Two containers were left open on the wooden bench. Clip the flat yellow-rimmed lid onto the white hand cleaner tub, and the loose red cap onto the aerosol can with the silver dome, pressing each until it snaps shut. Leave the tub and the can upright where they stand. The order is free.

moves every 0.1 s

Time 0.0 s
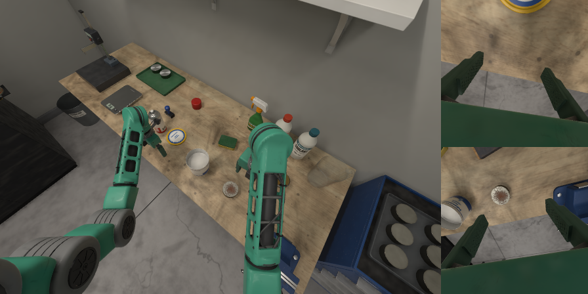C560 R525648296500600500579500438104e518621209 L416691350500600500579500438104e419636256 E538561

L500500500500500500460
L504502505501500500460
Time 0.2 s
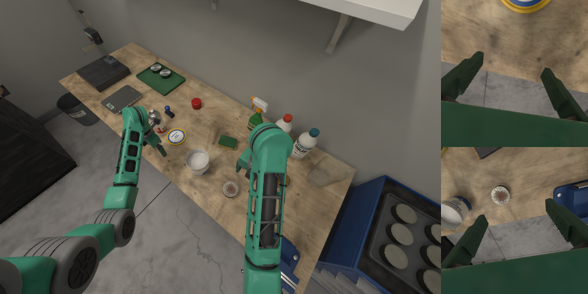C560 R525648296500600500579500438104e518621209 L416691350500600500579500438104e419636256 E538561

L510504513502500499460
L518508525503500497500
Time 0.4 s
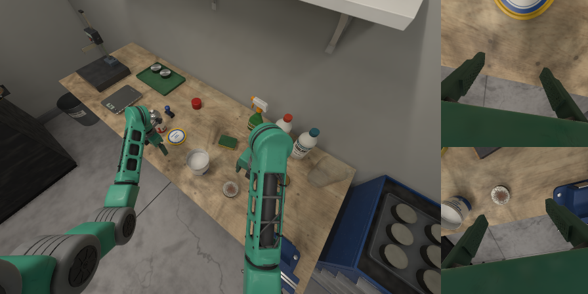C560 R525648296500600500579500438104e518621209 L418693353501600502579500438095e419636257 E538561

L525510535504500496460
L529512541505500496460
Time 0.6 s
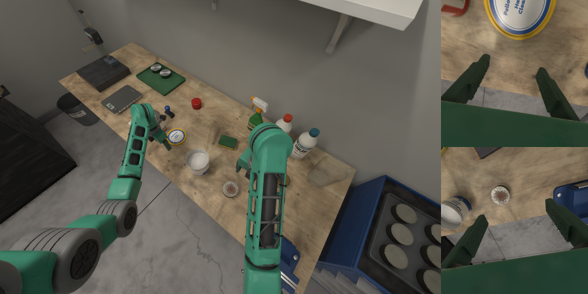C560 R525648296500600500579500438104e518621209 L423695361503600504579500438077e420634262 E538561

L531513542506500496462
L528511538506500496500
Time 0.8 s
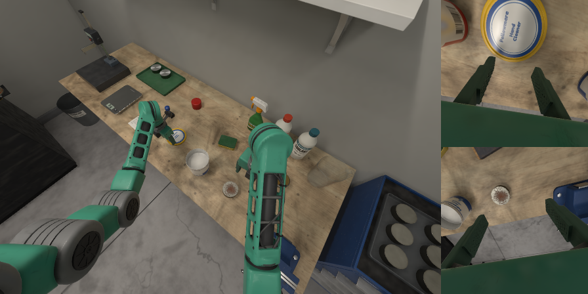C560 R525648296500600500579500438104e517621209 L429698369506600507579500438059e421631268 E538561

L522509530505500497500
L514505519503500498500
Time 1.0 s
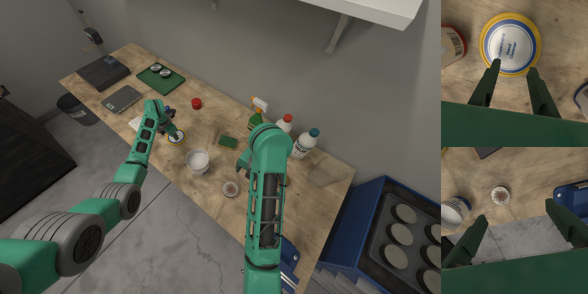C560 R525648296500600500579500438104e517621209 L432699373507599510579500438046e422628273 E538561

hold
hold
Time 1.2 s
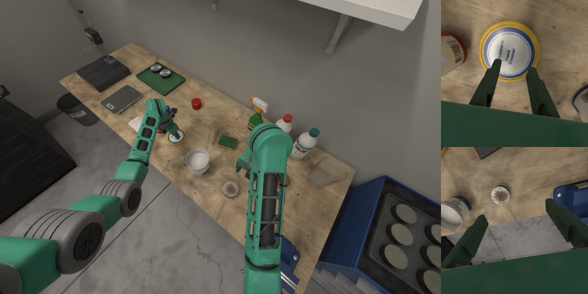C560 R525648296500600500579500438104e517621209 L434699375508599511579500438044e423627275 E538561

hold
hold
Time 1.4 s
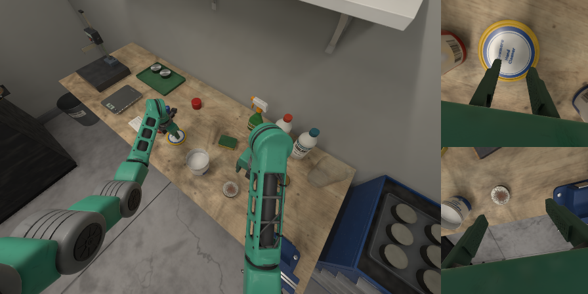C560 R525648296500600500579500438104e518621209 L434699375508599511579500438044e423627275 E538561

L504512505
L506523508
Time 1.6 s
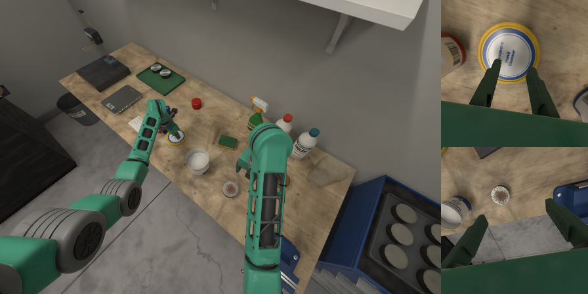C560 R525648296500600500579500438104e518621209 L435702376508599511579500438044e423627275 E538561

L506525506
L502517501
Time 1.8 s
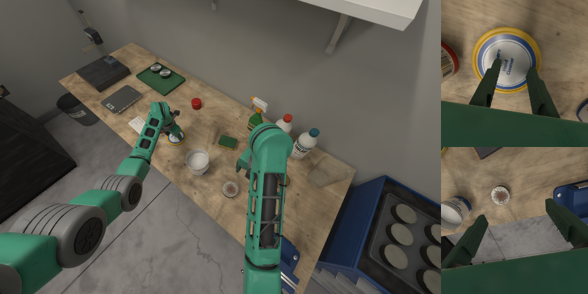C560 R525648296500600500579500438104e517621209 L436707378508599511579500438044e424625278 E538561

L497510491
L494507482
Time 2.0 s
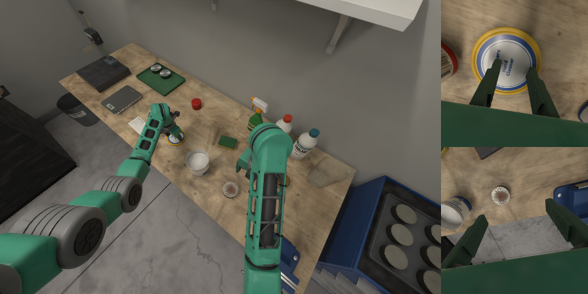C560 R525648296500600500579500438104e517621209 L435707377508599511579500438043e424625277 E538561

L490507472
L488507466
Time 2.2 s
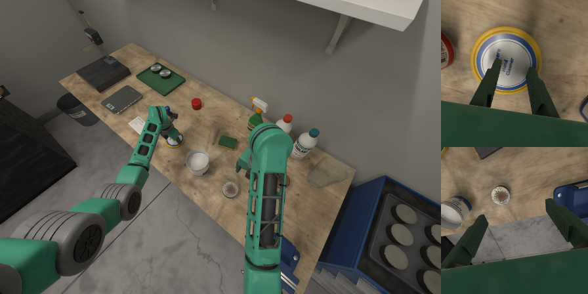C560 R525648296500600500579500438104e518621209 L434707373509599512579500438043e423628273 E538561

L487507464
L488507464
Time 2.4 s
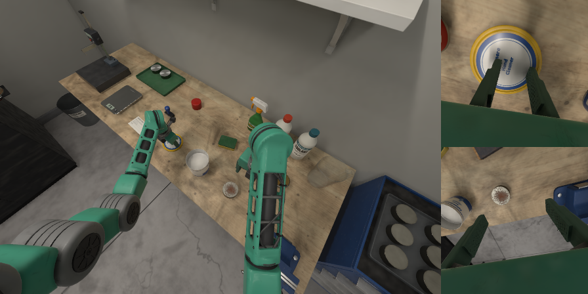C560 R525648296500600500579500438104e518621209 L432707367509599512579501438043e422632266 E538561

L489507468
L490505473
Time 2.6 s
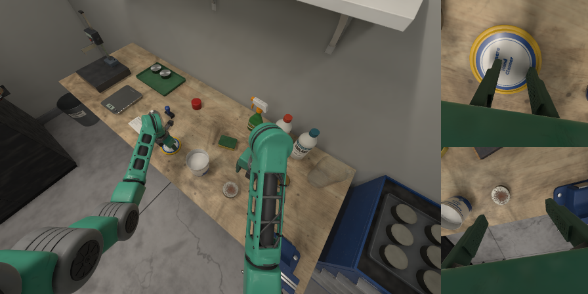C560 R525648296500600500579500438104e518621209 L430707361509599512579500438043e421635260 E538561

L493500482
L497492490
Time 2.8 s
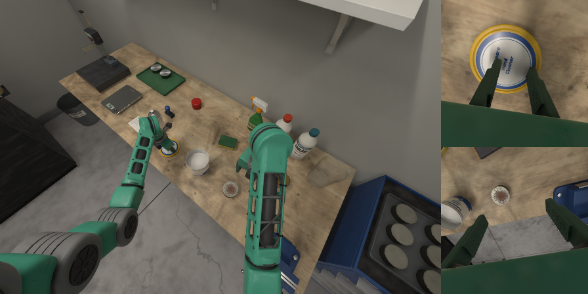C560 R525648296500600500579500438104e518621209 L428706358509599511579500438044e421636257 E538561

L497476495
L496464496
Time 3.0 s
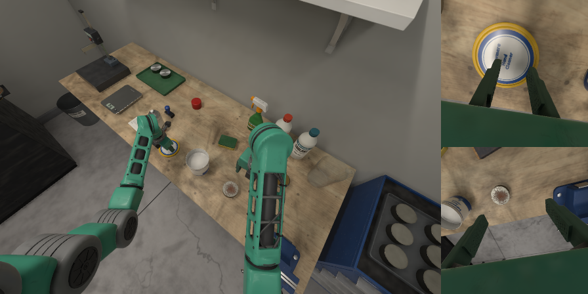C560 R525648296500600500579500438104e517621209 L428701357508599511579500438044e421636256 E538561

L496472496
L498489497
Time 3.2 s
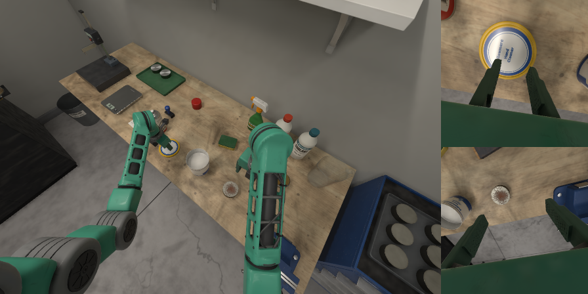C560 R525648296500600500579500438104e518621209 L427696356508599511579500438044e421637255 E538561

hold
hold
hold
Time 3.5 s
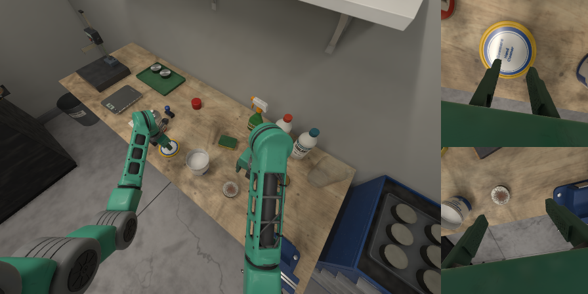C560 R525648296500600500579500438104e518621209 L427696356508599511579500438044e420637255 E538561

B500501503
B500504510
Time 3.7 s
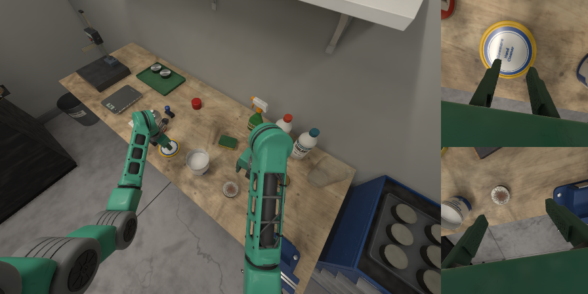C560 R525648296500600500579500438104e517621209 L427696356508599511579500438044e420636255 E538561

B500508522
B500513535
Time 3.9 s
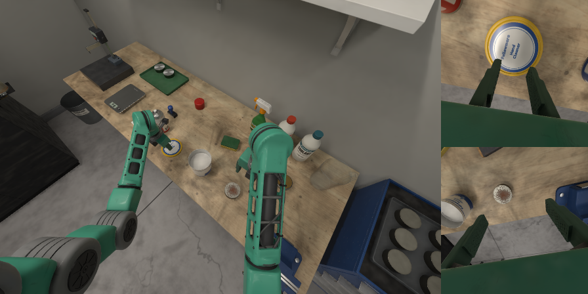C560 R525648296500600500579500438104e517621210 L427696356508599511579500438044e419636255 E538561

B501517546
B502521556
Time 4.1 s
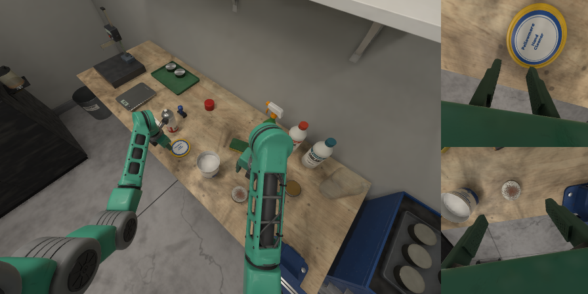C560 R525648296500600500579500438104e516621211 L427696356508599511579500438044e419636255 E538561

B503525565
B504528572
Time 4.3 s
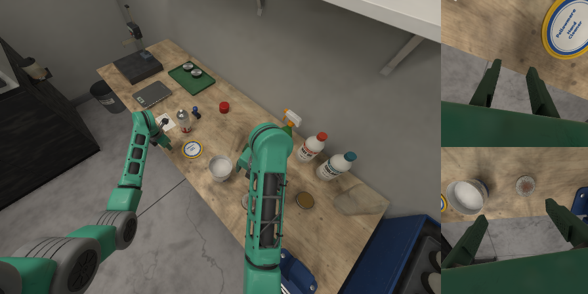C560 R525648296500600500579500438104e517621209 L427696356508599511579500438044e420637255 E538561

B505529576
B507530580
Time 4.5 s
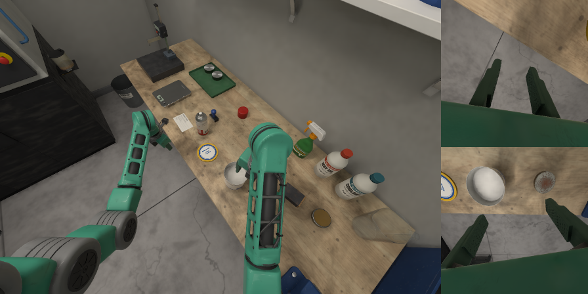C560 R525648296500600500579500438104e516621212 L427696356508599511579500438044e418637255 E538561

B509531582
B510531582
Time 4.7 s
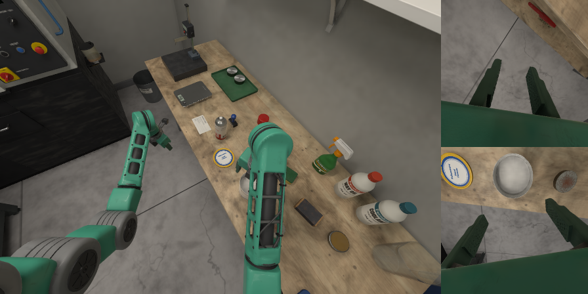C560 R525648296500600500579500438104e517621209 L427696356508599511579500438044e420636255 E538561

B510530580
B509528577
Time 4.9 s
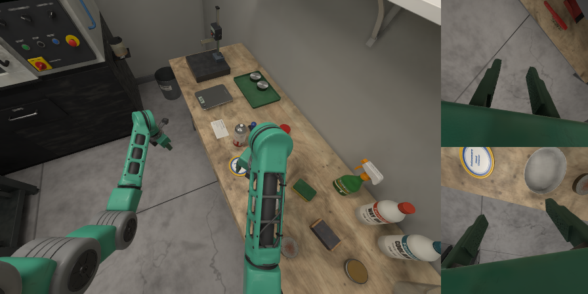C560 R525648296500600500579500438104e517621209 L427696356508599511579500438044e420637255 E538561

B508526570
B507524563
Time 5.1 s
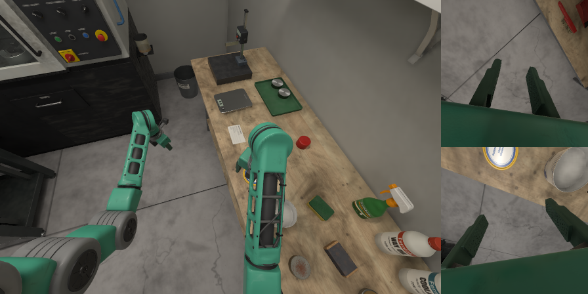C560 R525648296500600500579500438104e516621211 L427696356509599511579500438044e418637255 E538561

B507520553
B506516544
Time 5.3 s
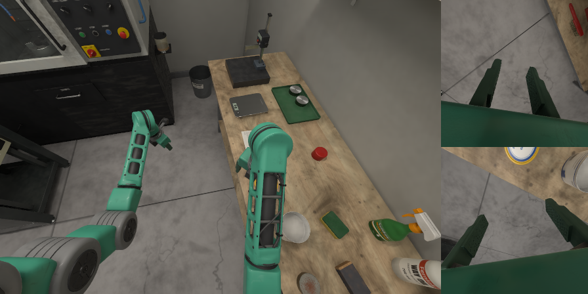C560 R525648296500600500579500438104e518621209 L427696356508599511579500438044e421636255 E538561

B504512533
B503507521
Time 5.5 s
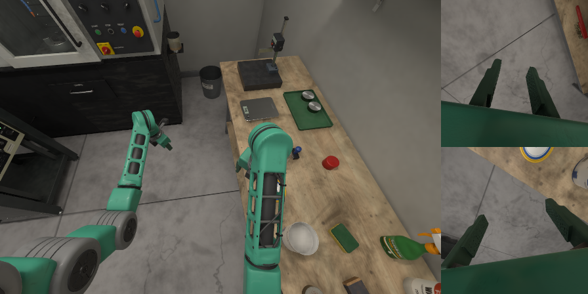C560 R525648296500600500579500438104e518621209 L427696356509599511579500438044e420637255 E538561

hold
hold
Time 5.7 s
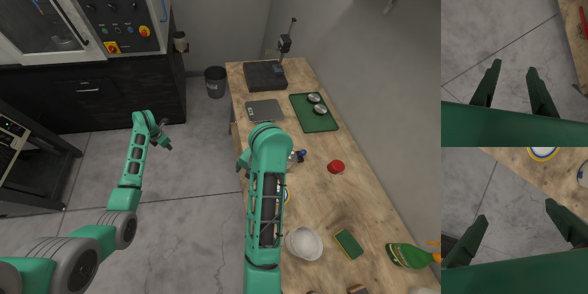C560 R525648296500600500579500438104e518621209 L427696356508599511579500438044e421636255 E538561

hold
hold
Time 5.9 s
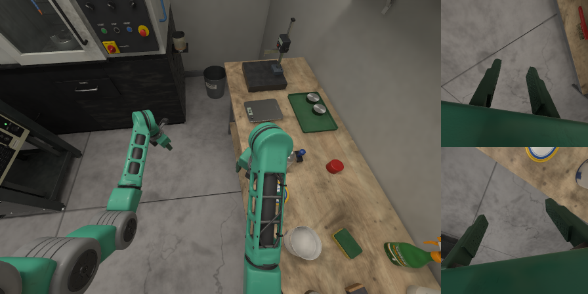C560 R525648296500600500579500438104e517621209 L427696356508599511579500438044e420637255 E538561

hold
hold
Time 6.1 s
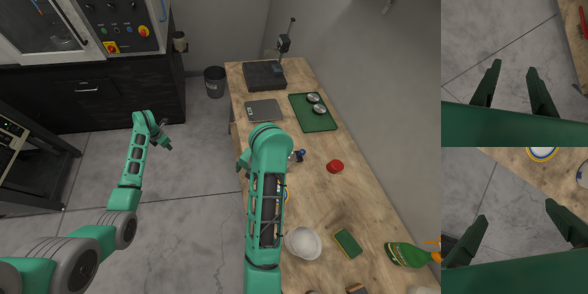C560 R525648296500600500579500438104e518621209 L427696356508599511579500438044e420636255 E538561

hold
R500502500 L500502500
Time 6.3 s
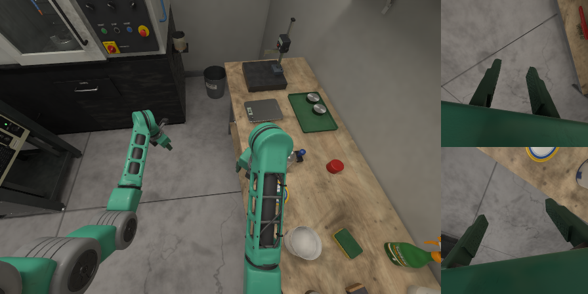C560 R525648296500600500579500438104e518621209 L427696356508599511579500438044e420636255 E538561

R500509500e500509500 L500509500e500509500
R500518500e500518500 L500518500e500518500
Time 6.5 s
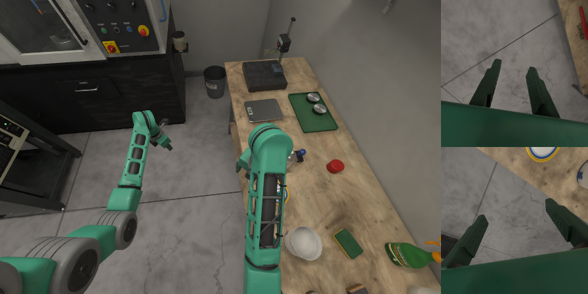C560 R525649296500600500579500438104e518621209 L427696356508599511579500438044e420637255 E538561

R500526500e500525500 L500526499e500524500
R500527500e500525499 L500527500e500524500
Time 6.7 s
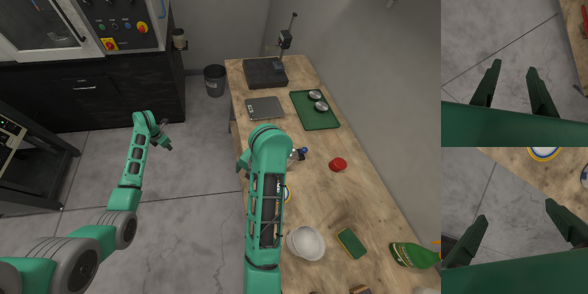C560 R525649296500600500579500438104e518621209 L427697356508599511579500438044e420636255 E538561

R500526501e500524499 L500526500e500524500
R500522500e500523500 L500521501e500524500
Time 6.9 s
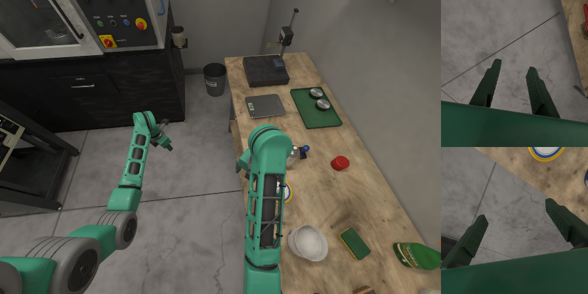C560 R525650296500600500579500438104e517620209 L427697356508599511579500438044e420635255 E538561

R500513500e500517501 L500513500e500519500
hold
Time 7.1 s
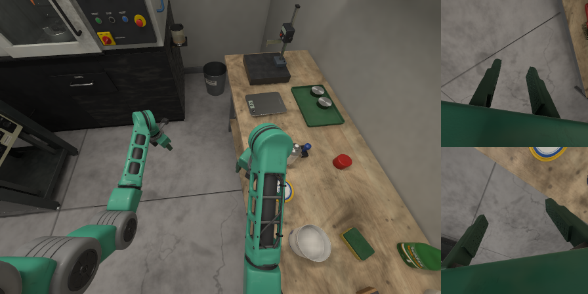C560 R525648296500600500579500438104e518620209 L427696356508599511579500438044e420636255 E538561

hold
hold
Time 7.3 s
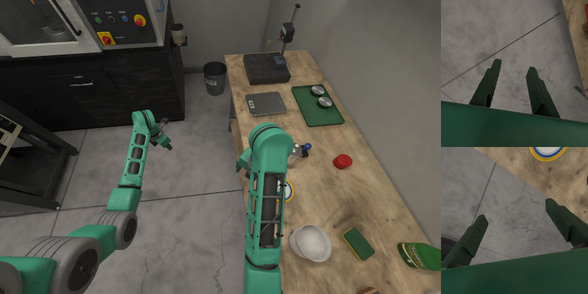C560 R525648296500600500579500438104e518621209 L427696356508599511579500438044e420637255 E538561

hold
hold
R504503499500496500466 L510499496500503500526
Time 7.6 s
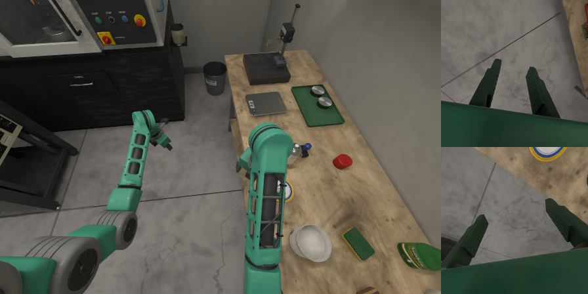C560 R525648296500600500579500438104e518621209 L427696356508599511579500438044e420637255 E538561

R509506499501492500500 L521498492500507500500
R517510498501486500500 L537496486500513500500
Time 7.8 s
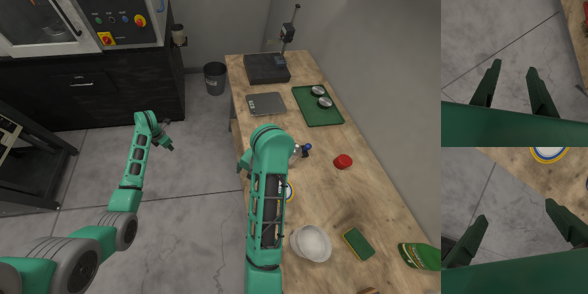C560 R526649296500600500582500442102e518621208 L431695355509599511576500435044e421637254 E538561

R522512497501483500500 L546495482500516500500
R523513497501480500500 L552493480500518500500
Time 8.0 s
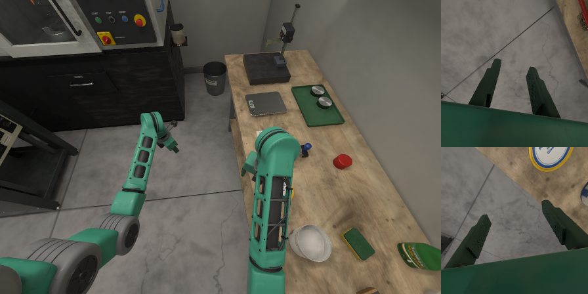C560 R530652296500600501588501452087e520622207 L439694352510599510569501427047e423637252 E538561

R524514497502480500500 L554494479500518501500
R523513497502480500500 L552494479500518501500
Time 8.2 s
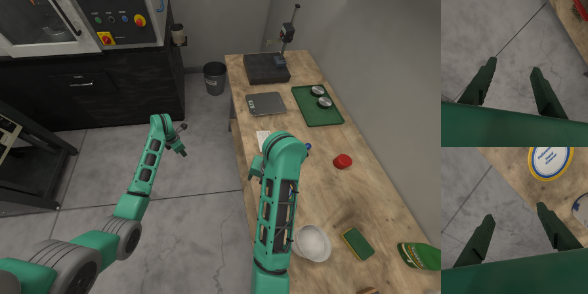C560 R535654295500600502594501465070e521623206 L450693348510599509559501419063e424638250 E538561

R524514497502480500500 L552494479499518500500
R524513497501480500500 L552493480499518500500
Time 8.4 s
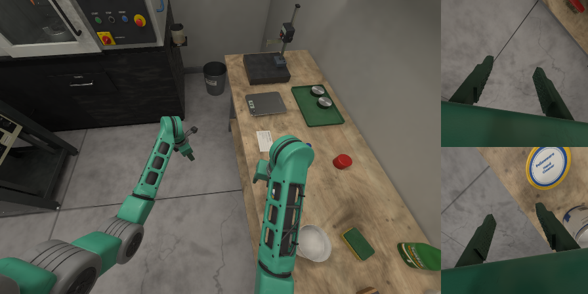C560 R540657294499600503598502478070e523624205 L460692343510599507549501413070e426638249 E538561

R524514497501480500500 L553493480499518500500
R524513497501480500500 L553493480500518500500
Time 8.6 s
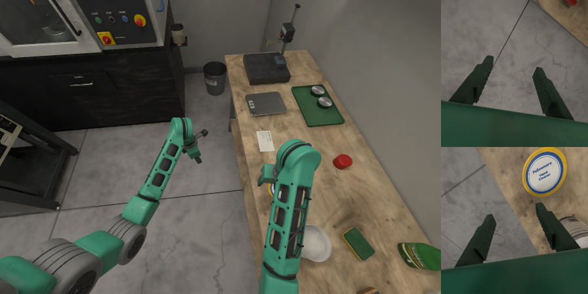C560 R545659294498600503600502492070e525624204 L470691340511599505538501407070e428638249 E538561

R523514496502480501500 L552493480500518500500
R523513496502480501500 L552493480500518500500
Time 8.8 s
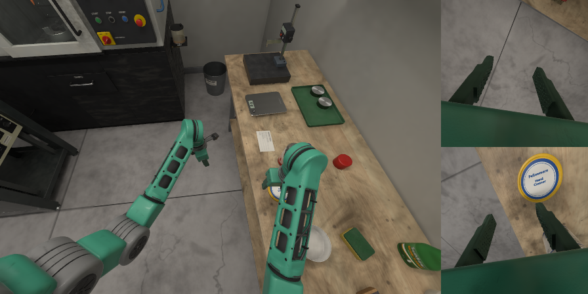C560 R549662293497600504600502506070e526625203 L481689336511599504526501404070e431637249 E538561

R524513497502480500500 L552493480499518500500
R524513498501480500500 L552494479499518500500
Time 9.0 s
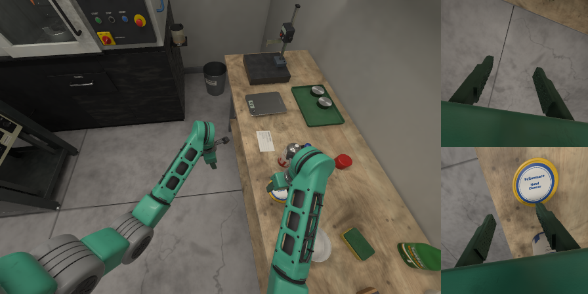C560 R554665293496600505598503519070e528625202 L491688332511599503514501401070e434636251 E538561

R523514497501480500500 L552493480500518500500
R523513497502480500500 L553493479500518500500
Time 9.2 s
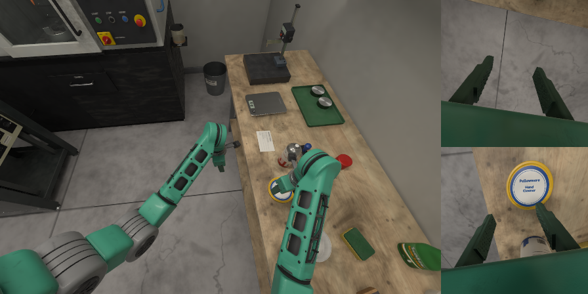C560 R557667292496600505596503529070e530625202 L499687329511599501505501400070e438635252 E538561

R523514496502480500500 L552493479500518500500
R524514496502480500500 L552494479499518500500
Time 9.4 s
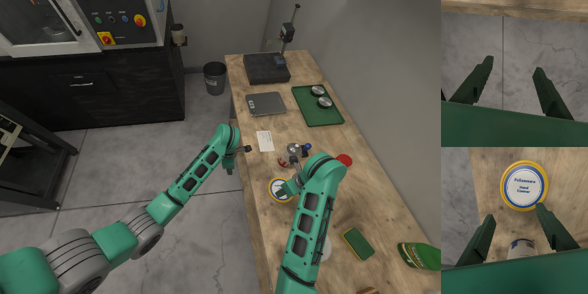C560 R563670291495600505589502546070e531624202 L512685324511599500489501401070e442633254 E538561

R524513497502480500500 L552493480499518500500
R523512497502480500500 L551493480500518500500
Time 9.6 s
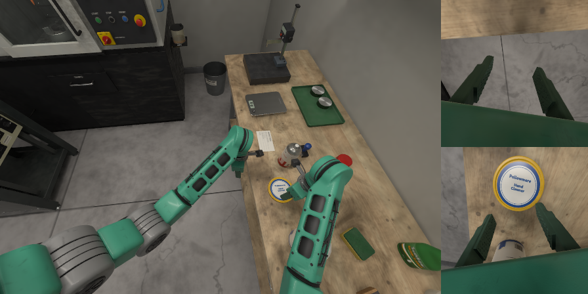C560 R568673291494600506582502557070e533624202 L522684320510599498477500403070e448631256 E538561

R523513497501480500500 L551493480500518500500
R524514496501480500500 L551494480500517500500
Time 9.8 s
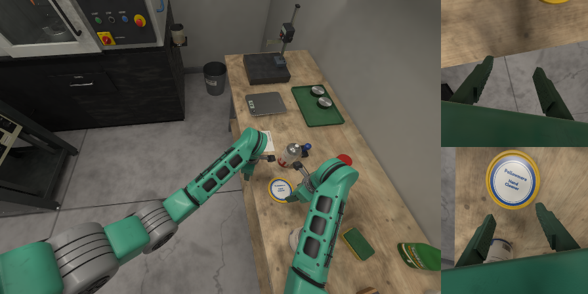C560 R572675290493600506573502568070e535623202 L532683316509599497465500406070e454628257 E538561

R523513497502481500500 L551493480500517499500
R520510497502484500500 L542494483500514499500
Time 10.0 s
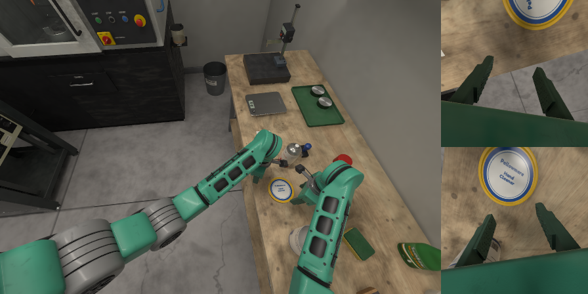C560 R577678289492600506563501578070e538622203 L542682312509599496455500411070e460623258 E538561

R513508497501488500500 L530495487500511500500
R506505499 L515498494
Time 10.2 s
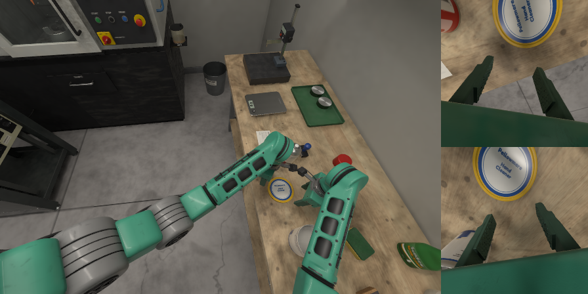C560 R580680289491599506556500583070e539621203 L548681309509599495448500415070e465620259 E538561

R502502500 L506499498
hold
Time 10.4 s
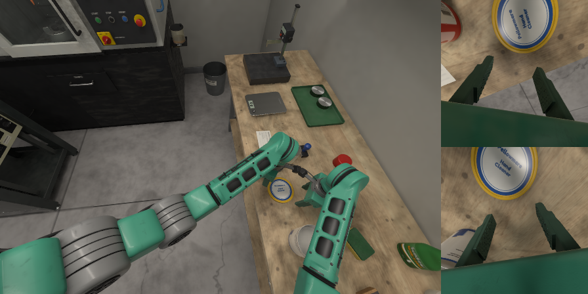C560 R580680289491599505554500584070e540621203 L550680308508600495446500416070e466619259 E538561

R500500500500500500500
R500500500
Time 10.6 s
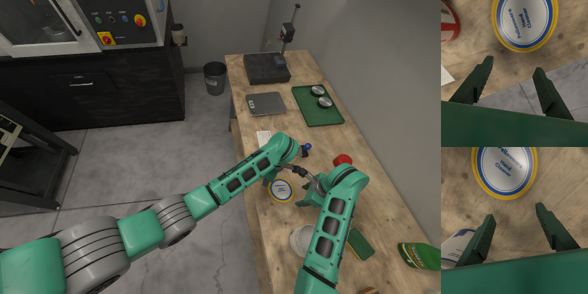C560 R580680289491599505555500584070e540621203 L550680308508599495446500416070e466619259 E538561

R499505501 L501506500
R497516501 L502516498
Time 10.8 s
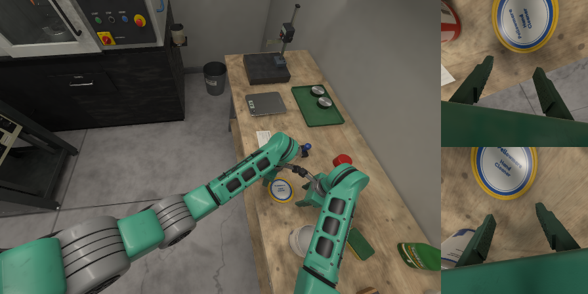C560 R580681289491599506554500584070e540621203 L550681309509599495446500416070e466619259 E538561

R495524502 L503524497
R495526502 L504525497
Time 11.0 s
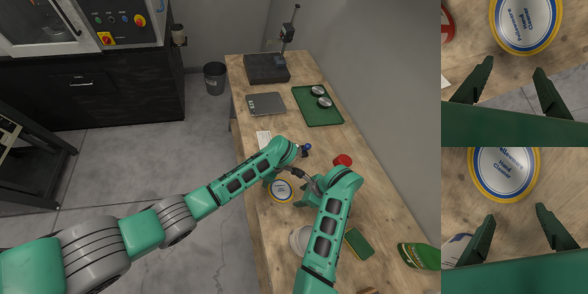C560 R579686289491599505554501584070e539621203 L551686308508599495446500416070e466619259 E538561

R496521503 L504522498
R497517502 L504517497
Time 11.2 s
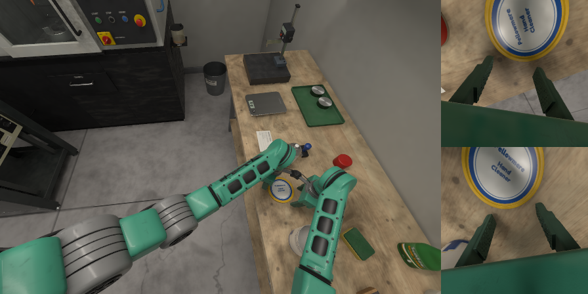C560 R579690290491599505554501584070e539621204 L551690307508600494446500416070e467618259 E538561

R496511502 L504510497
R497505503 L504505497
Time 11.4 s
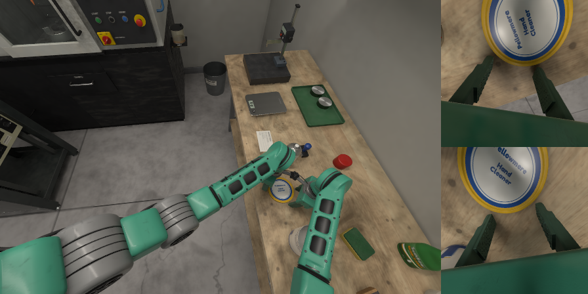C560 R578692290491599505554501584070e539621204 L552693307508599495446500416070e468618260 E538561

R496501503 L504501498
R495500503 L505500497
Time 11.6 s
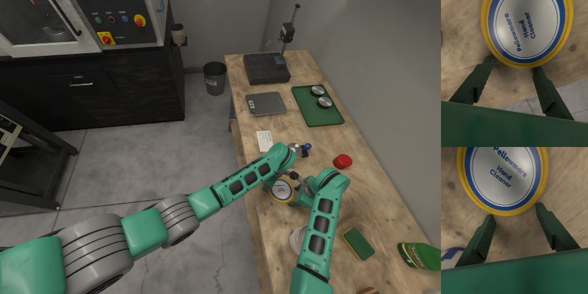C560 R577693291491599505554500584070e539621204 L553693306508599495446500416070e468618259 E538561

R496500503 L505500497
R496500502
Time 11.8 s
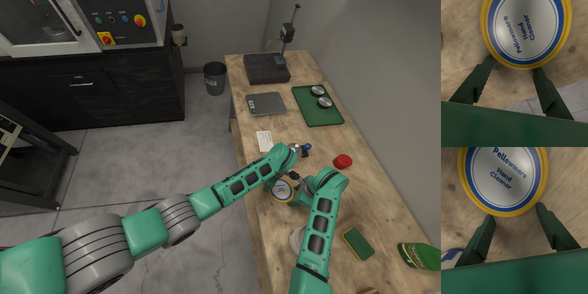C560 R577693291492600505555500584071e539621204 L553693306508600495446500416070e469617260 E538561

hold
hold
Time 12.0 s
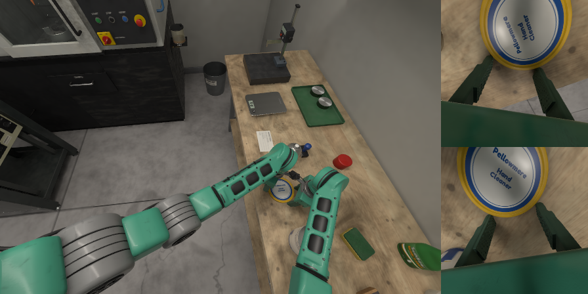C560 R577693291492600505555500584071e538620204 L554693306508600495446500416070e469617260 E538561

R496494498 L504493495499500499500
R497486494 L505485491499501499500
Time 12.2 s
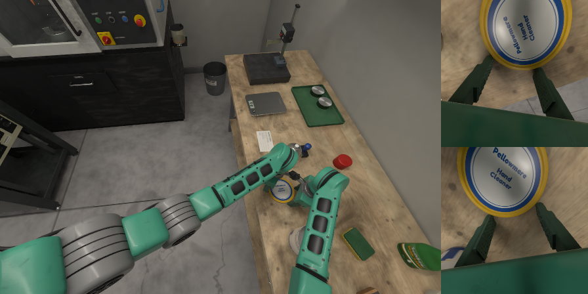C560 R577691290492600505555500584071e538621204 L554692306507600495446499416070e469617259 E538561

R498471487499502502500 L507471485498502499500
R499461481499503503500 L509460480498503500500
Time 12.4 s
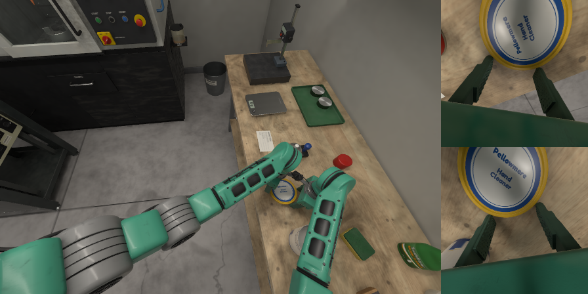C560 R578685287492600504556501583071e538622202 L554686303507600494444499417070e469618258 E538561

R501452478499504503500 L510450478498503500500
R501451476499504503500 L511448475497503500500
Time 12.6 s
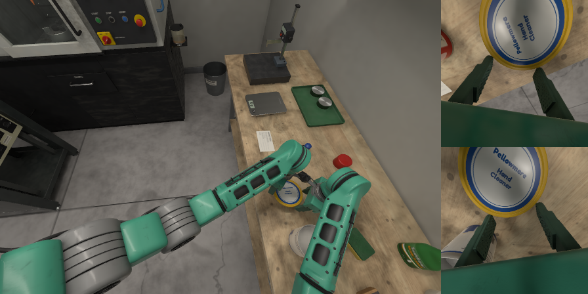C560 R579676283492600504558502582071e537624199 L556677299506600493442498419070e469617257 E538561

R501452473498504503500 L511449472497503500500
R501456471498504504500 L511453470497504501500
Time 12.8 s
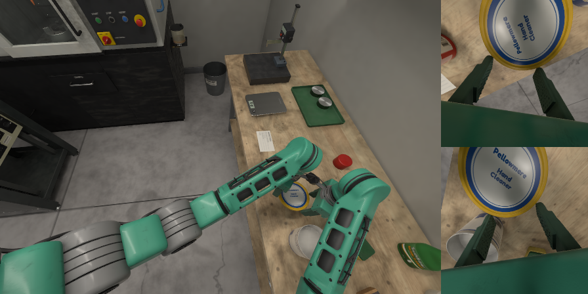C560 R580667277491600503560503580071e538625197 L557667294505600492440497420071e470617256 E538561

R501469473 L510466471497503500500
R500483477499502503500 L509480475497502500500
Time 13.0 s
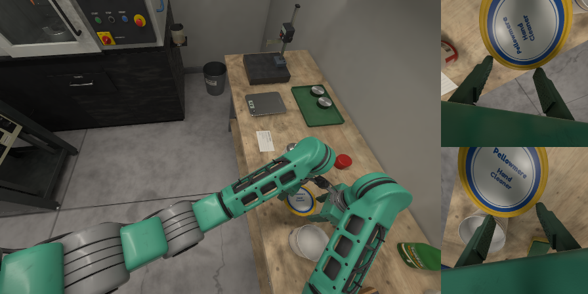C560 R581661273491600503561504579071e538626195 L559662290504600491438496421071e472615254 E538561

R499493481499502503500 L507491478497501500500
R499494481499502503500 L507492478498501500500
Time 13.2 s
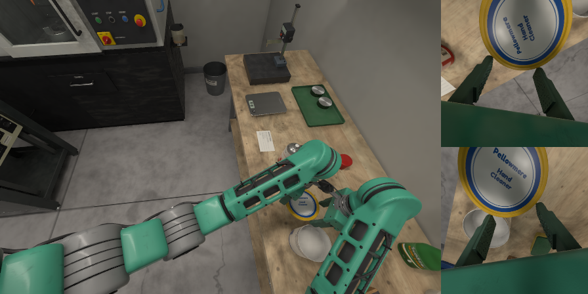C560 R582660268490599502563505578071e538626193 L560660285503599490437494422071e473615253 E538561

R501494481 L509491478498501499500
R502496471499502503500 L510494469498502500500
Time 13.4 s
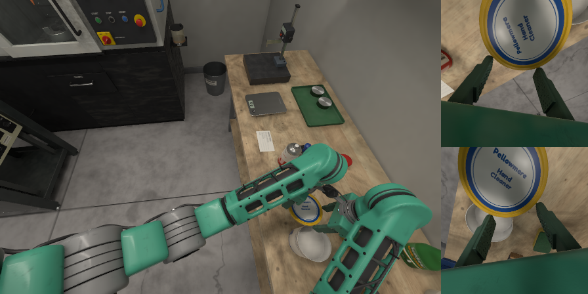C560 R583658264489599501563506577071e538627191 L561659281503599489437493423071e473615252 E538561

R504499458499503503500 L513497457497503500500
R507501447499504503500 L516500446497503500500
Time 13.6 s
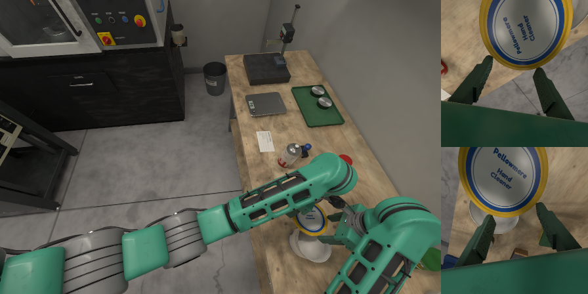C560 R584658254488599500565507575071e536625186 L563659272501599488435492425071e475614249 E538561

R507503447499503503500 L516501445497503500500
R505502459499502503500e489489475 L513500457498502500500e505500489
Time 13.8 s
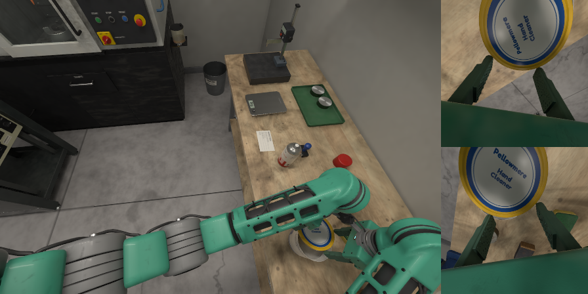C560 R587659244487599500567509574071e534625179 L566660263500599487433490426071e476614246 E538561

R502502472499502503500e492489482 L510499469498501500500e505501490
R499501485e495493490 L507498482
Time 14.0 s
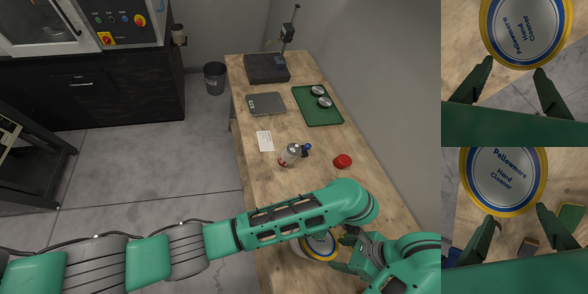C560 R588659239487599499568510573071e532622176 L567660258499599486432489427071e477615244 E538561

Re498498496
hold
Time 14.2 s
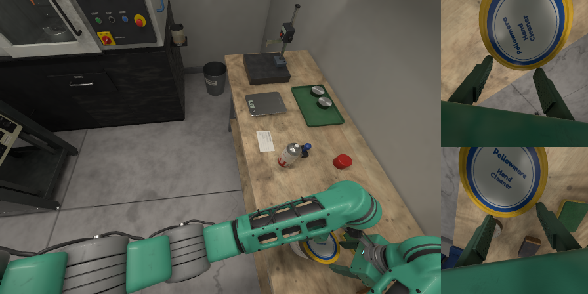C560 R588659238487599499568510573071e532622175 L567660257499599486432489427071e477615243 E538561

hold
R496501502
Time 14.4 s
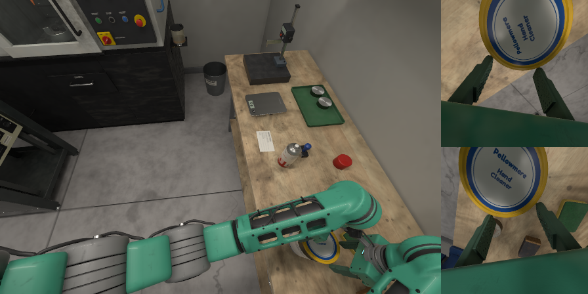C560 R588659238487599499568510573071e532622175 L567660257499599486432489427071e477615243 E538561

R496503502 L503499498
R495509503502500504500e499503498 L502503499501500500500
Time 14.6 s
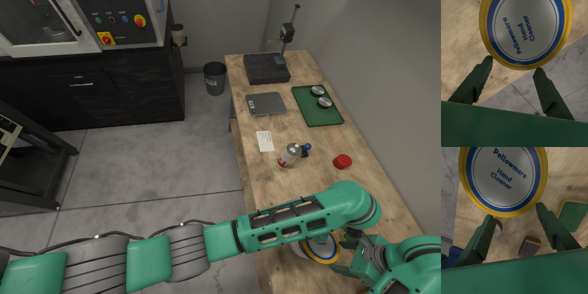C560 R588659238487599499568510573071e532622175 L567660257499599486432489427071e477615243 E538561

R494515503503500505500e499504497 L501508500502500502500
R495517503e499503497 L502511499
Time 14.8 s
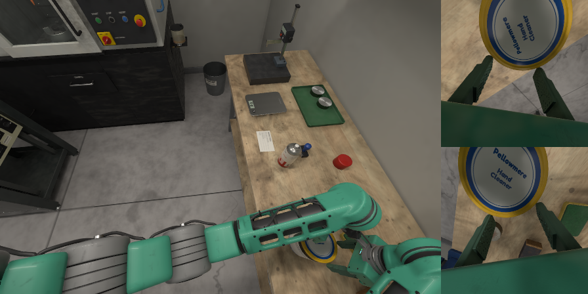C560 R587662238484599501568511573071e532623174 L567662257496599488432489427071e478614243 E538561

R496514503e499503498 L502510498
R495510502e499504499 L502508498e499503499
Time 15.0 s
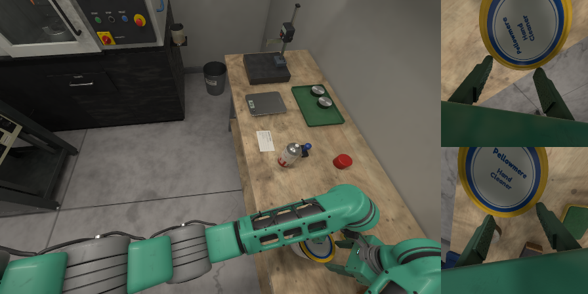C560 R587664238484599501568511573071e531623174 L567664257496599488432489427071e478614243 E538561

R495506501 L502504497e498501499
R494503500 L501501496
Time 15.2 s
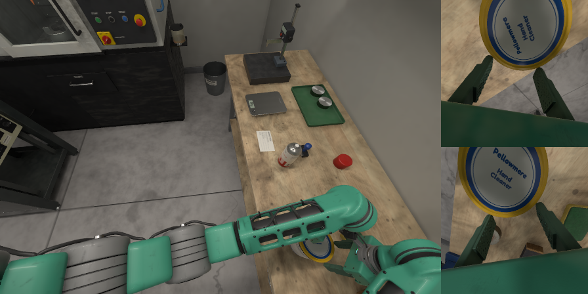C560 R587666238484599501568511573071e531624174 L567665257496599488432489427071e478614243 E538561

R493501500 L500499495
R493501499 L499499495
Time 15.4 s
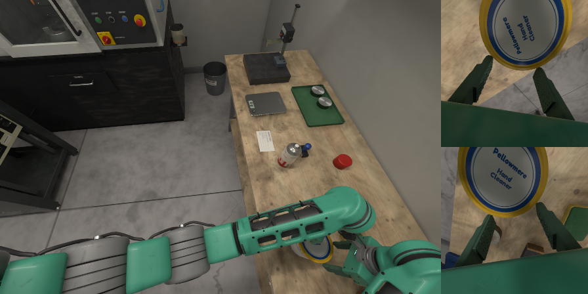C560 R587666238484599501568511573071e531624173 L566666257496599488432489427071e477615242 E538561

R494501500502500501500 L501500496500499498500
R495504500505500499500 L502502496503499496500
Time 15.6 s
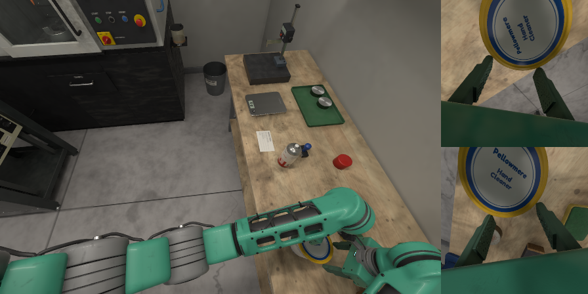C560 R586666237485599502568509573071e530624172 L566666256497599489432490427071e477616242 E538561

R495506501507500497500 L502504496505499494500
R494507502507499497500 L502504496505500493500
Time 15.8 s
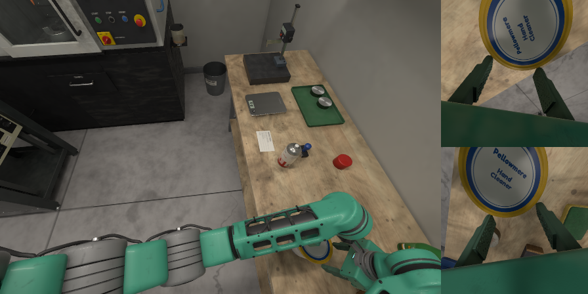C560 R586667237488599506568503573071e528627170 L566667256500600493432495427071e475618241 E538561

R494506502505499498500 L503503496504500494500
hold
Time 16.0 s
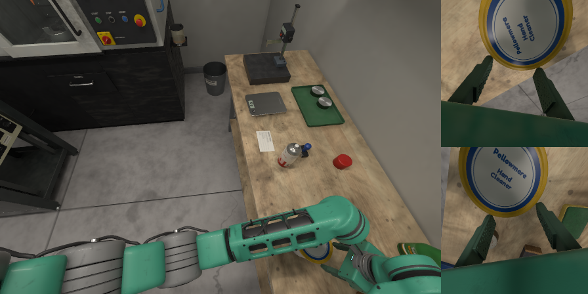C560 R586667237491599509568499573071e526628169 L566667256503600496432500427071e473620240 E538561

R493505502501500501500 L503501495
L503501495499500498500
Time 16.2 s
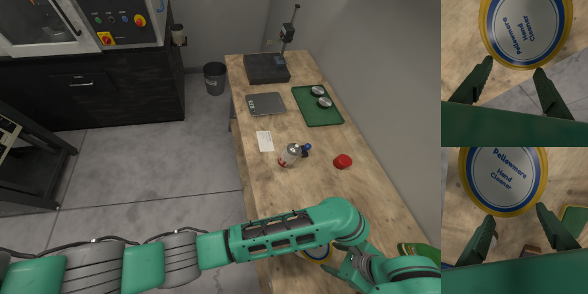C560 R586667237492599509568499573071e526629168 L566667256503600497432500427071e472620239 E538561

hold
R493504502
hold
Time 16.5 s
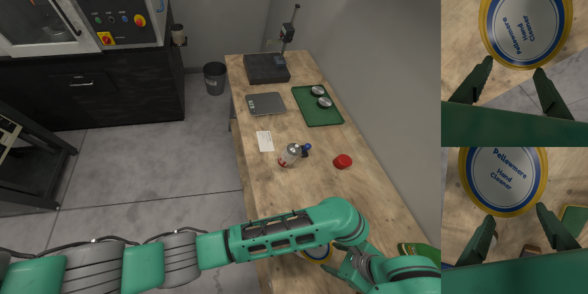C560 R587667237492599509568499573071e525629168 L566667256504600497432500427071e472620239 E538561

R491505503500499502500 L503503493498500497500
R488506504498499500500 L505506491496499496500
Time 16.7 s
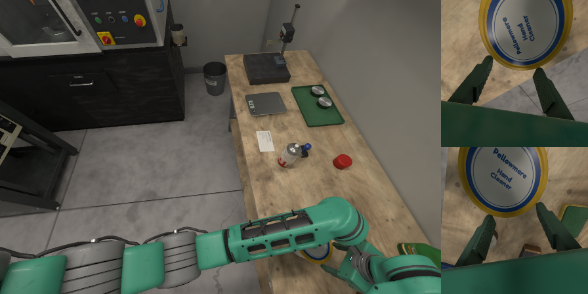C560 R587667237493599508568498573072e525629168 L566668256504600496432500427071e472620239 E538561

R486509504 L504509490496500496500
R485512504 L503512489
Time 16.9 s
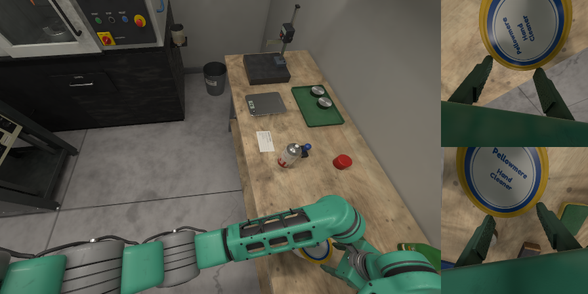C560 R586668237496600506569498573072e525629168 L566668256505600495432500427071e471621240 E538561

R484513504501499504500 L502513489498500497500
hold
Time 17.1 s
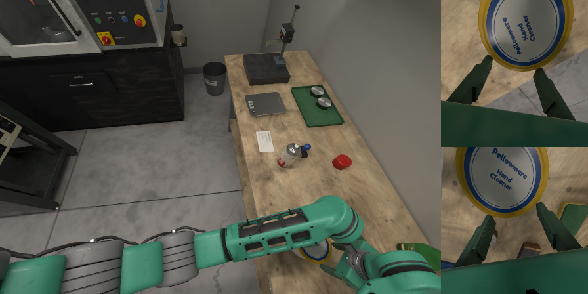C560 R586668237497600506569498573072e524629168 L566668256506600495432500427072e471621240 E538561

hold
hold
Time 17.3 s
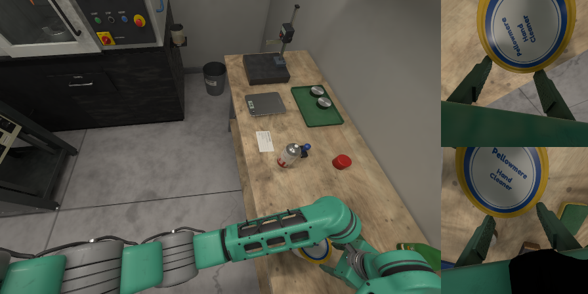C560 R586668237497600506569498573072e524629168 L566670256506600495432500427072e470622239 E538561

hold
R488508503 L503501492
R491504503 L503497494
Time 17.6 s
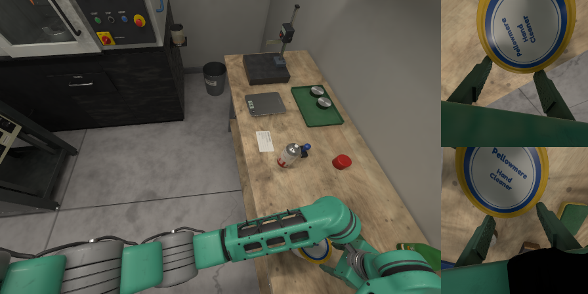C560 R586668237497600506569498573072e524629168 L566670256506600495432500427072e470622240 E538561

R492501502 L503494495
R493499502 L502492496
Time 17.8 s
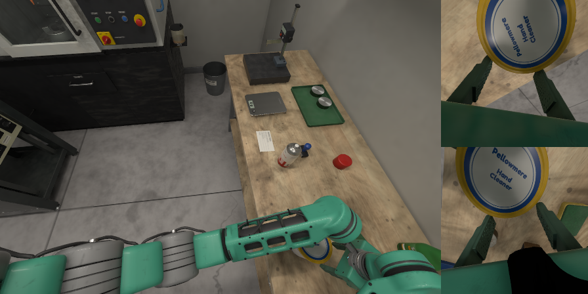C560 R586667238496600506568498573072e525629168 L566669256506600495432500427072e471622240 E538561

L503491497
hold
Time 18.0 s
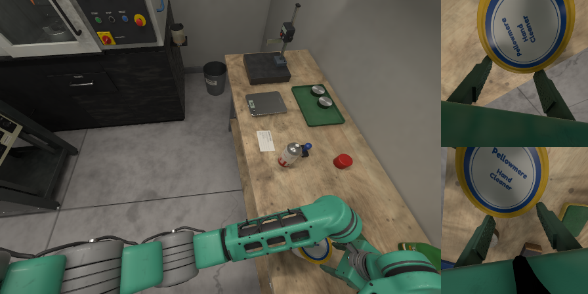C560 R586667237495600506568499573072e525628168 L565669256506600494432499427072e471622240 E538561

hold
hold
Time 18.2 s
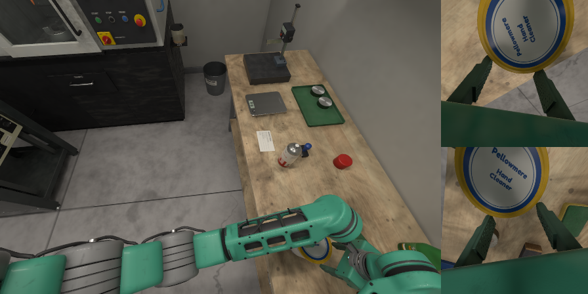C560 R586667237495600506568499573072e525628168 L565668256506600494432500427072e471622240 E538561

hold
R498501501 L503498498
R500504500 L502500500
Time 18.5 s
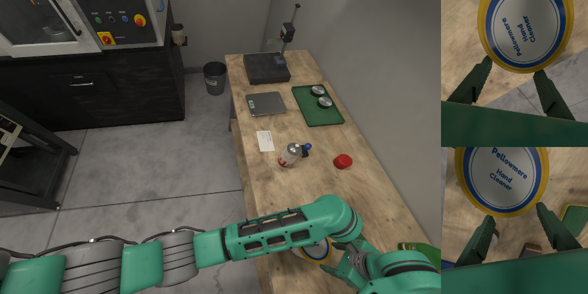C560 R586668237494600506568499573072e525628168 L565669256506600494432499427072e471622240 E538561

R503504496 L498500503
R506501493500500502516 L494498507499500499532
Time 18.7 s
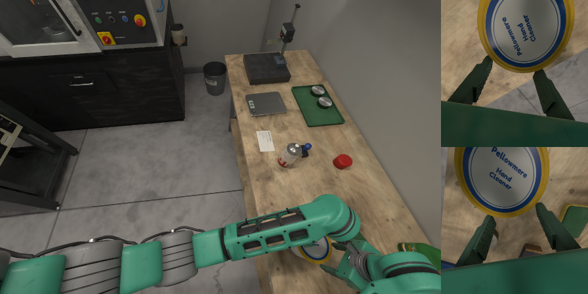C560 R586668237493600507568500573070e525629168 L565669256507600493432500427070e470622240 E538561

R511489489500500501500 L489487511
R514476488 L486476514
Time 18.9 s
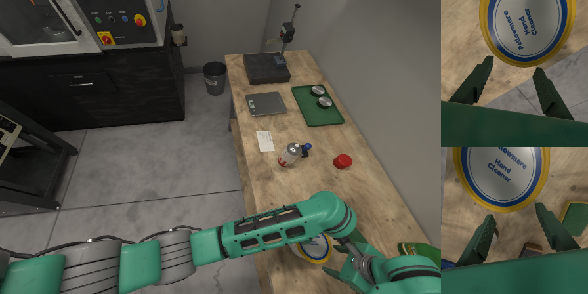C560 R588667235492599507568500573070e526628168 L563667258507599493432499427070e469623241 E538561

R515468486 L485468515
R513469487 L485470513
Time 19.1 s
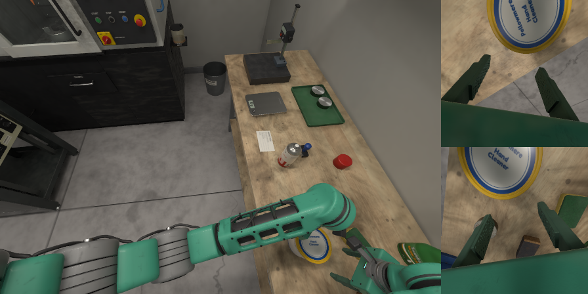C560 R591661232492599507568500573081e527626169 L560661261508599493432500427084e467623242 E538561

R509480491 L490480508
R504492496 L496491504
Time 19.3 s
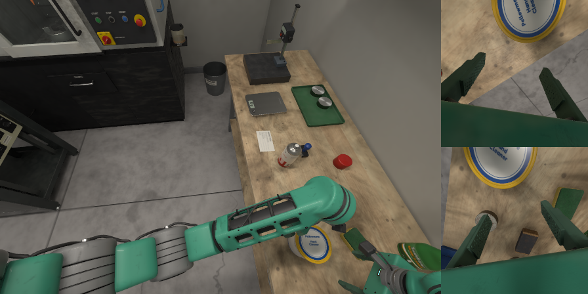C560 R593656230492599507568500573088e529623169 L558656263508599493432500427102e467623242 E538561

hold
hold
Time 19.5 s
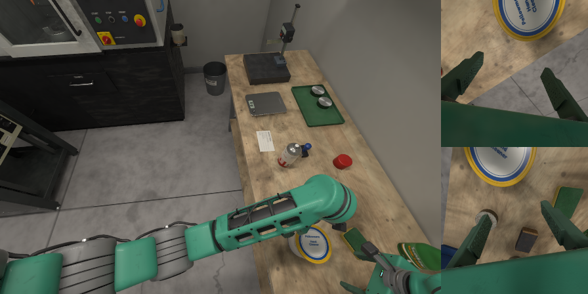C560 R593656230492599507568500573088e529623169 L558656263508599493432500427104e467623243 E538561

hold
B500500502
B500500509
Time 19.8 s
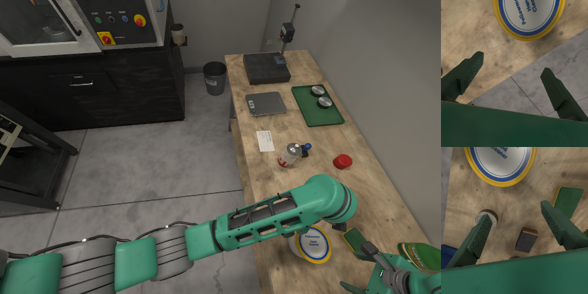C560 R593656230492599507568500573088e529623169 L558656263507599493432500427104e467623243 E538561

B500499520
B500499532
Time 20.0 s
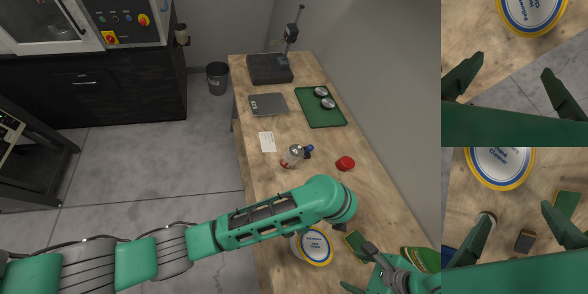C560 R593656230492599507568500573088e529623169 L558656263507599493432500427104e467623243 E538561

B501499543
B501499552
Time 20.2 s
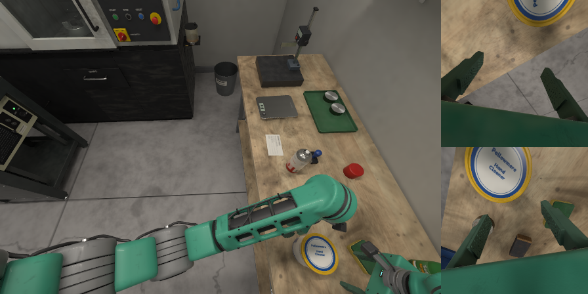C560 R593656230492599507568500573088e529623169 L558656263507599493432500427104e467623243 E538561

B501498560
B501498567
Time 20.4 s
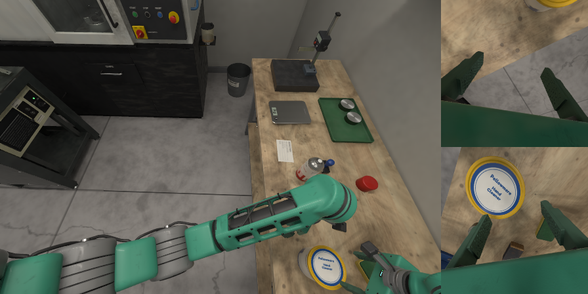C560 R593656230492599507568500573088e530623170 L558656263508599493432500427104e466623242 E538561

B501498574
B501498578
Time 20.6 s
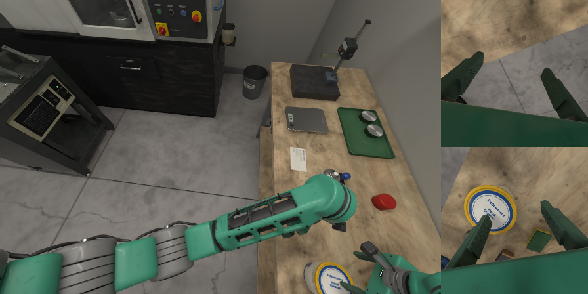C560 R593656230492599507568500573088e529623169 L558656263508599492432500427104e467623243 E538561

B501498582
B502498584
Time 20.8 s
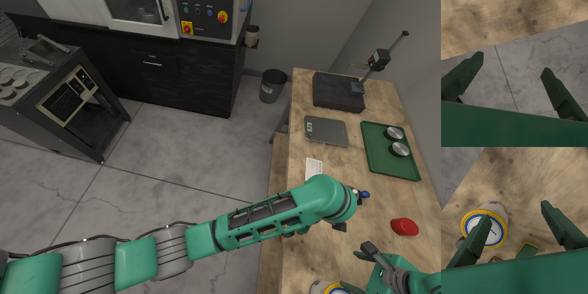C560 R593656230492599507568501573088e529623169 L558656263508599492432500427104e467623243 E538561

B502498584
B501498581
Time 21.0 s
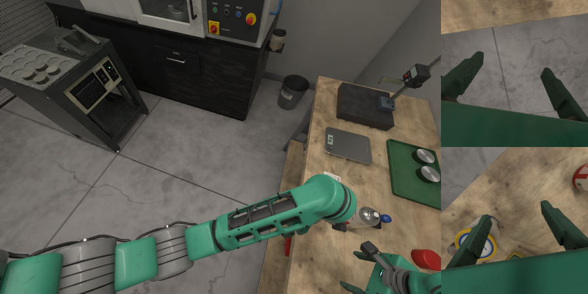C560 R593656230492599507568500573088e529623169 L558656263508599492432500427104e467623242 E538561

B501498578
B501498574
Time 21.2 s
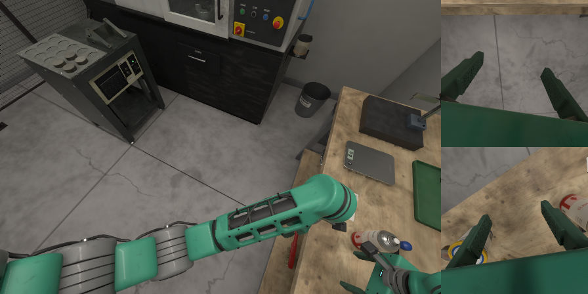C560 R593656230492599507568501573088e529623169 L558656263508599492432500427104e467623243 E538561

B501498568
B501498562
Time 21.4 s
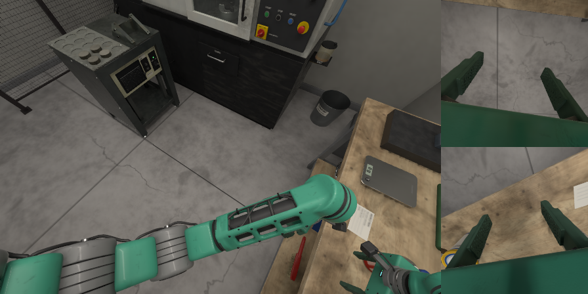C560 R593656230492599507568500573088e529623169 L558656263508599492432500427104e467623242 E538561

B501499554
B501499543
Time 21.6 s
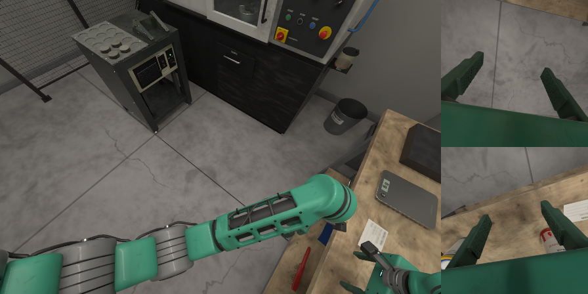C560 R593656230492599507568501573088e529623169 L558656263508599492432500427104e467623243 E538561

B500499533
B500499522
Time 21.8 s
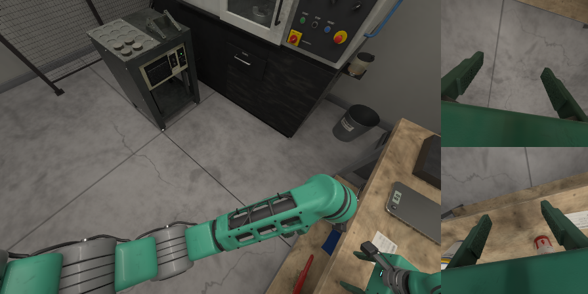C560 R593656230492599507568500573088e529623169 L558656263508599492432500427104e467623242 E538561

B500500511
hold
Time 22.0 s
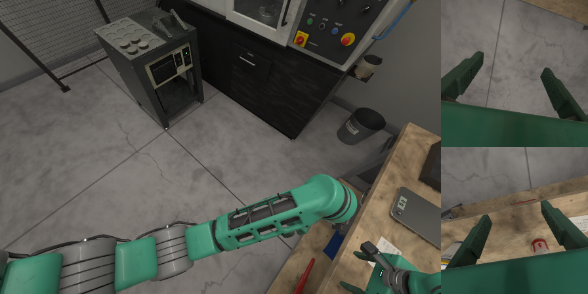C560 R593656230492599507568500573088e529623169 L558656263508599492432500427104e467623243 E538561

hold
hold
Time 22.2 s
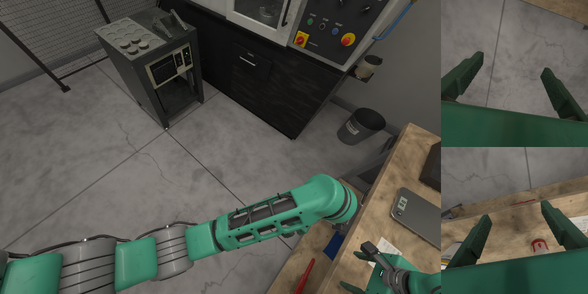C560 R593656230492599507568500573088e529623169 L558656263507599493432500427104e467623243 E538561

E492500
E472499
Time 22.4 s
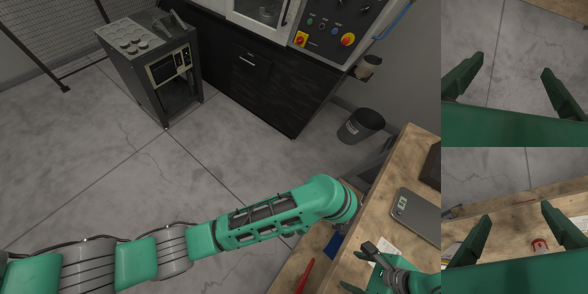C560 R593656230492599507568500574088e529623169 L558656263507599493432500426104e467623242 E538561

E443497
E412496
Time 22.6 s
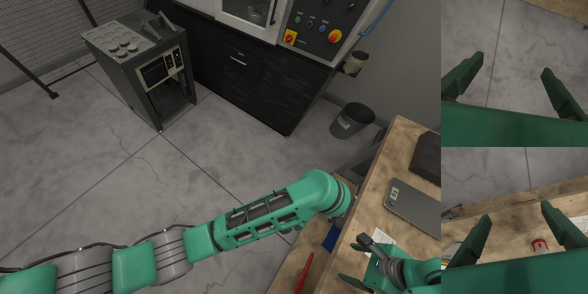C560 R593656239492599506561500579088e534623172 L555656268508599493439500421104e466623240 E533560

E383494
E359493
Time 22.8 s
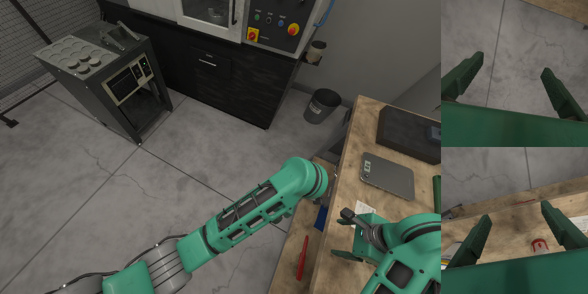C559 R589656259490599504543500591088e546623181 L545656280509599495457500409104e465623233 E521560

E342492
E332492
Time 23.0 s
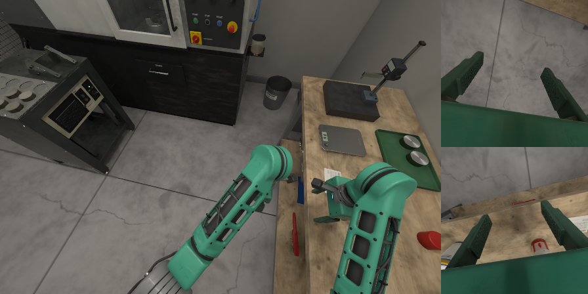C559 R576656286490599501512500599088e560624199 L528656292510599498488500401104e466623222 E502559

E331492
E337492
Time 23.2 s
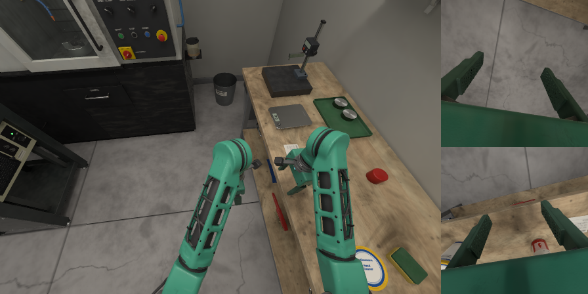C558 R552657310490599497476500597088e567624223 L505657299510599502524500403104e472623212 E482558

E352493
E374494
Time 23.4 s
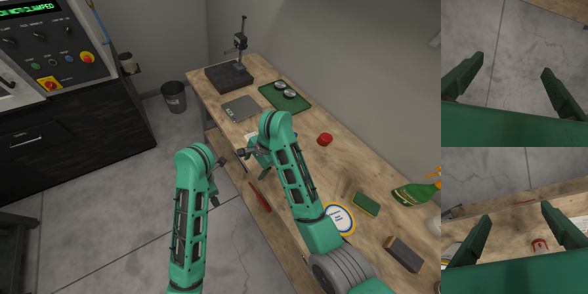C557 R523657323491599494446500584088e566624246 L482657297509599505554500416104e479624204 E463557

E402496
E435497
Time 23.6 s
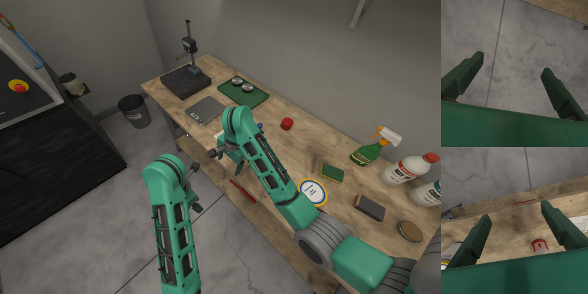C556 R500657327493599492427500569088e561625262 L467657292508599507573500431104e486624200 E449556

hold
hold
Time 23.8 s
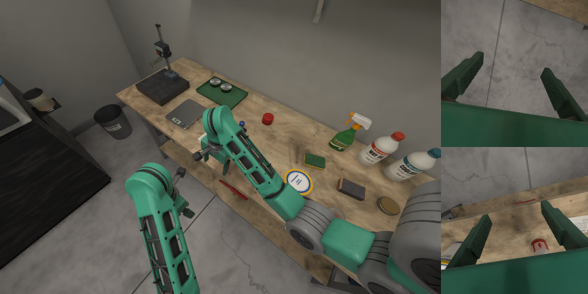C556 R490657326494599492421500561088e557625268 L461657288507599508579500439104e489624199 E443556

hold
hold
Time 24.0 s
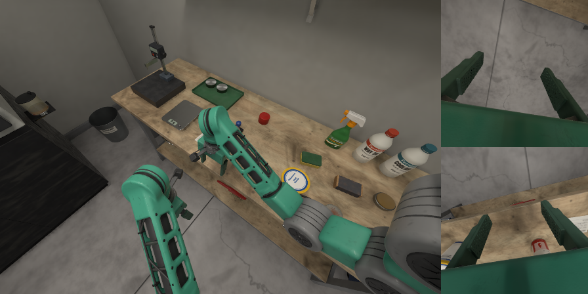C556 R489657326494599491420500560088e556625269 L460657287507599508580500440104e490624199 E442556

hold
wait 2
R504498505500504500500
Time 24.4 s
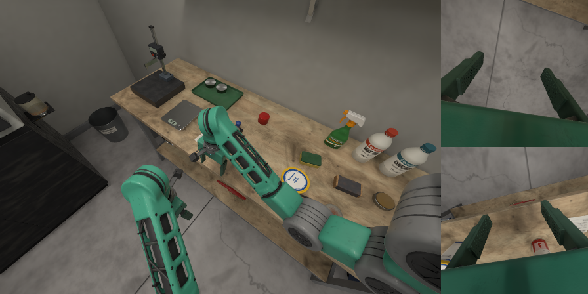C556 R489657326494599491420500560088e556625269 L460657287507599508580500440104e490624199 E442556

R509495512500509501500e503497501
R515492521501514502500e505497503
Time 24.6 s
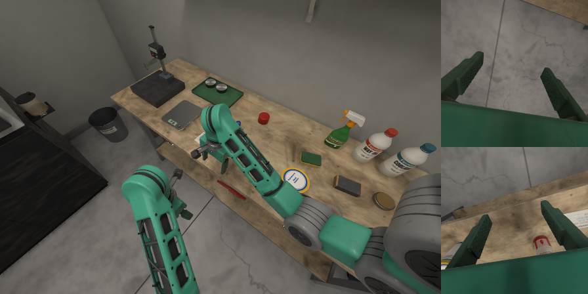C556 R491656329493599492424500566088e557625269 L460658287507599508580500440104e490624199 E442556

R519490526501518502500e505498505
R522489529501521502500e504501506
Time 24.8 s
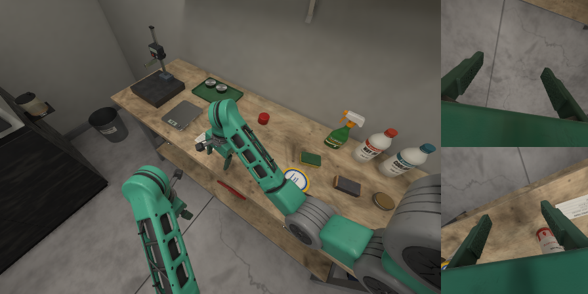C556 R495655334490599494434498575088e558624270 L460658287507599508580500440104e490624199 E442556

R522488529501521503500e504500507
R522488529501521503500
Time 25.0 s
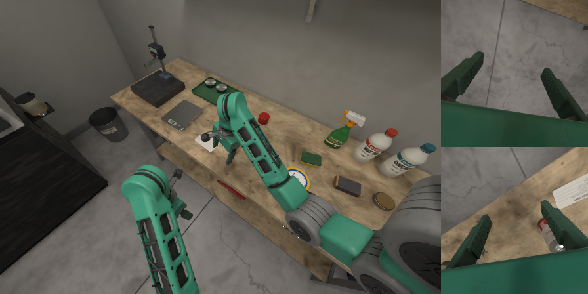C556 R499652340487599496445496583088e558624271 L460657287507599508580500440104e490624199 E442556

R522489529501521502500
R522490530501521502500
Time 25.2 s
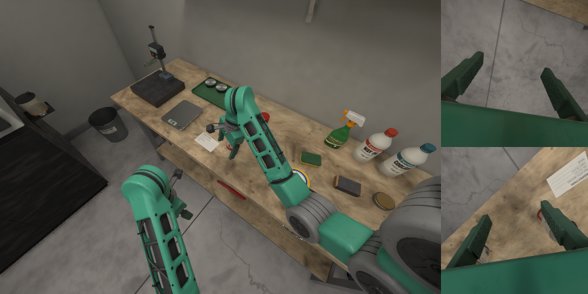C556 R502650344486599498455496589088e559624273 L460657287507599508580500440104e490624199 E442556

R522491530501521502500
R523492530501521503500
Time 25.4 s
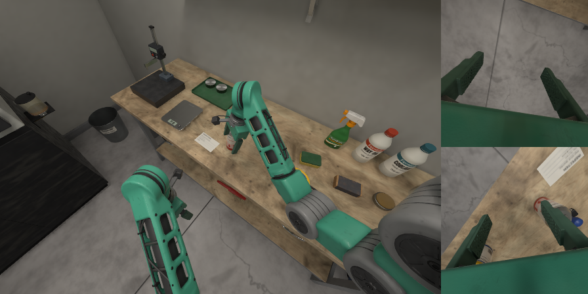C556 R507648350484599500468494595088e559624275 L460657287507599508580500440104e490624199 E442556

R523493530501521503500
R523496530501520502500
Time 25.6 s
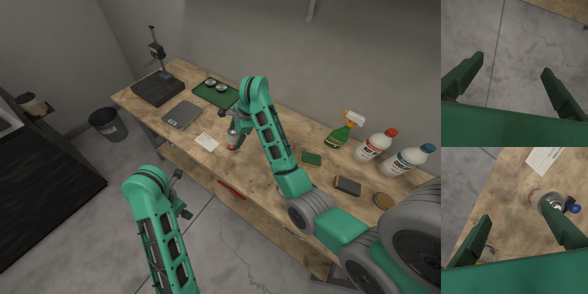C556 R511647356482598503482493598088e560625277 L460657287507599508580500440104e490624199 E442556

R524497531501521502500
R524498531501521502500
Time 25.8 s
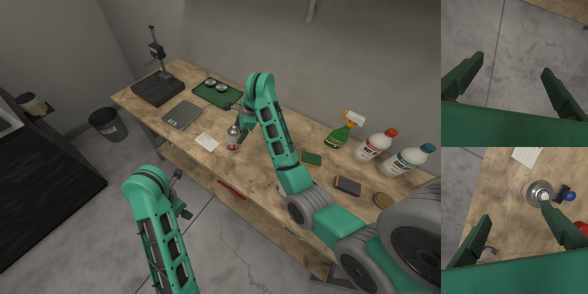C556 R517646364481598507500493600088e560625280 L460657287507599508580500440104e490624199 E442556

R524498531502521502500
R523499530502520503500
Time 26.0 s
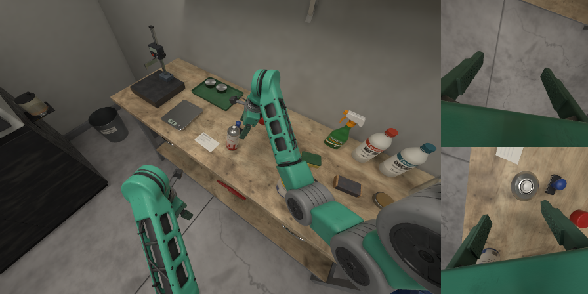C556 R522646370481598511514492599088e561626282 L460657287507599508580500440104e490624199 E442556

R524499530501521503500
R525500531501521502500
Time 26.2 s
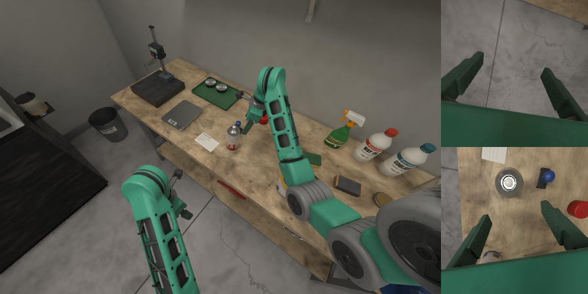C556 R526646376481597514528492596088e562626285 L460657287507599508580500440104e490624199 E442556

R524501531501521502500
R523505529501521502500
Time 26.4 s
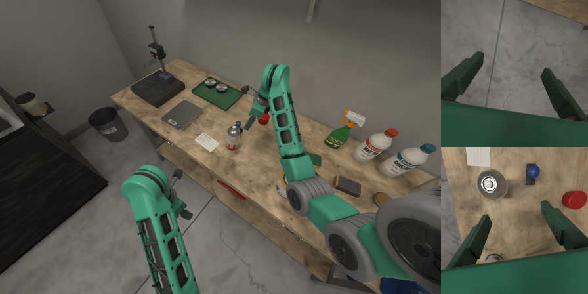C556 R531646382481597517542492590088e563626288 L460657287507599508580500440104e490624199 E442556

R523508528501521503500
R522511528502521503500
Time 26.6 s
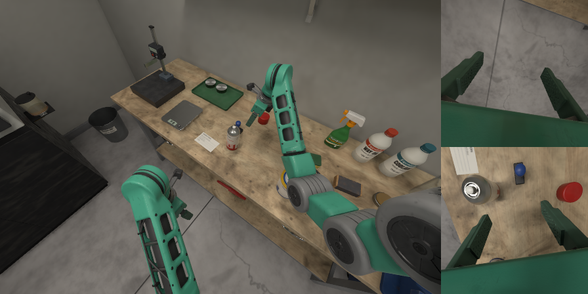C556 R535648388482596520555493583088e563626290 L460657287507599508580500440104e490624199 E442556

R522513528502521502500
R521517526501520502500
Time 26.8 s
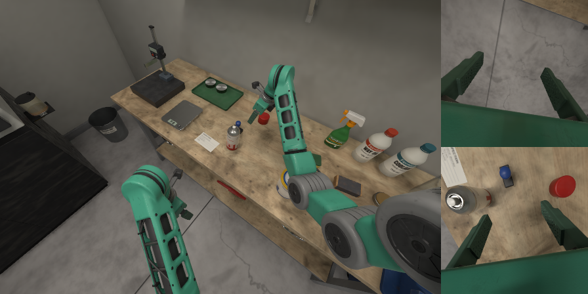C556 R540651393484596523566493575088e564626292 L460657287507599508580500440104e490624199 E442556

R521519525501520502500
R521522524501521503500
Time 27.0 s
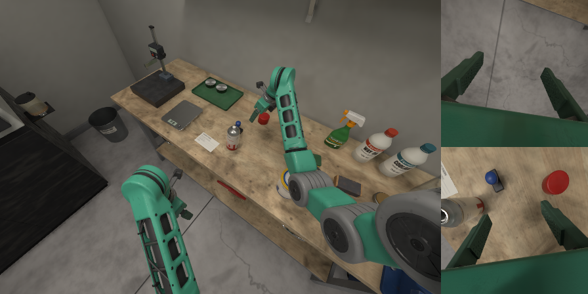C556 R544655398486596525576494565088e565626294 L460657287507599508580500440104e490624199 E442556

R521522525502521503500
R521522525502521502500
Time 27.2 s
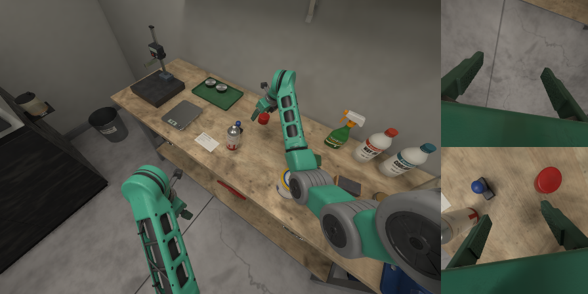C556 R548659403488595528585495553088e566627295 L460657287507599508580500440104e490624199 E442556

R520521525502521502500
R520522524501521502500
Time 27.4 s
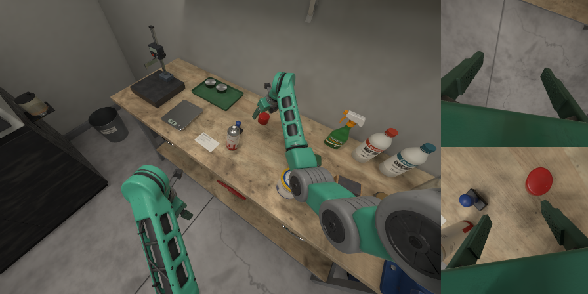C556 R552663408491595531591496540088e567626297 L460657287507599508580500440104e490624199 E442556

R521522524501521503500
R521522524501521503500
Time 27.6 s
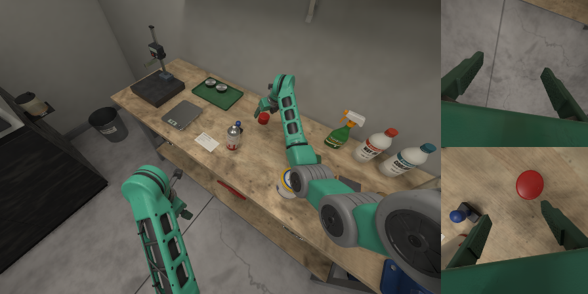C556 R556668413493595532596498527088e567626299 L460657287507599508580500440104e490624199 E442556

R521521524501520502500
R517518520501517502500
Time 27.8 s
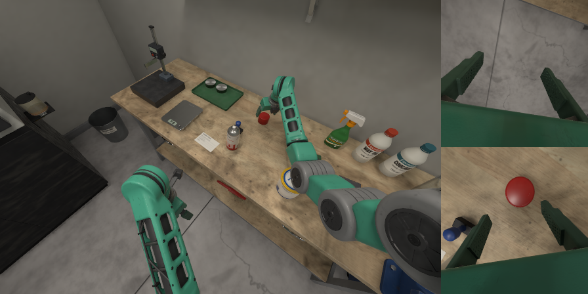C556 R560672417496594533599499513088e568624302 L460657287507599508580500440104e490624199 E442556

R512513515501512501500
R507507507501507500500
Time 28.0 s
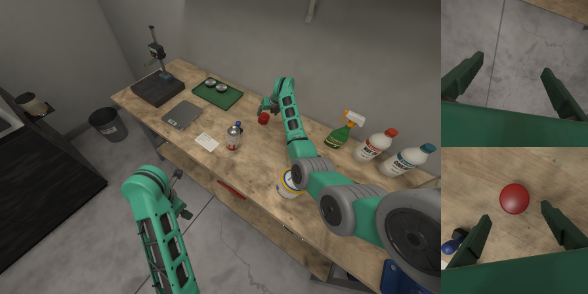C556 R562674420498594533600500506088e568623304 L460657287507599508580500440104e490624199 E442556

hold
hold
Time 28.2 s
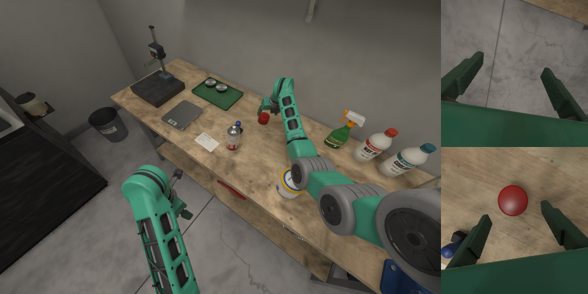C556 R563674420499594534600500504088e568623305 L460657287507599508580500440104e490624199 E442556

hold
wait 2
R500509503
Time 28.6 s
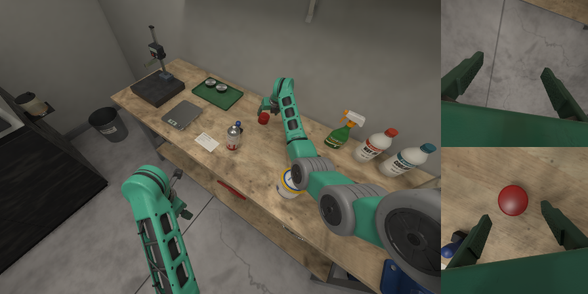C556 R562674420499594534600500505088e568623305 L460657287507599508580500440104e490624199 E442556

R500519507
R499527510
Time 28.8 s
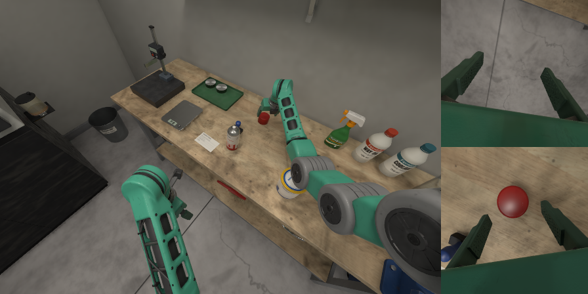C556 R563678421499594534600500505088e568623306 L460657287507599508580500440104e490624199 E442556

R499528511
R499528511
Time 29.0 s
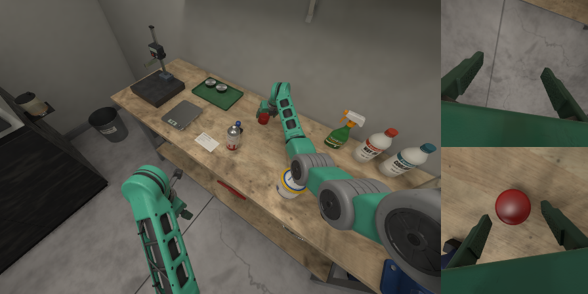C556 R562683424499594534600500505088e568621308 L460657287507599508580500440104e490624199 E442556

R500526509
R500519507
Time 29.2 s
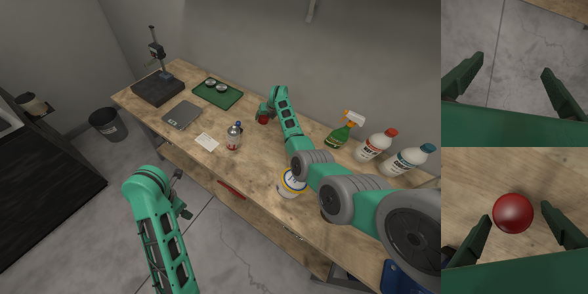C556 R562689425499594534600500505088e568619310 L460657287507599508580500440104e490624199 E442556

R500513505
hold
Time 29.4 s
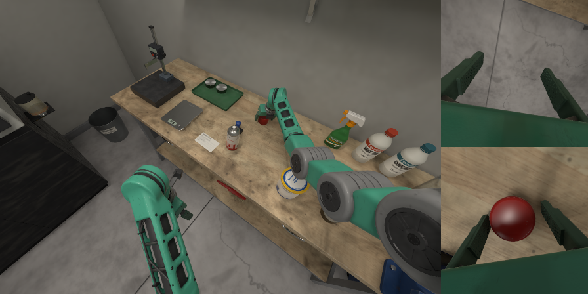C556 R562692426499594534600500505088e568618312 L460657287507599508580500440104e490624199 E442556

R500502501
hold
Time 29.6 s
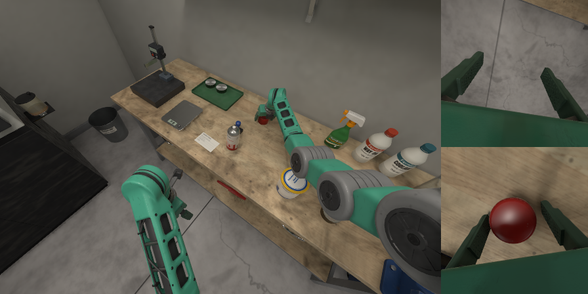C556 R562692427499594534600500505088e568618312 L460657287507599508580500440104e490624199 E442556

R500501500500500500460
R500500500500500500460
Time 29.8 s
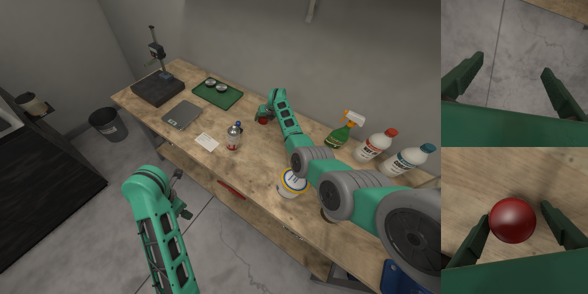C556 R562692427499594534600500505088e568618312 L460657287507599508580500440104e490624199 E442556

R500500500500500500460
hold
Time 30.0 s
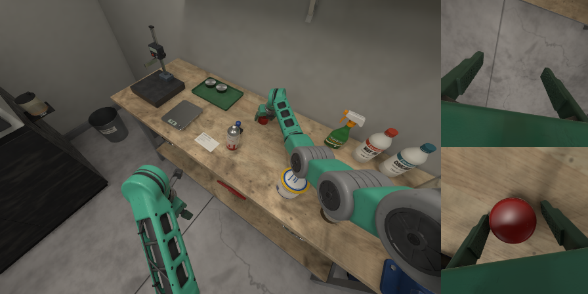C556 R562692427499594534600500505085e568618312 L460657287507599508580500440104e490624199 E442556

R500500500
R500500500500500500460
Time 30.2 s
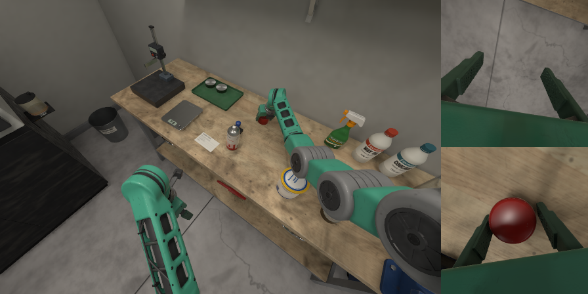C556 R562692427499594534600500505073e568618312 L460657287507599508580500440104e490624199 E442556

R500500500500500500460
R500500500500500500460
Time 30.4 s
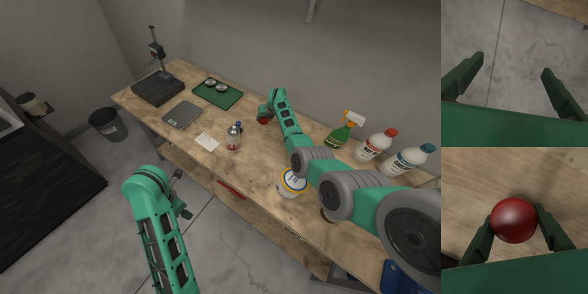C556 R562692427499594534600500505065e568618312 L460657287507599508580500440104e490624199 E442556

R500500500500500500490
R500500500500500500490
R500500500500500500490
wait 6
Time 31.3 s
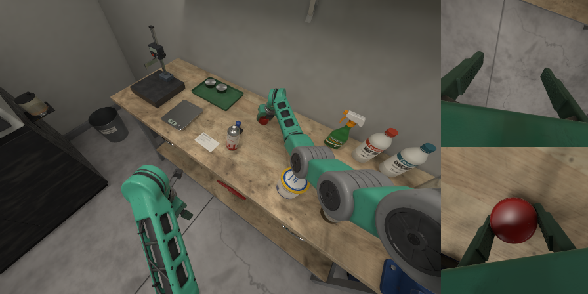C556 R562692427499594534600500505065e568618312 L460657287507599508580500440104e490624199 E442556

R499489499500499500500
R497478497
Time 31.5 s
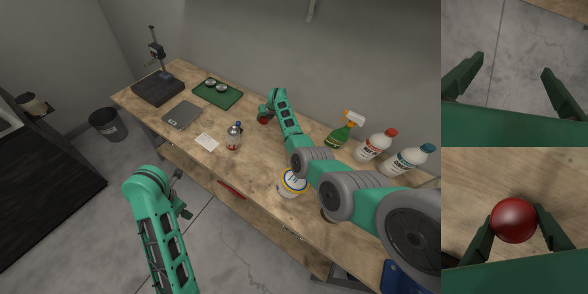C556 R562690427498594534600500505065e568618312 L460657287507599508580500440104e490624199 E442556

R488468489500498500500
R478467478500497500500
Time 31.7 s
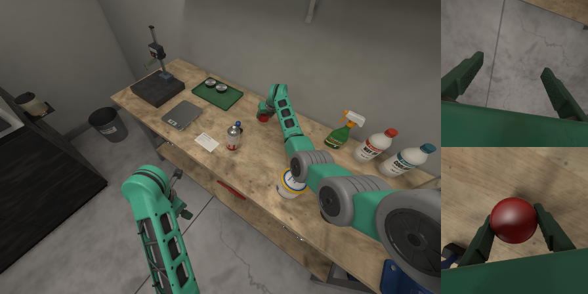C556 R559683424498594534600500507065e568620309 L460657288507599508580500440104e490624199 E442556

R470466470500496500500
R468467467499496500500
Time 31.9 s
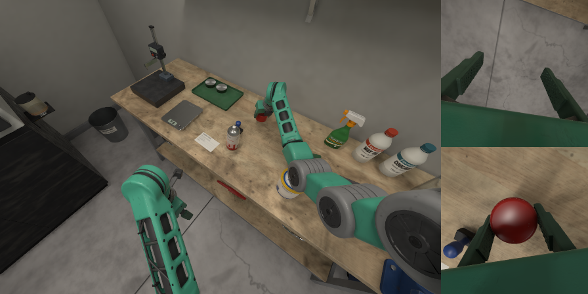C556 R554677418497594535600500509065e566624303 L460657287507599508580499440104e490624199 E442556

R468467468499497500500
R468467469499497500500
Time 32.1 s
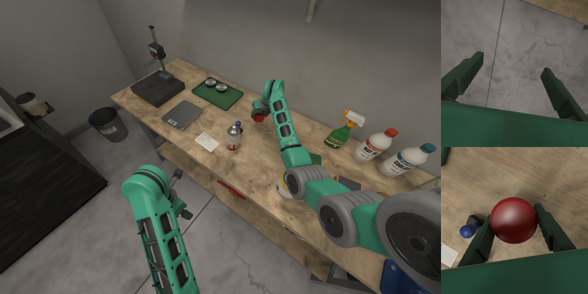C556 R547670412496594535599500511065e565626299 L460657287507599508580500440104e490624199 E442556

R468468468499497500500
R468468468499497500500
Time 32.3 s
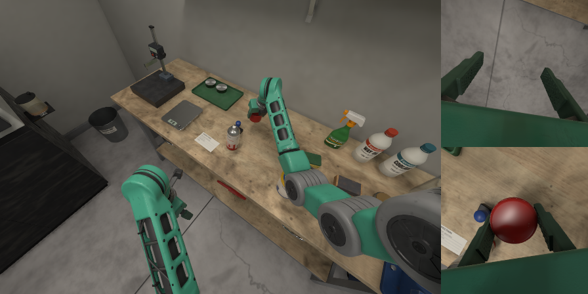C556 R541664405496594534599500513065e563628295 L460657287507599508580500440104e490624199 E442556

R468467468500497500500
R467467467500496500500
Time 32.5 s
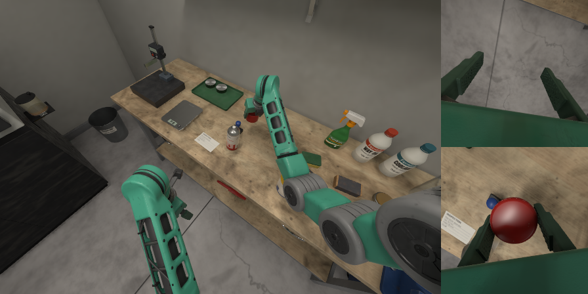C556 R535657399495594535599500515065e562629291 L460657287507599508580500440104e490624199 E442556

R467470466499496500500
R466473465499497500500
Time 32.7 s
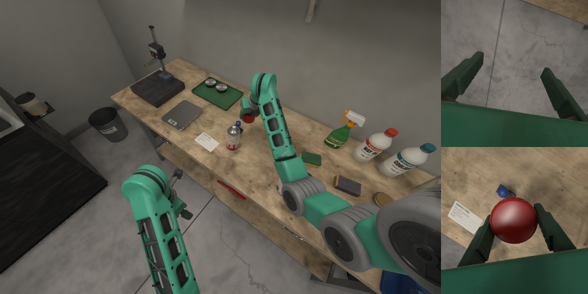C556 R529651392494594534598500518065e560629289 L460657287507599508580500440104e490624199 E442556

R464481464499497500500
R463488463499497500500
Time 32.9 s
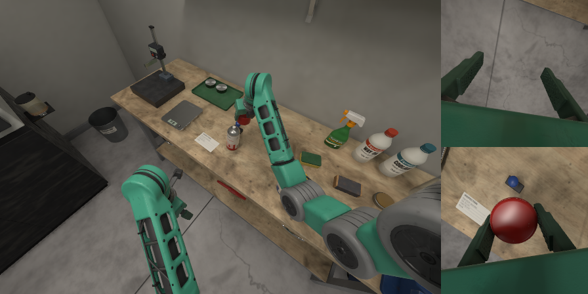C556 R522648385493594534598500520065e559629286 L460657287507599508580500440104e490624199 E442556

R468495468499497500500
R476497476
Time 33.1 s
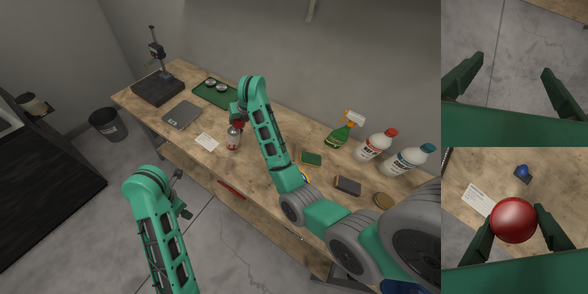C556 R516647379493594534598500521065e558630283 L460657287507599508580500440104e490624199 E442556

R487500487
hold
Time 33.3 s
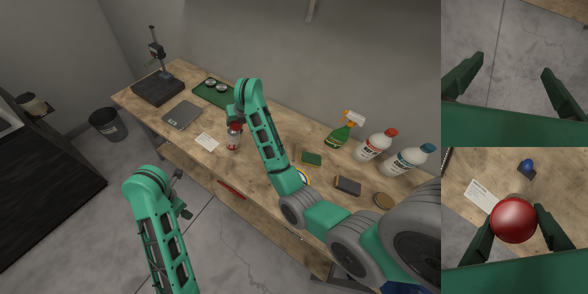C556 R514647377493594534598500522065e557631281 L460657287507599508580500440104e490624199 E442556

hold
R500500500500499500500
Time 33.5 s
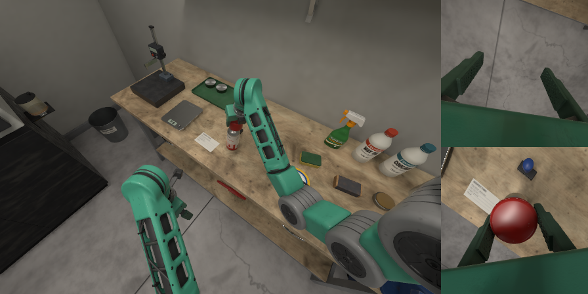C556 R514647377493594533598500522065e557631281 L460657287507599508580500440104e490624199 E442556

hold
hold
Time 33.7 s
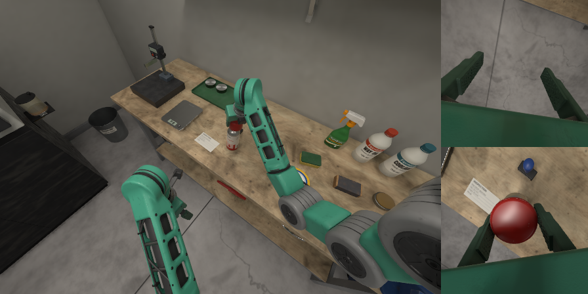C556 R514647377493594533597500522065e557631281 L460657287507599508580500440104e490624199 E442556

R499510506
R497521510
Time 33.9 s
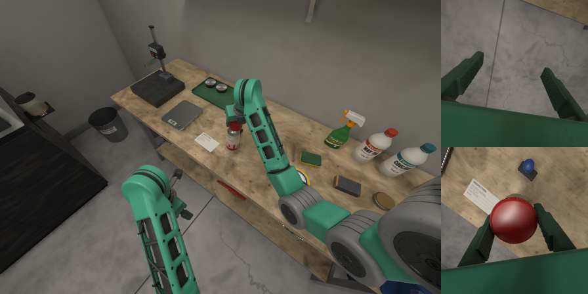C556 R514647377493594534597500522065e557631281 L460657287507599508580500440104e490624199 E442556

R497529510
R498526505500500501500
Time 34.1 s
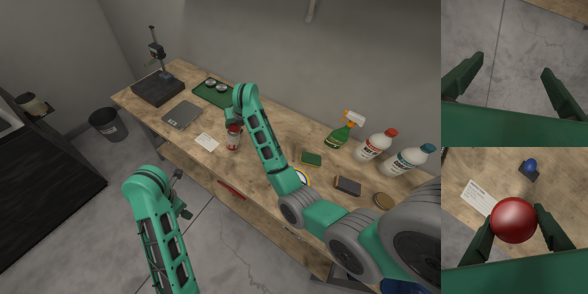C556 R513654380493594533597500522065e557631281 L460657287507599508580500440104e490624199 E442556

R500522502
R500516500
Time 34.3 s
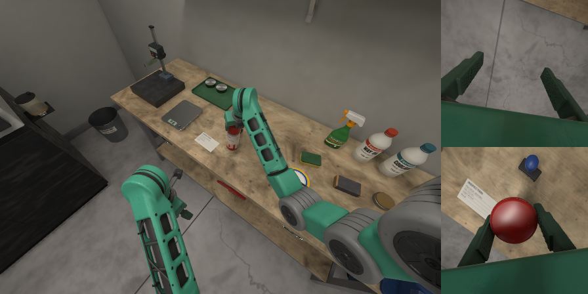C556 R513658380492594533597500522065e558632281 L460657287507599508580500440104e490624199 E442556

R500509500
hold
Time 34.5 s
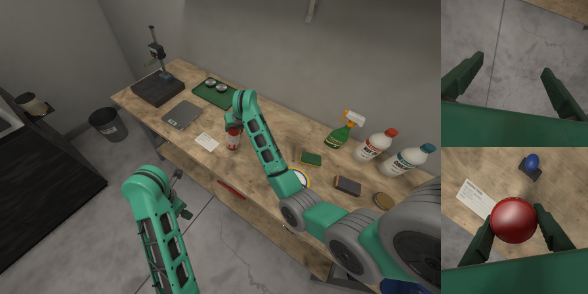C556 R513659380492594533597500522065e558633280 L460657287507599508580500440104e490624199 E442556

hold
R501507498
R501511497
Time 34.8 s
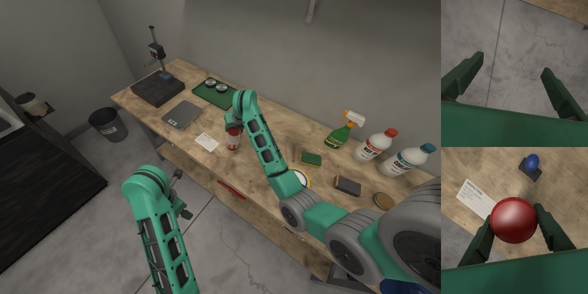C556 R513659380492594533597500522065e558633280 L460657287507599508580500440104e490624199 E442556

R502514495
R503517494
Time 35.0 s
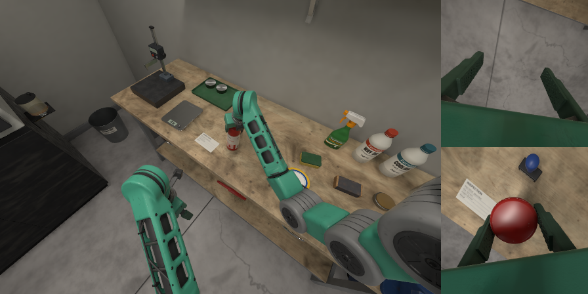C556 R513660380492594534597500522065e558633279 L460658288507599508580500440104e490624199 E442556

R503518494
hold
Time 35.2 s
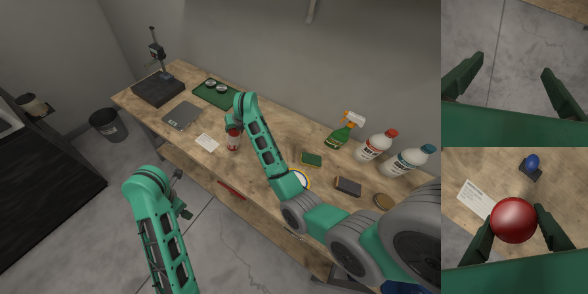C556 R513660380492593535597501522065e559634278 L460658288507599508580500440104e490624199 E442556

hold
R501511497
R500504499
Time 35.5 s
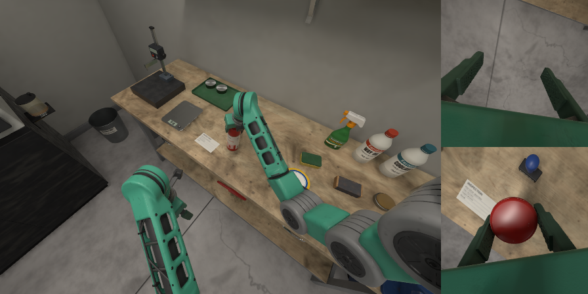C556 R513660380492593535597501522064e559634278 L460658288507599508580500440104e490624199 E442556

R500500500
R500496500
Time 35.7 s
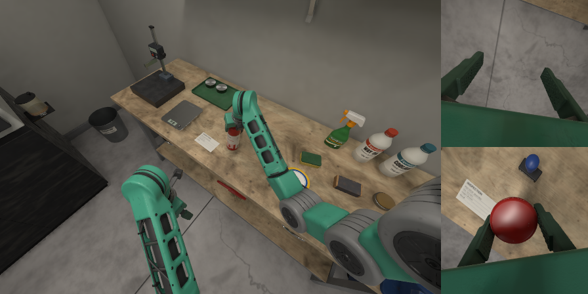C556 R513660380492594534597500522065e558633279 L460657287507599508580500440104e490624199 E442556

hold
R500496500
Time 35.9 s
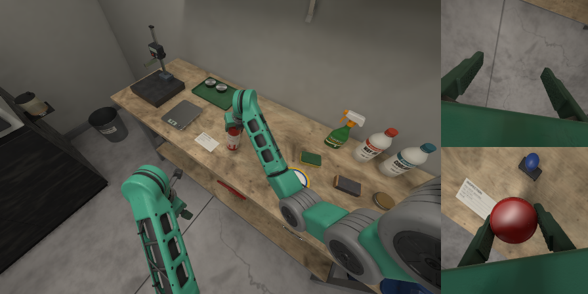C556 R513659380492594533597500522065e558633280 L460657287507599508580500440104e490624199 E442556

hold
hold
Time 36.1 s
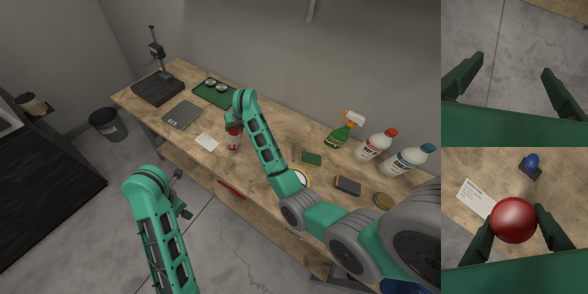C556 R513659380492594533597500522065e558633280 L460657287507599508580500440104e490624199 E442556

hold
R500501500
R500504500500500500517
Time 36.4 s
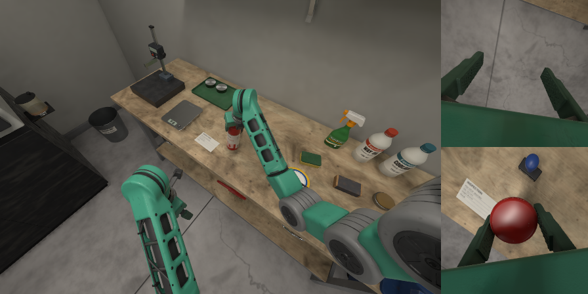C556 R513659380492594533597500522065e558633280 L460657287507599508580500440104e490624199 E442556

R500504500
hold
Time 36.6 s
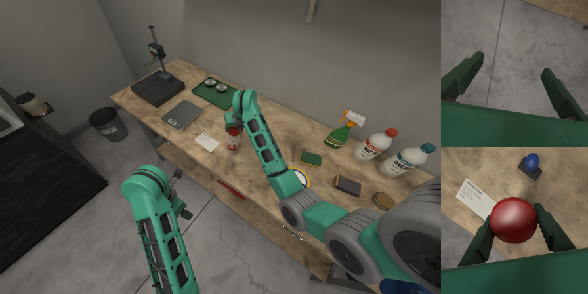C556 R513660380492594533597500522065e558633280 L460657287507599508580500440104e490624199 E442556

hold
hold
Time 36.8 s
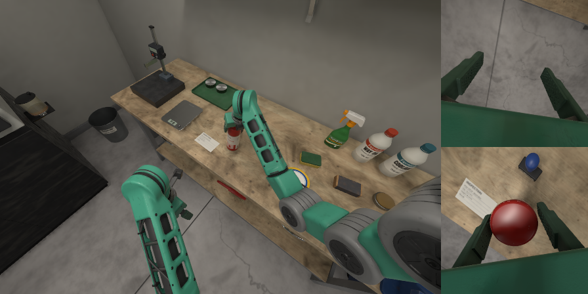C556 R513660380492594533597500522079e558633280 L460657287507599508580500440104e490624199 E442556

hold
R500498499
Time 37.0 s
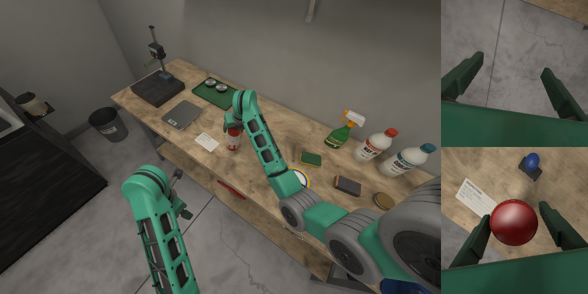C556 R513660380492594533597500522082e558633280 L460657287507599508580500440104e490624199 E442556

R501487496
R502473491500500500522
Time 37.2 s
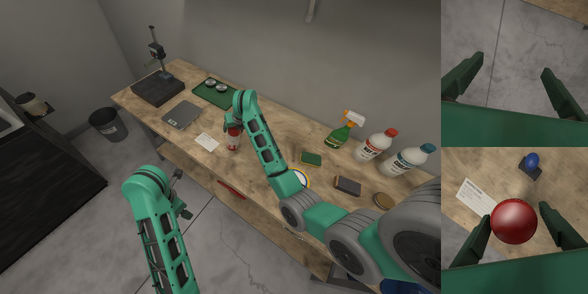C556 R513658379492594533597500522082e558633280 L460657287507599508580500440104e490624199 E442556

R503460488
R503456486
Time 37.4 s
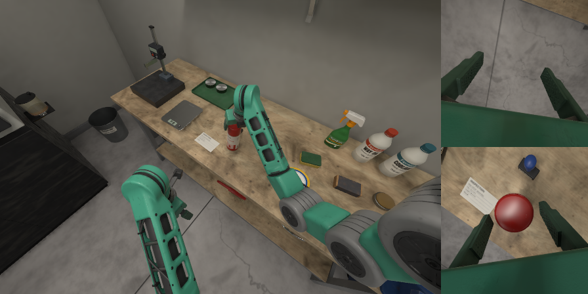C556 R514651377492594533597500522082e558632280 L460657287507599508580500440104e490624199 E442556

R503456487
R502463488
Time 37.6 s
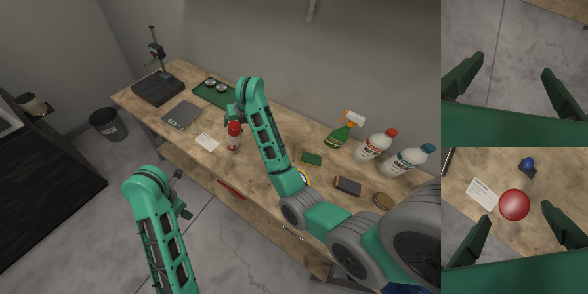C556 R514644375492594533597501522090e557630281 L460657287507599508580500440104e490624199 E442556

R501478492
R500491497
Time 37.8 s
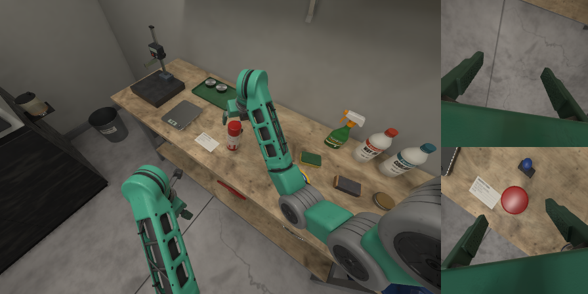C556 R514637373492594533597501522104e557629281 L460657287507599508580500440104e490624199 E442556

hold
hold
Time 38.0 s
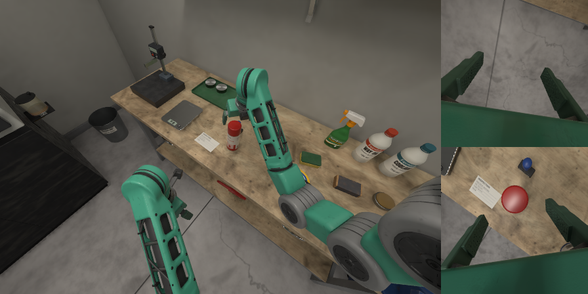C556 R514636372492594533597500522104e557628282 L460657287507599508580500440104e490624199 E442556

hold
hold
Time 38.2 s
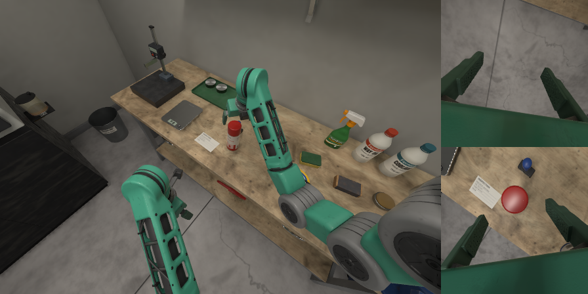C556 R514636373492594533597500522104e557628282 L460657287507599508580500440104e490624199 E442556

hold
hold
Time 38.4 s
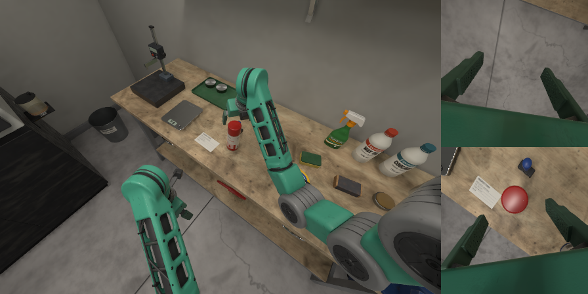C556 R514636373492594533597500522104e557628282 L460657287507599508580500440104e490624199 E442556

hold
hold
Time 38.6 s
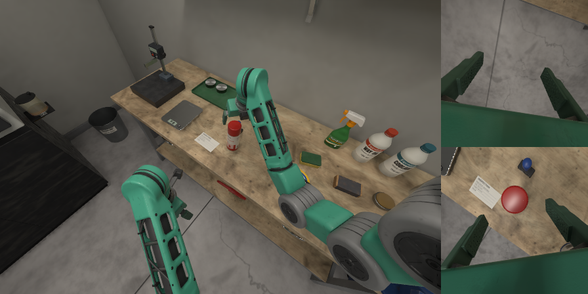C556 R514636373492594533597500522104e557628282 L460657287507599508580500440104e490624199 E442556

hold
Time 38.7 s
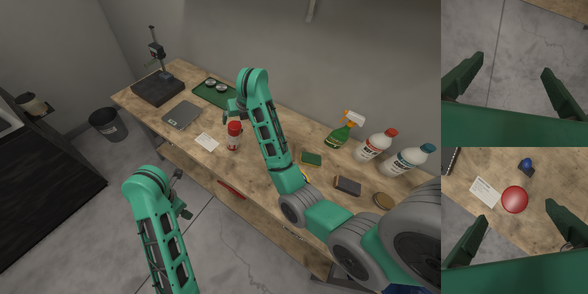C556 R514636373492594533597500522104e557628282 L460657287507599508580500440104e490624199 E442556

hold
hold
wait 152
done
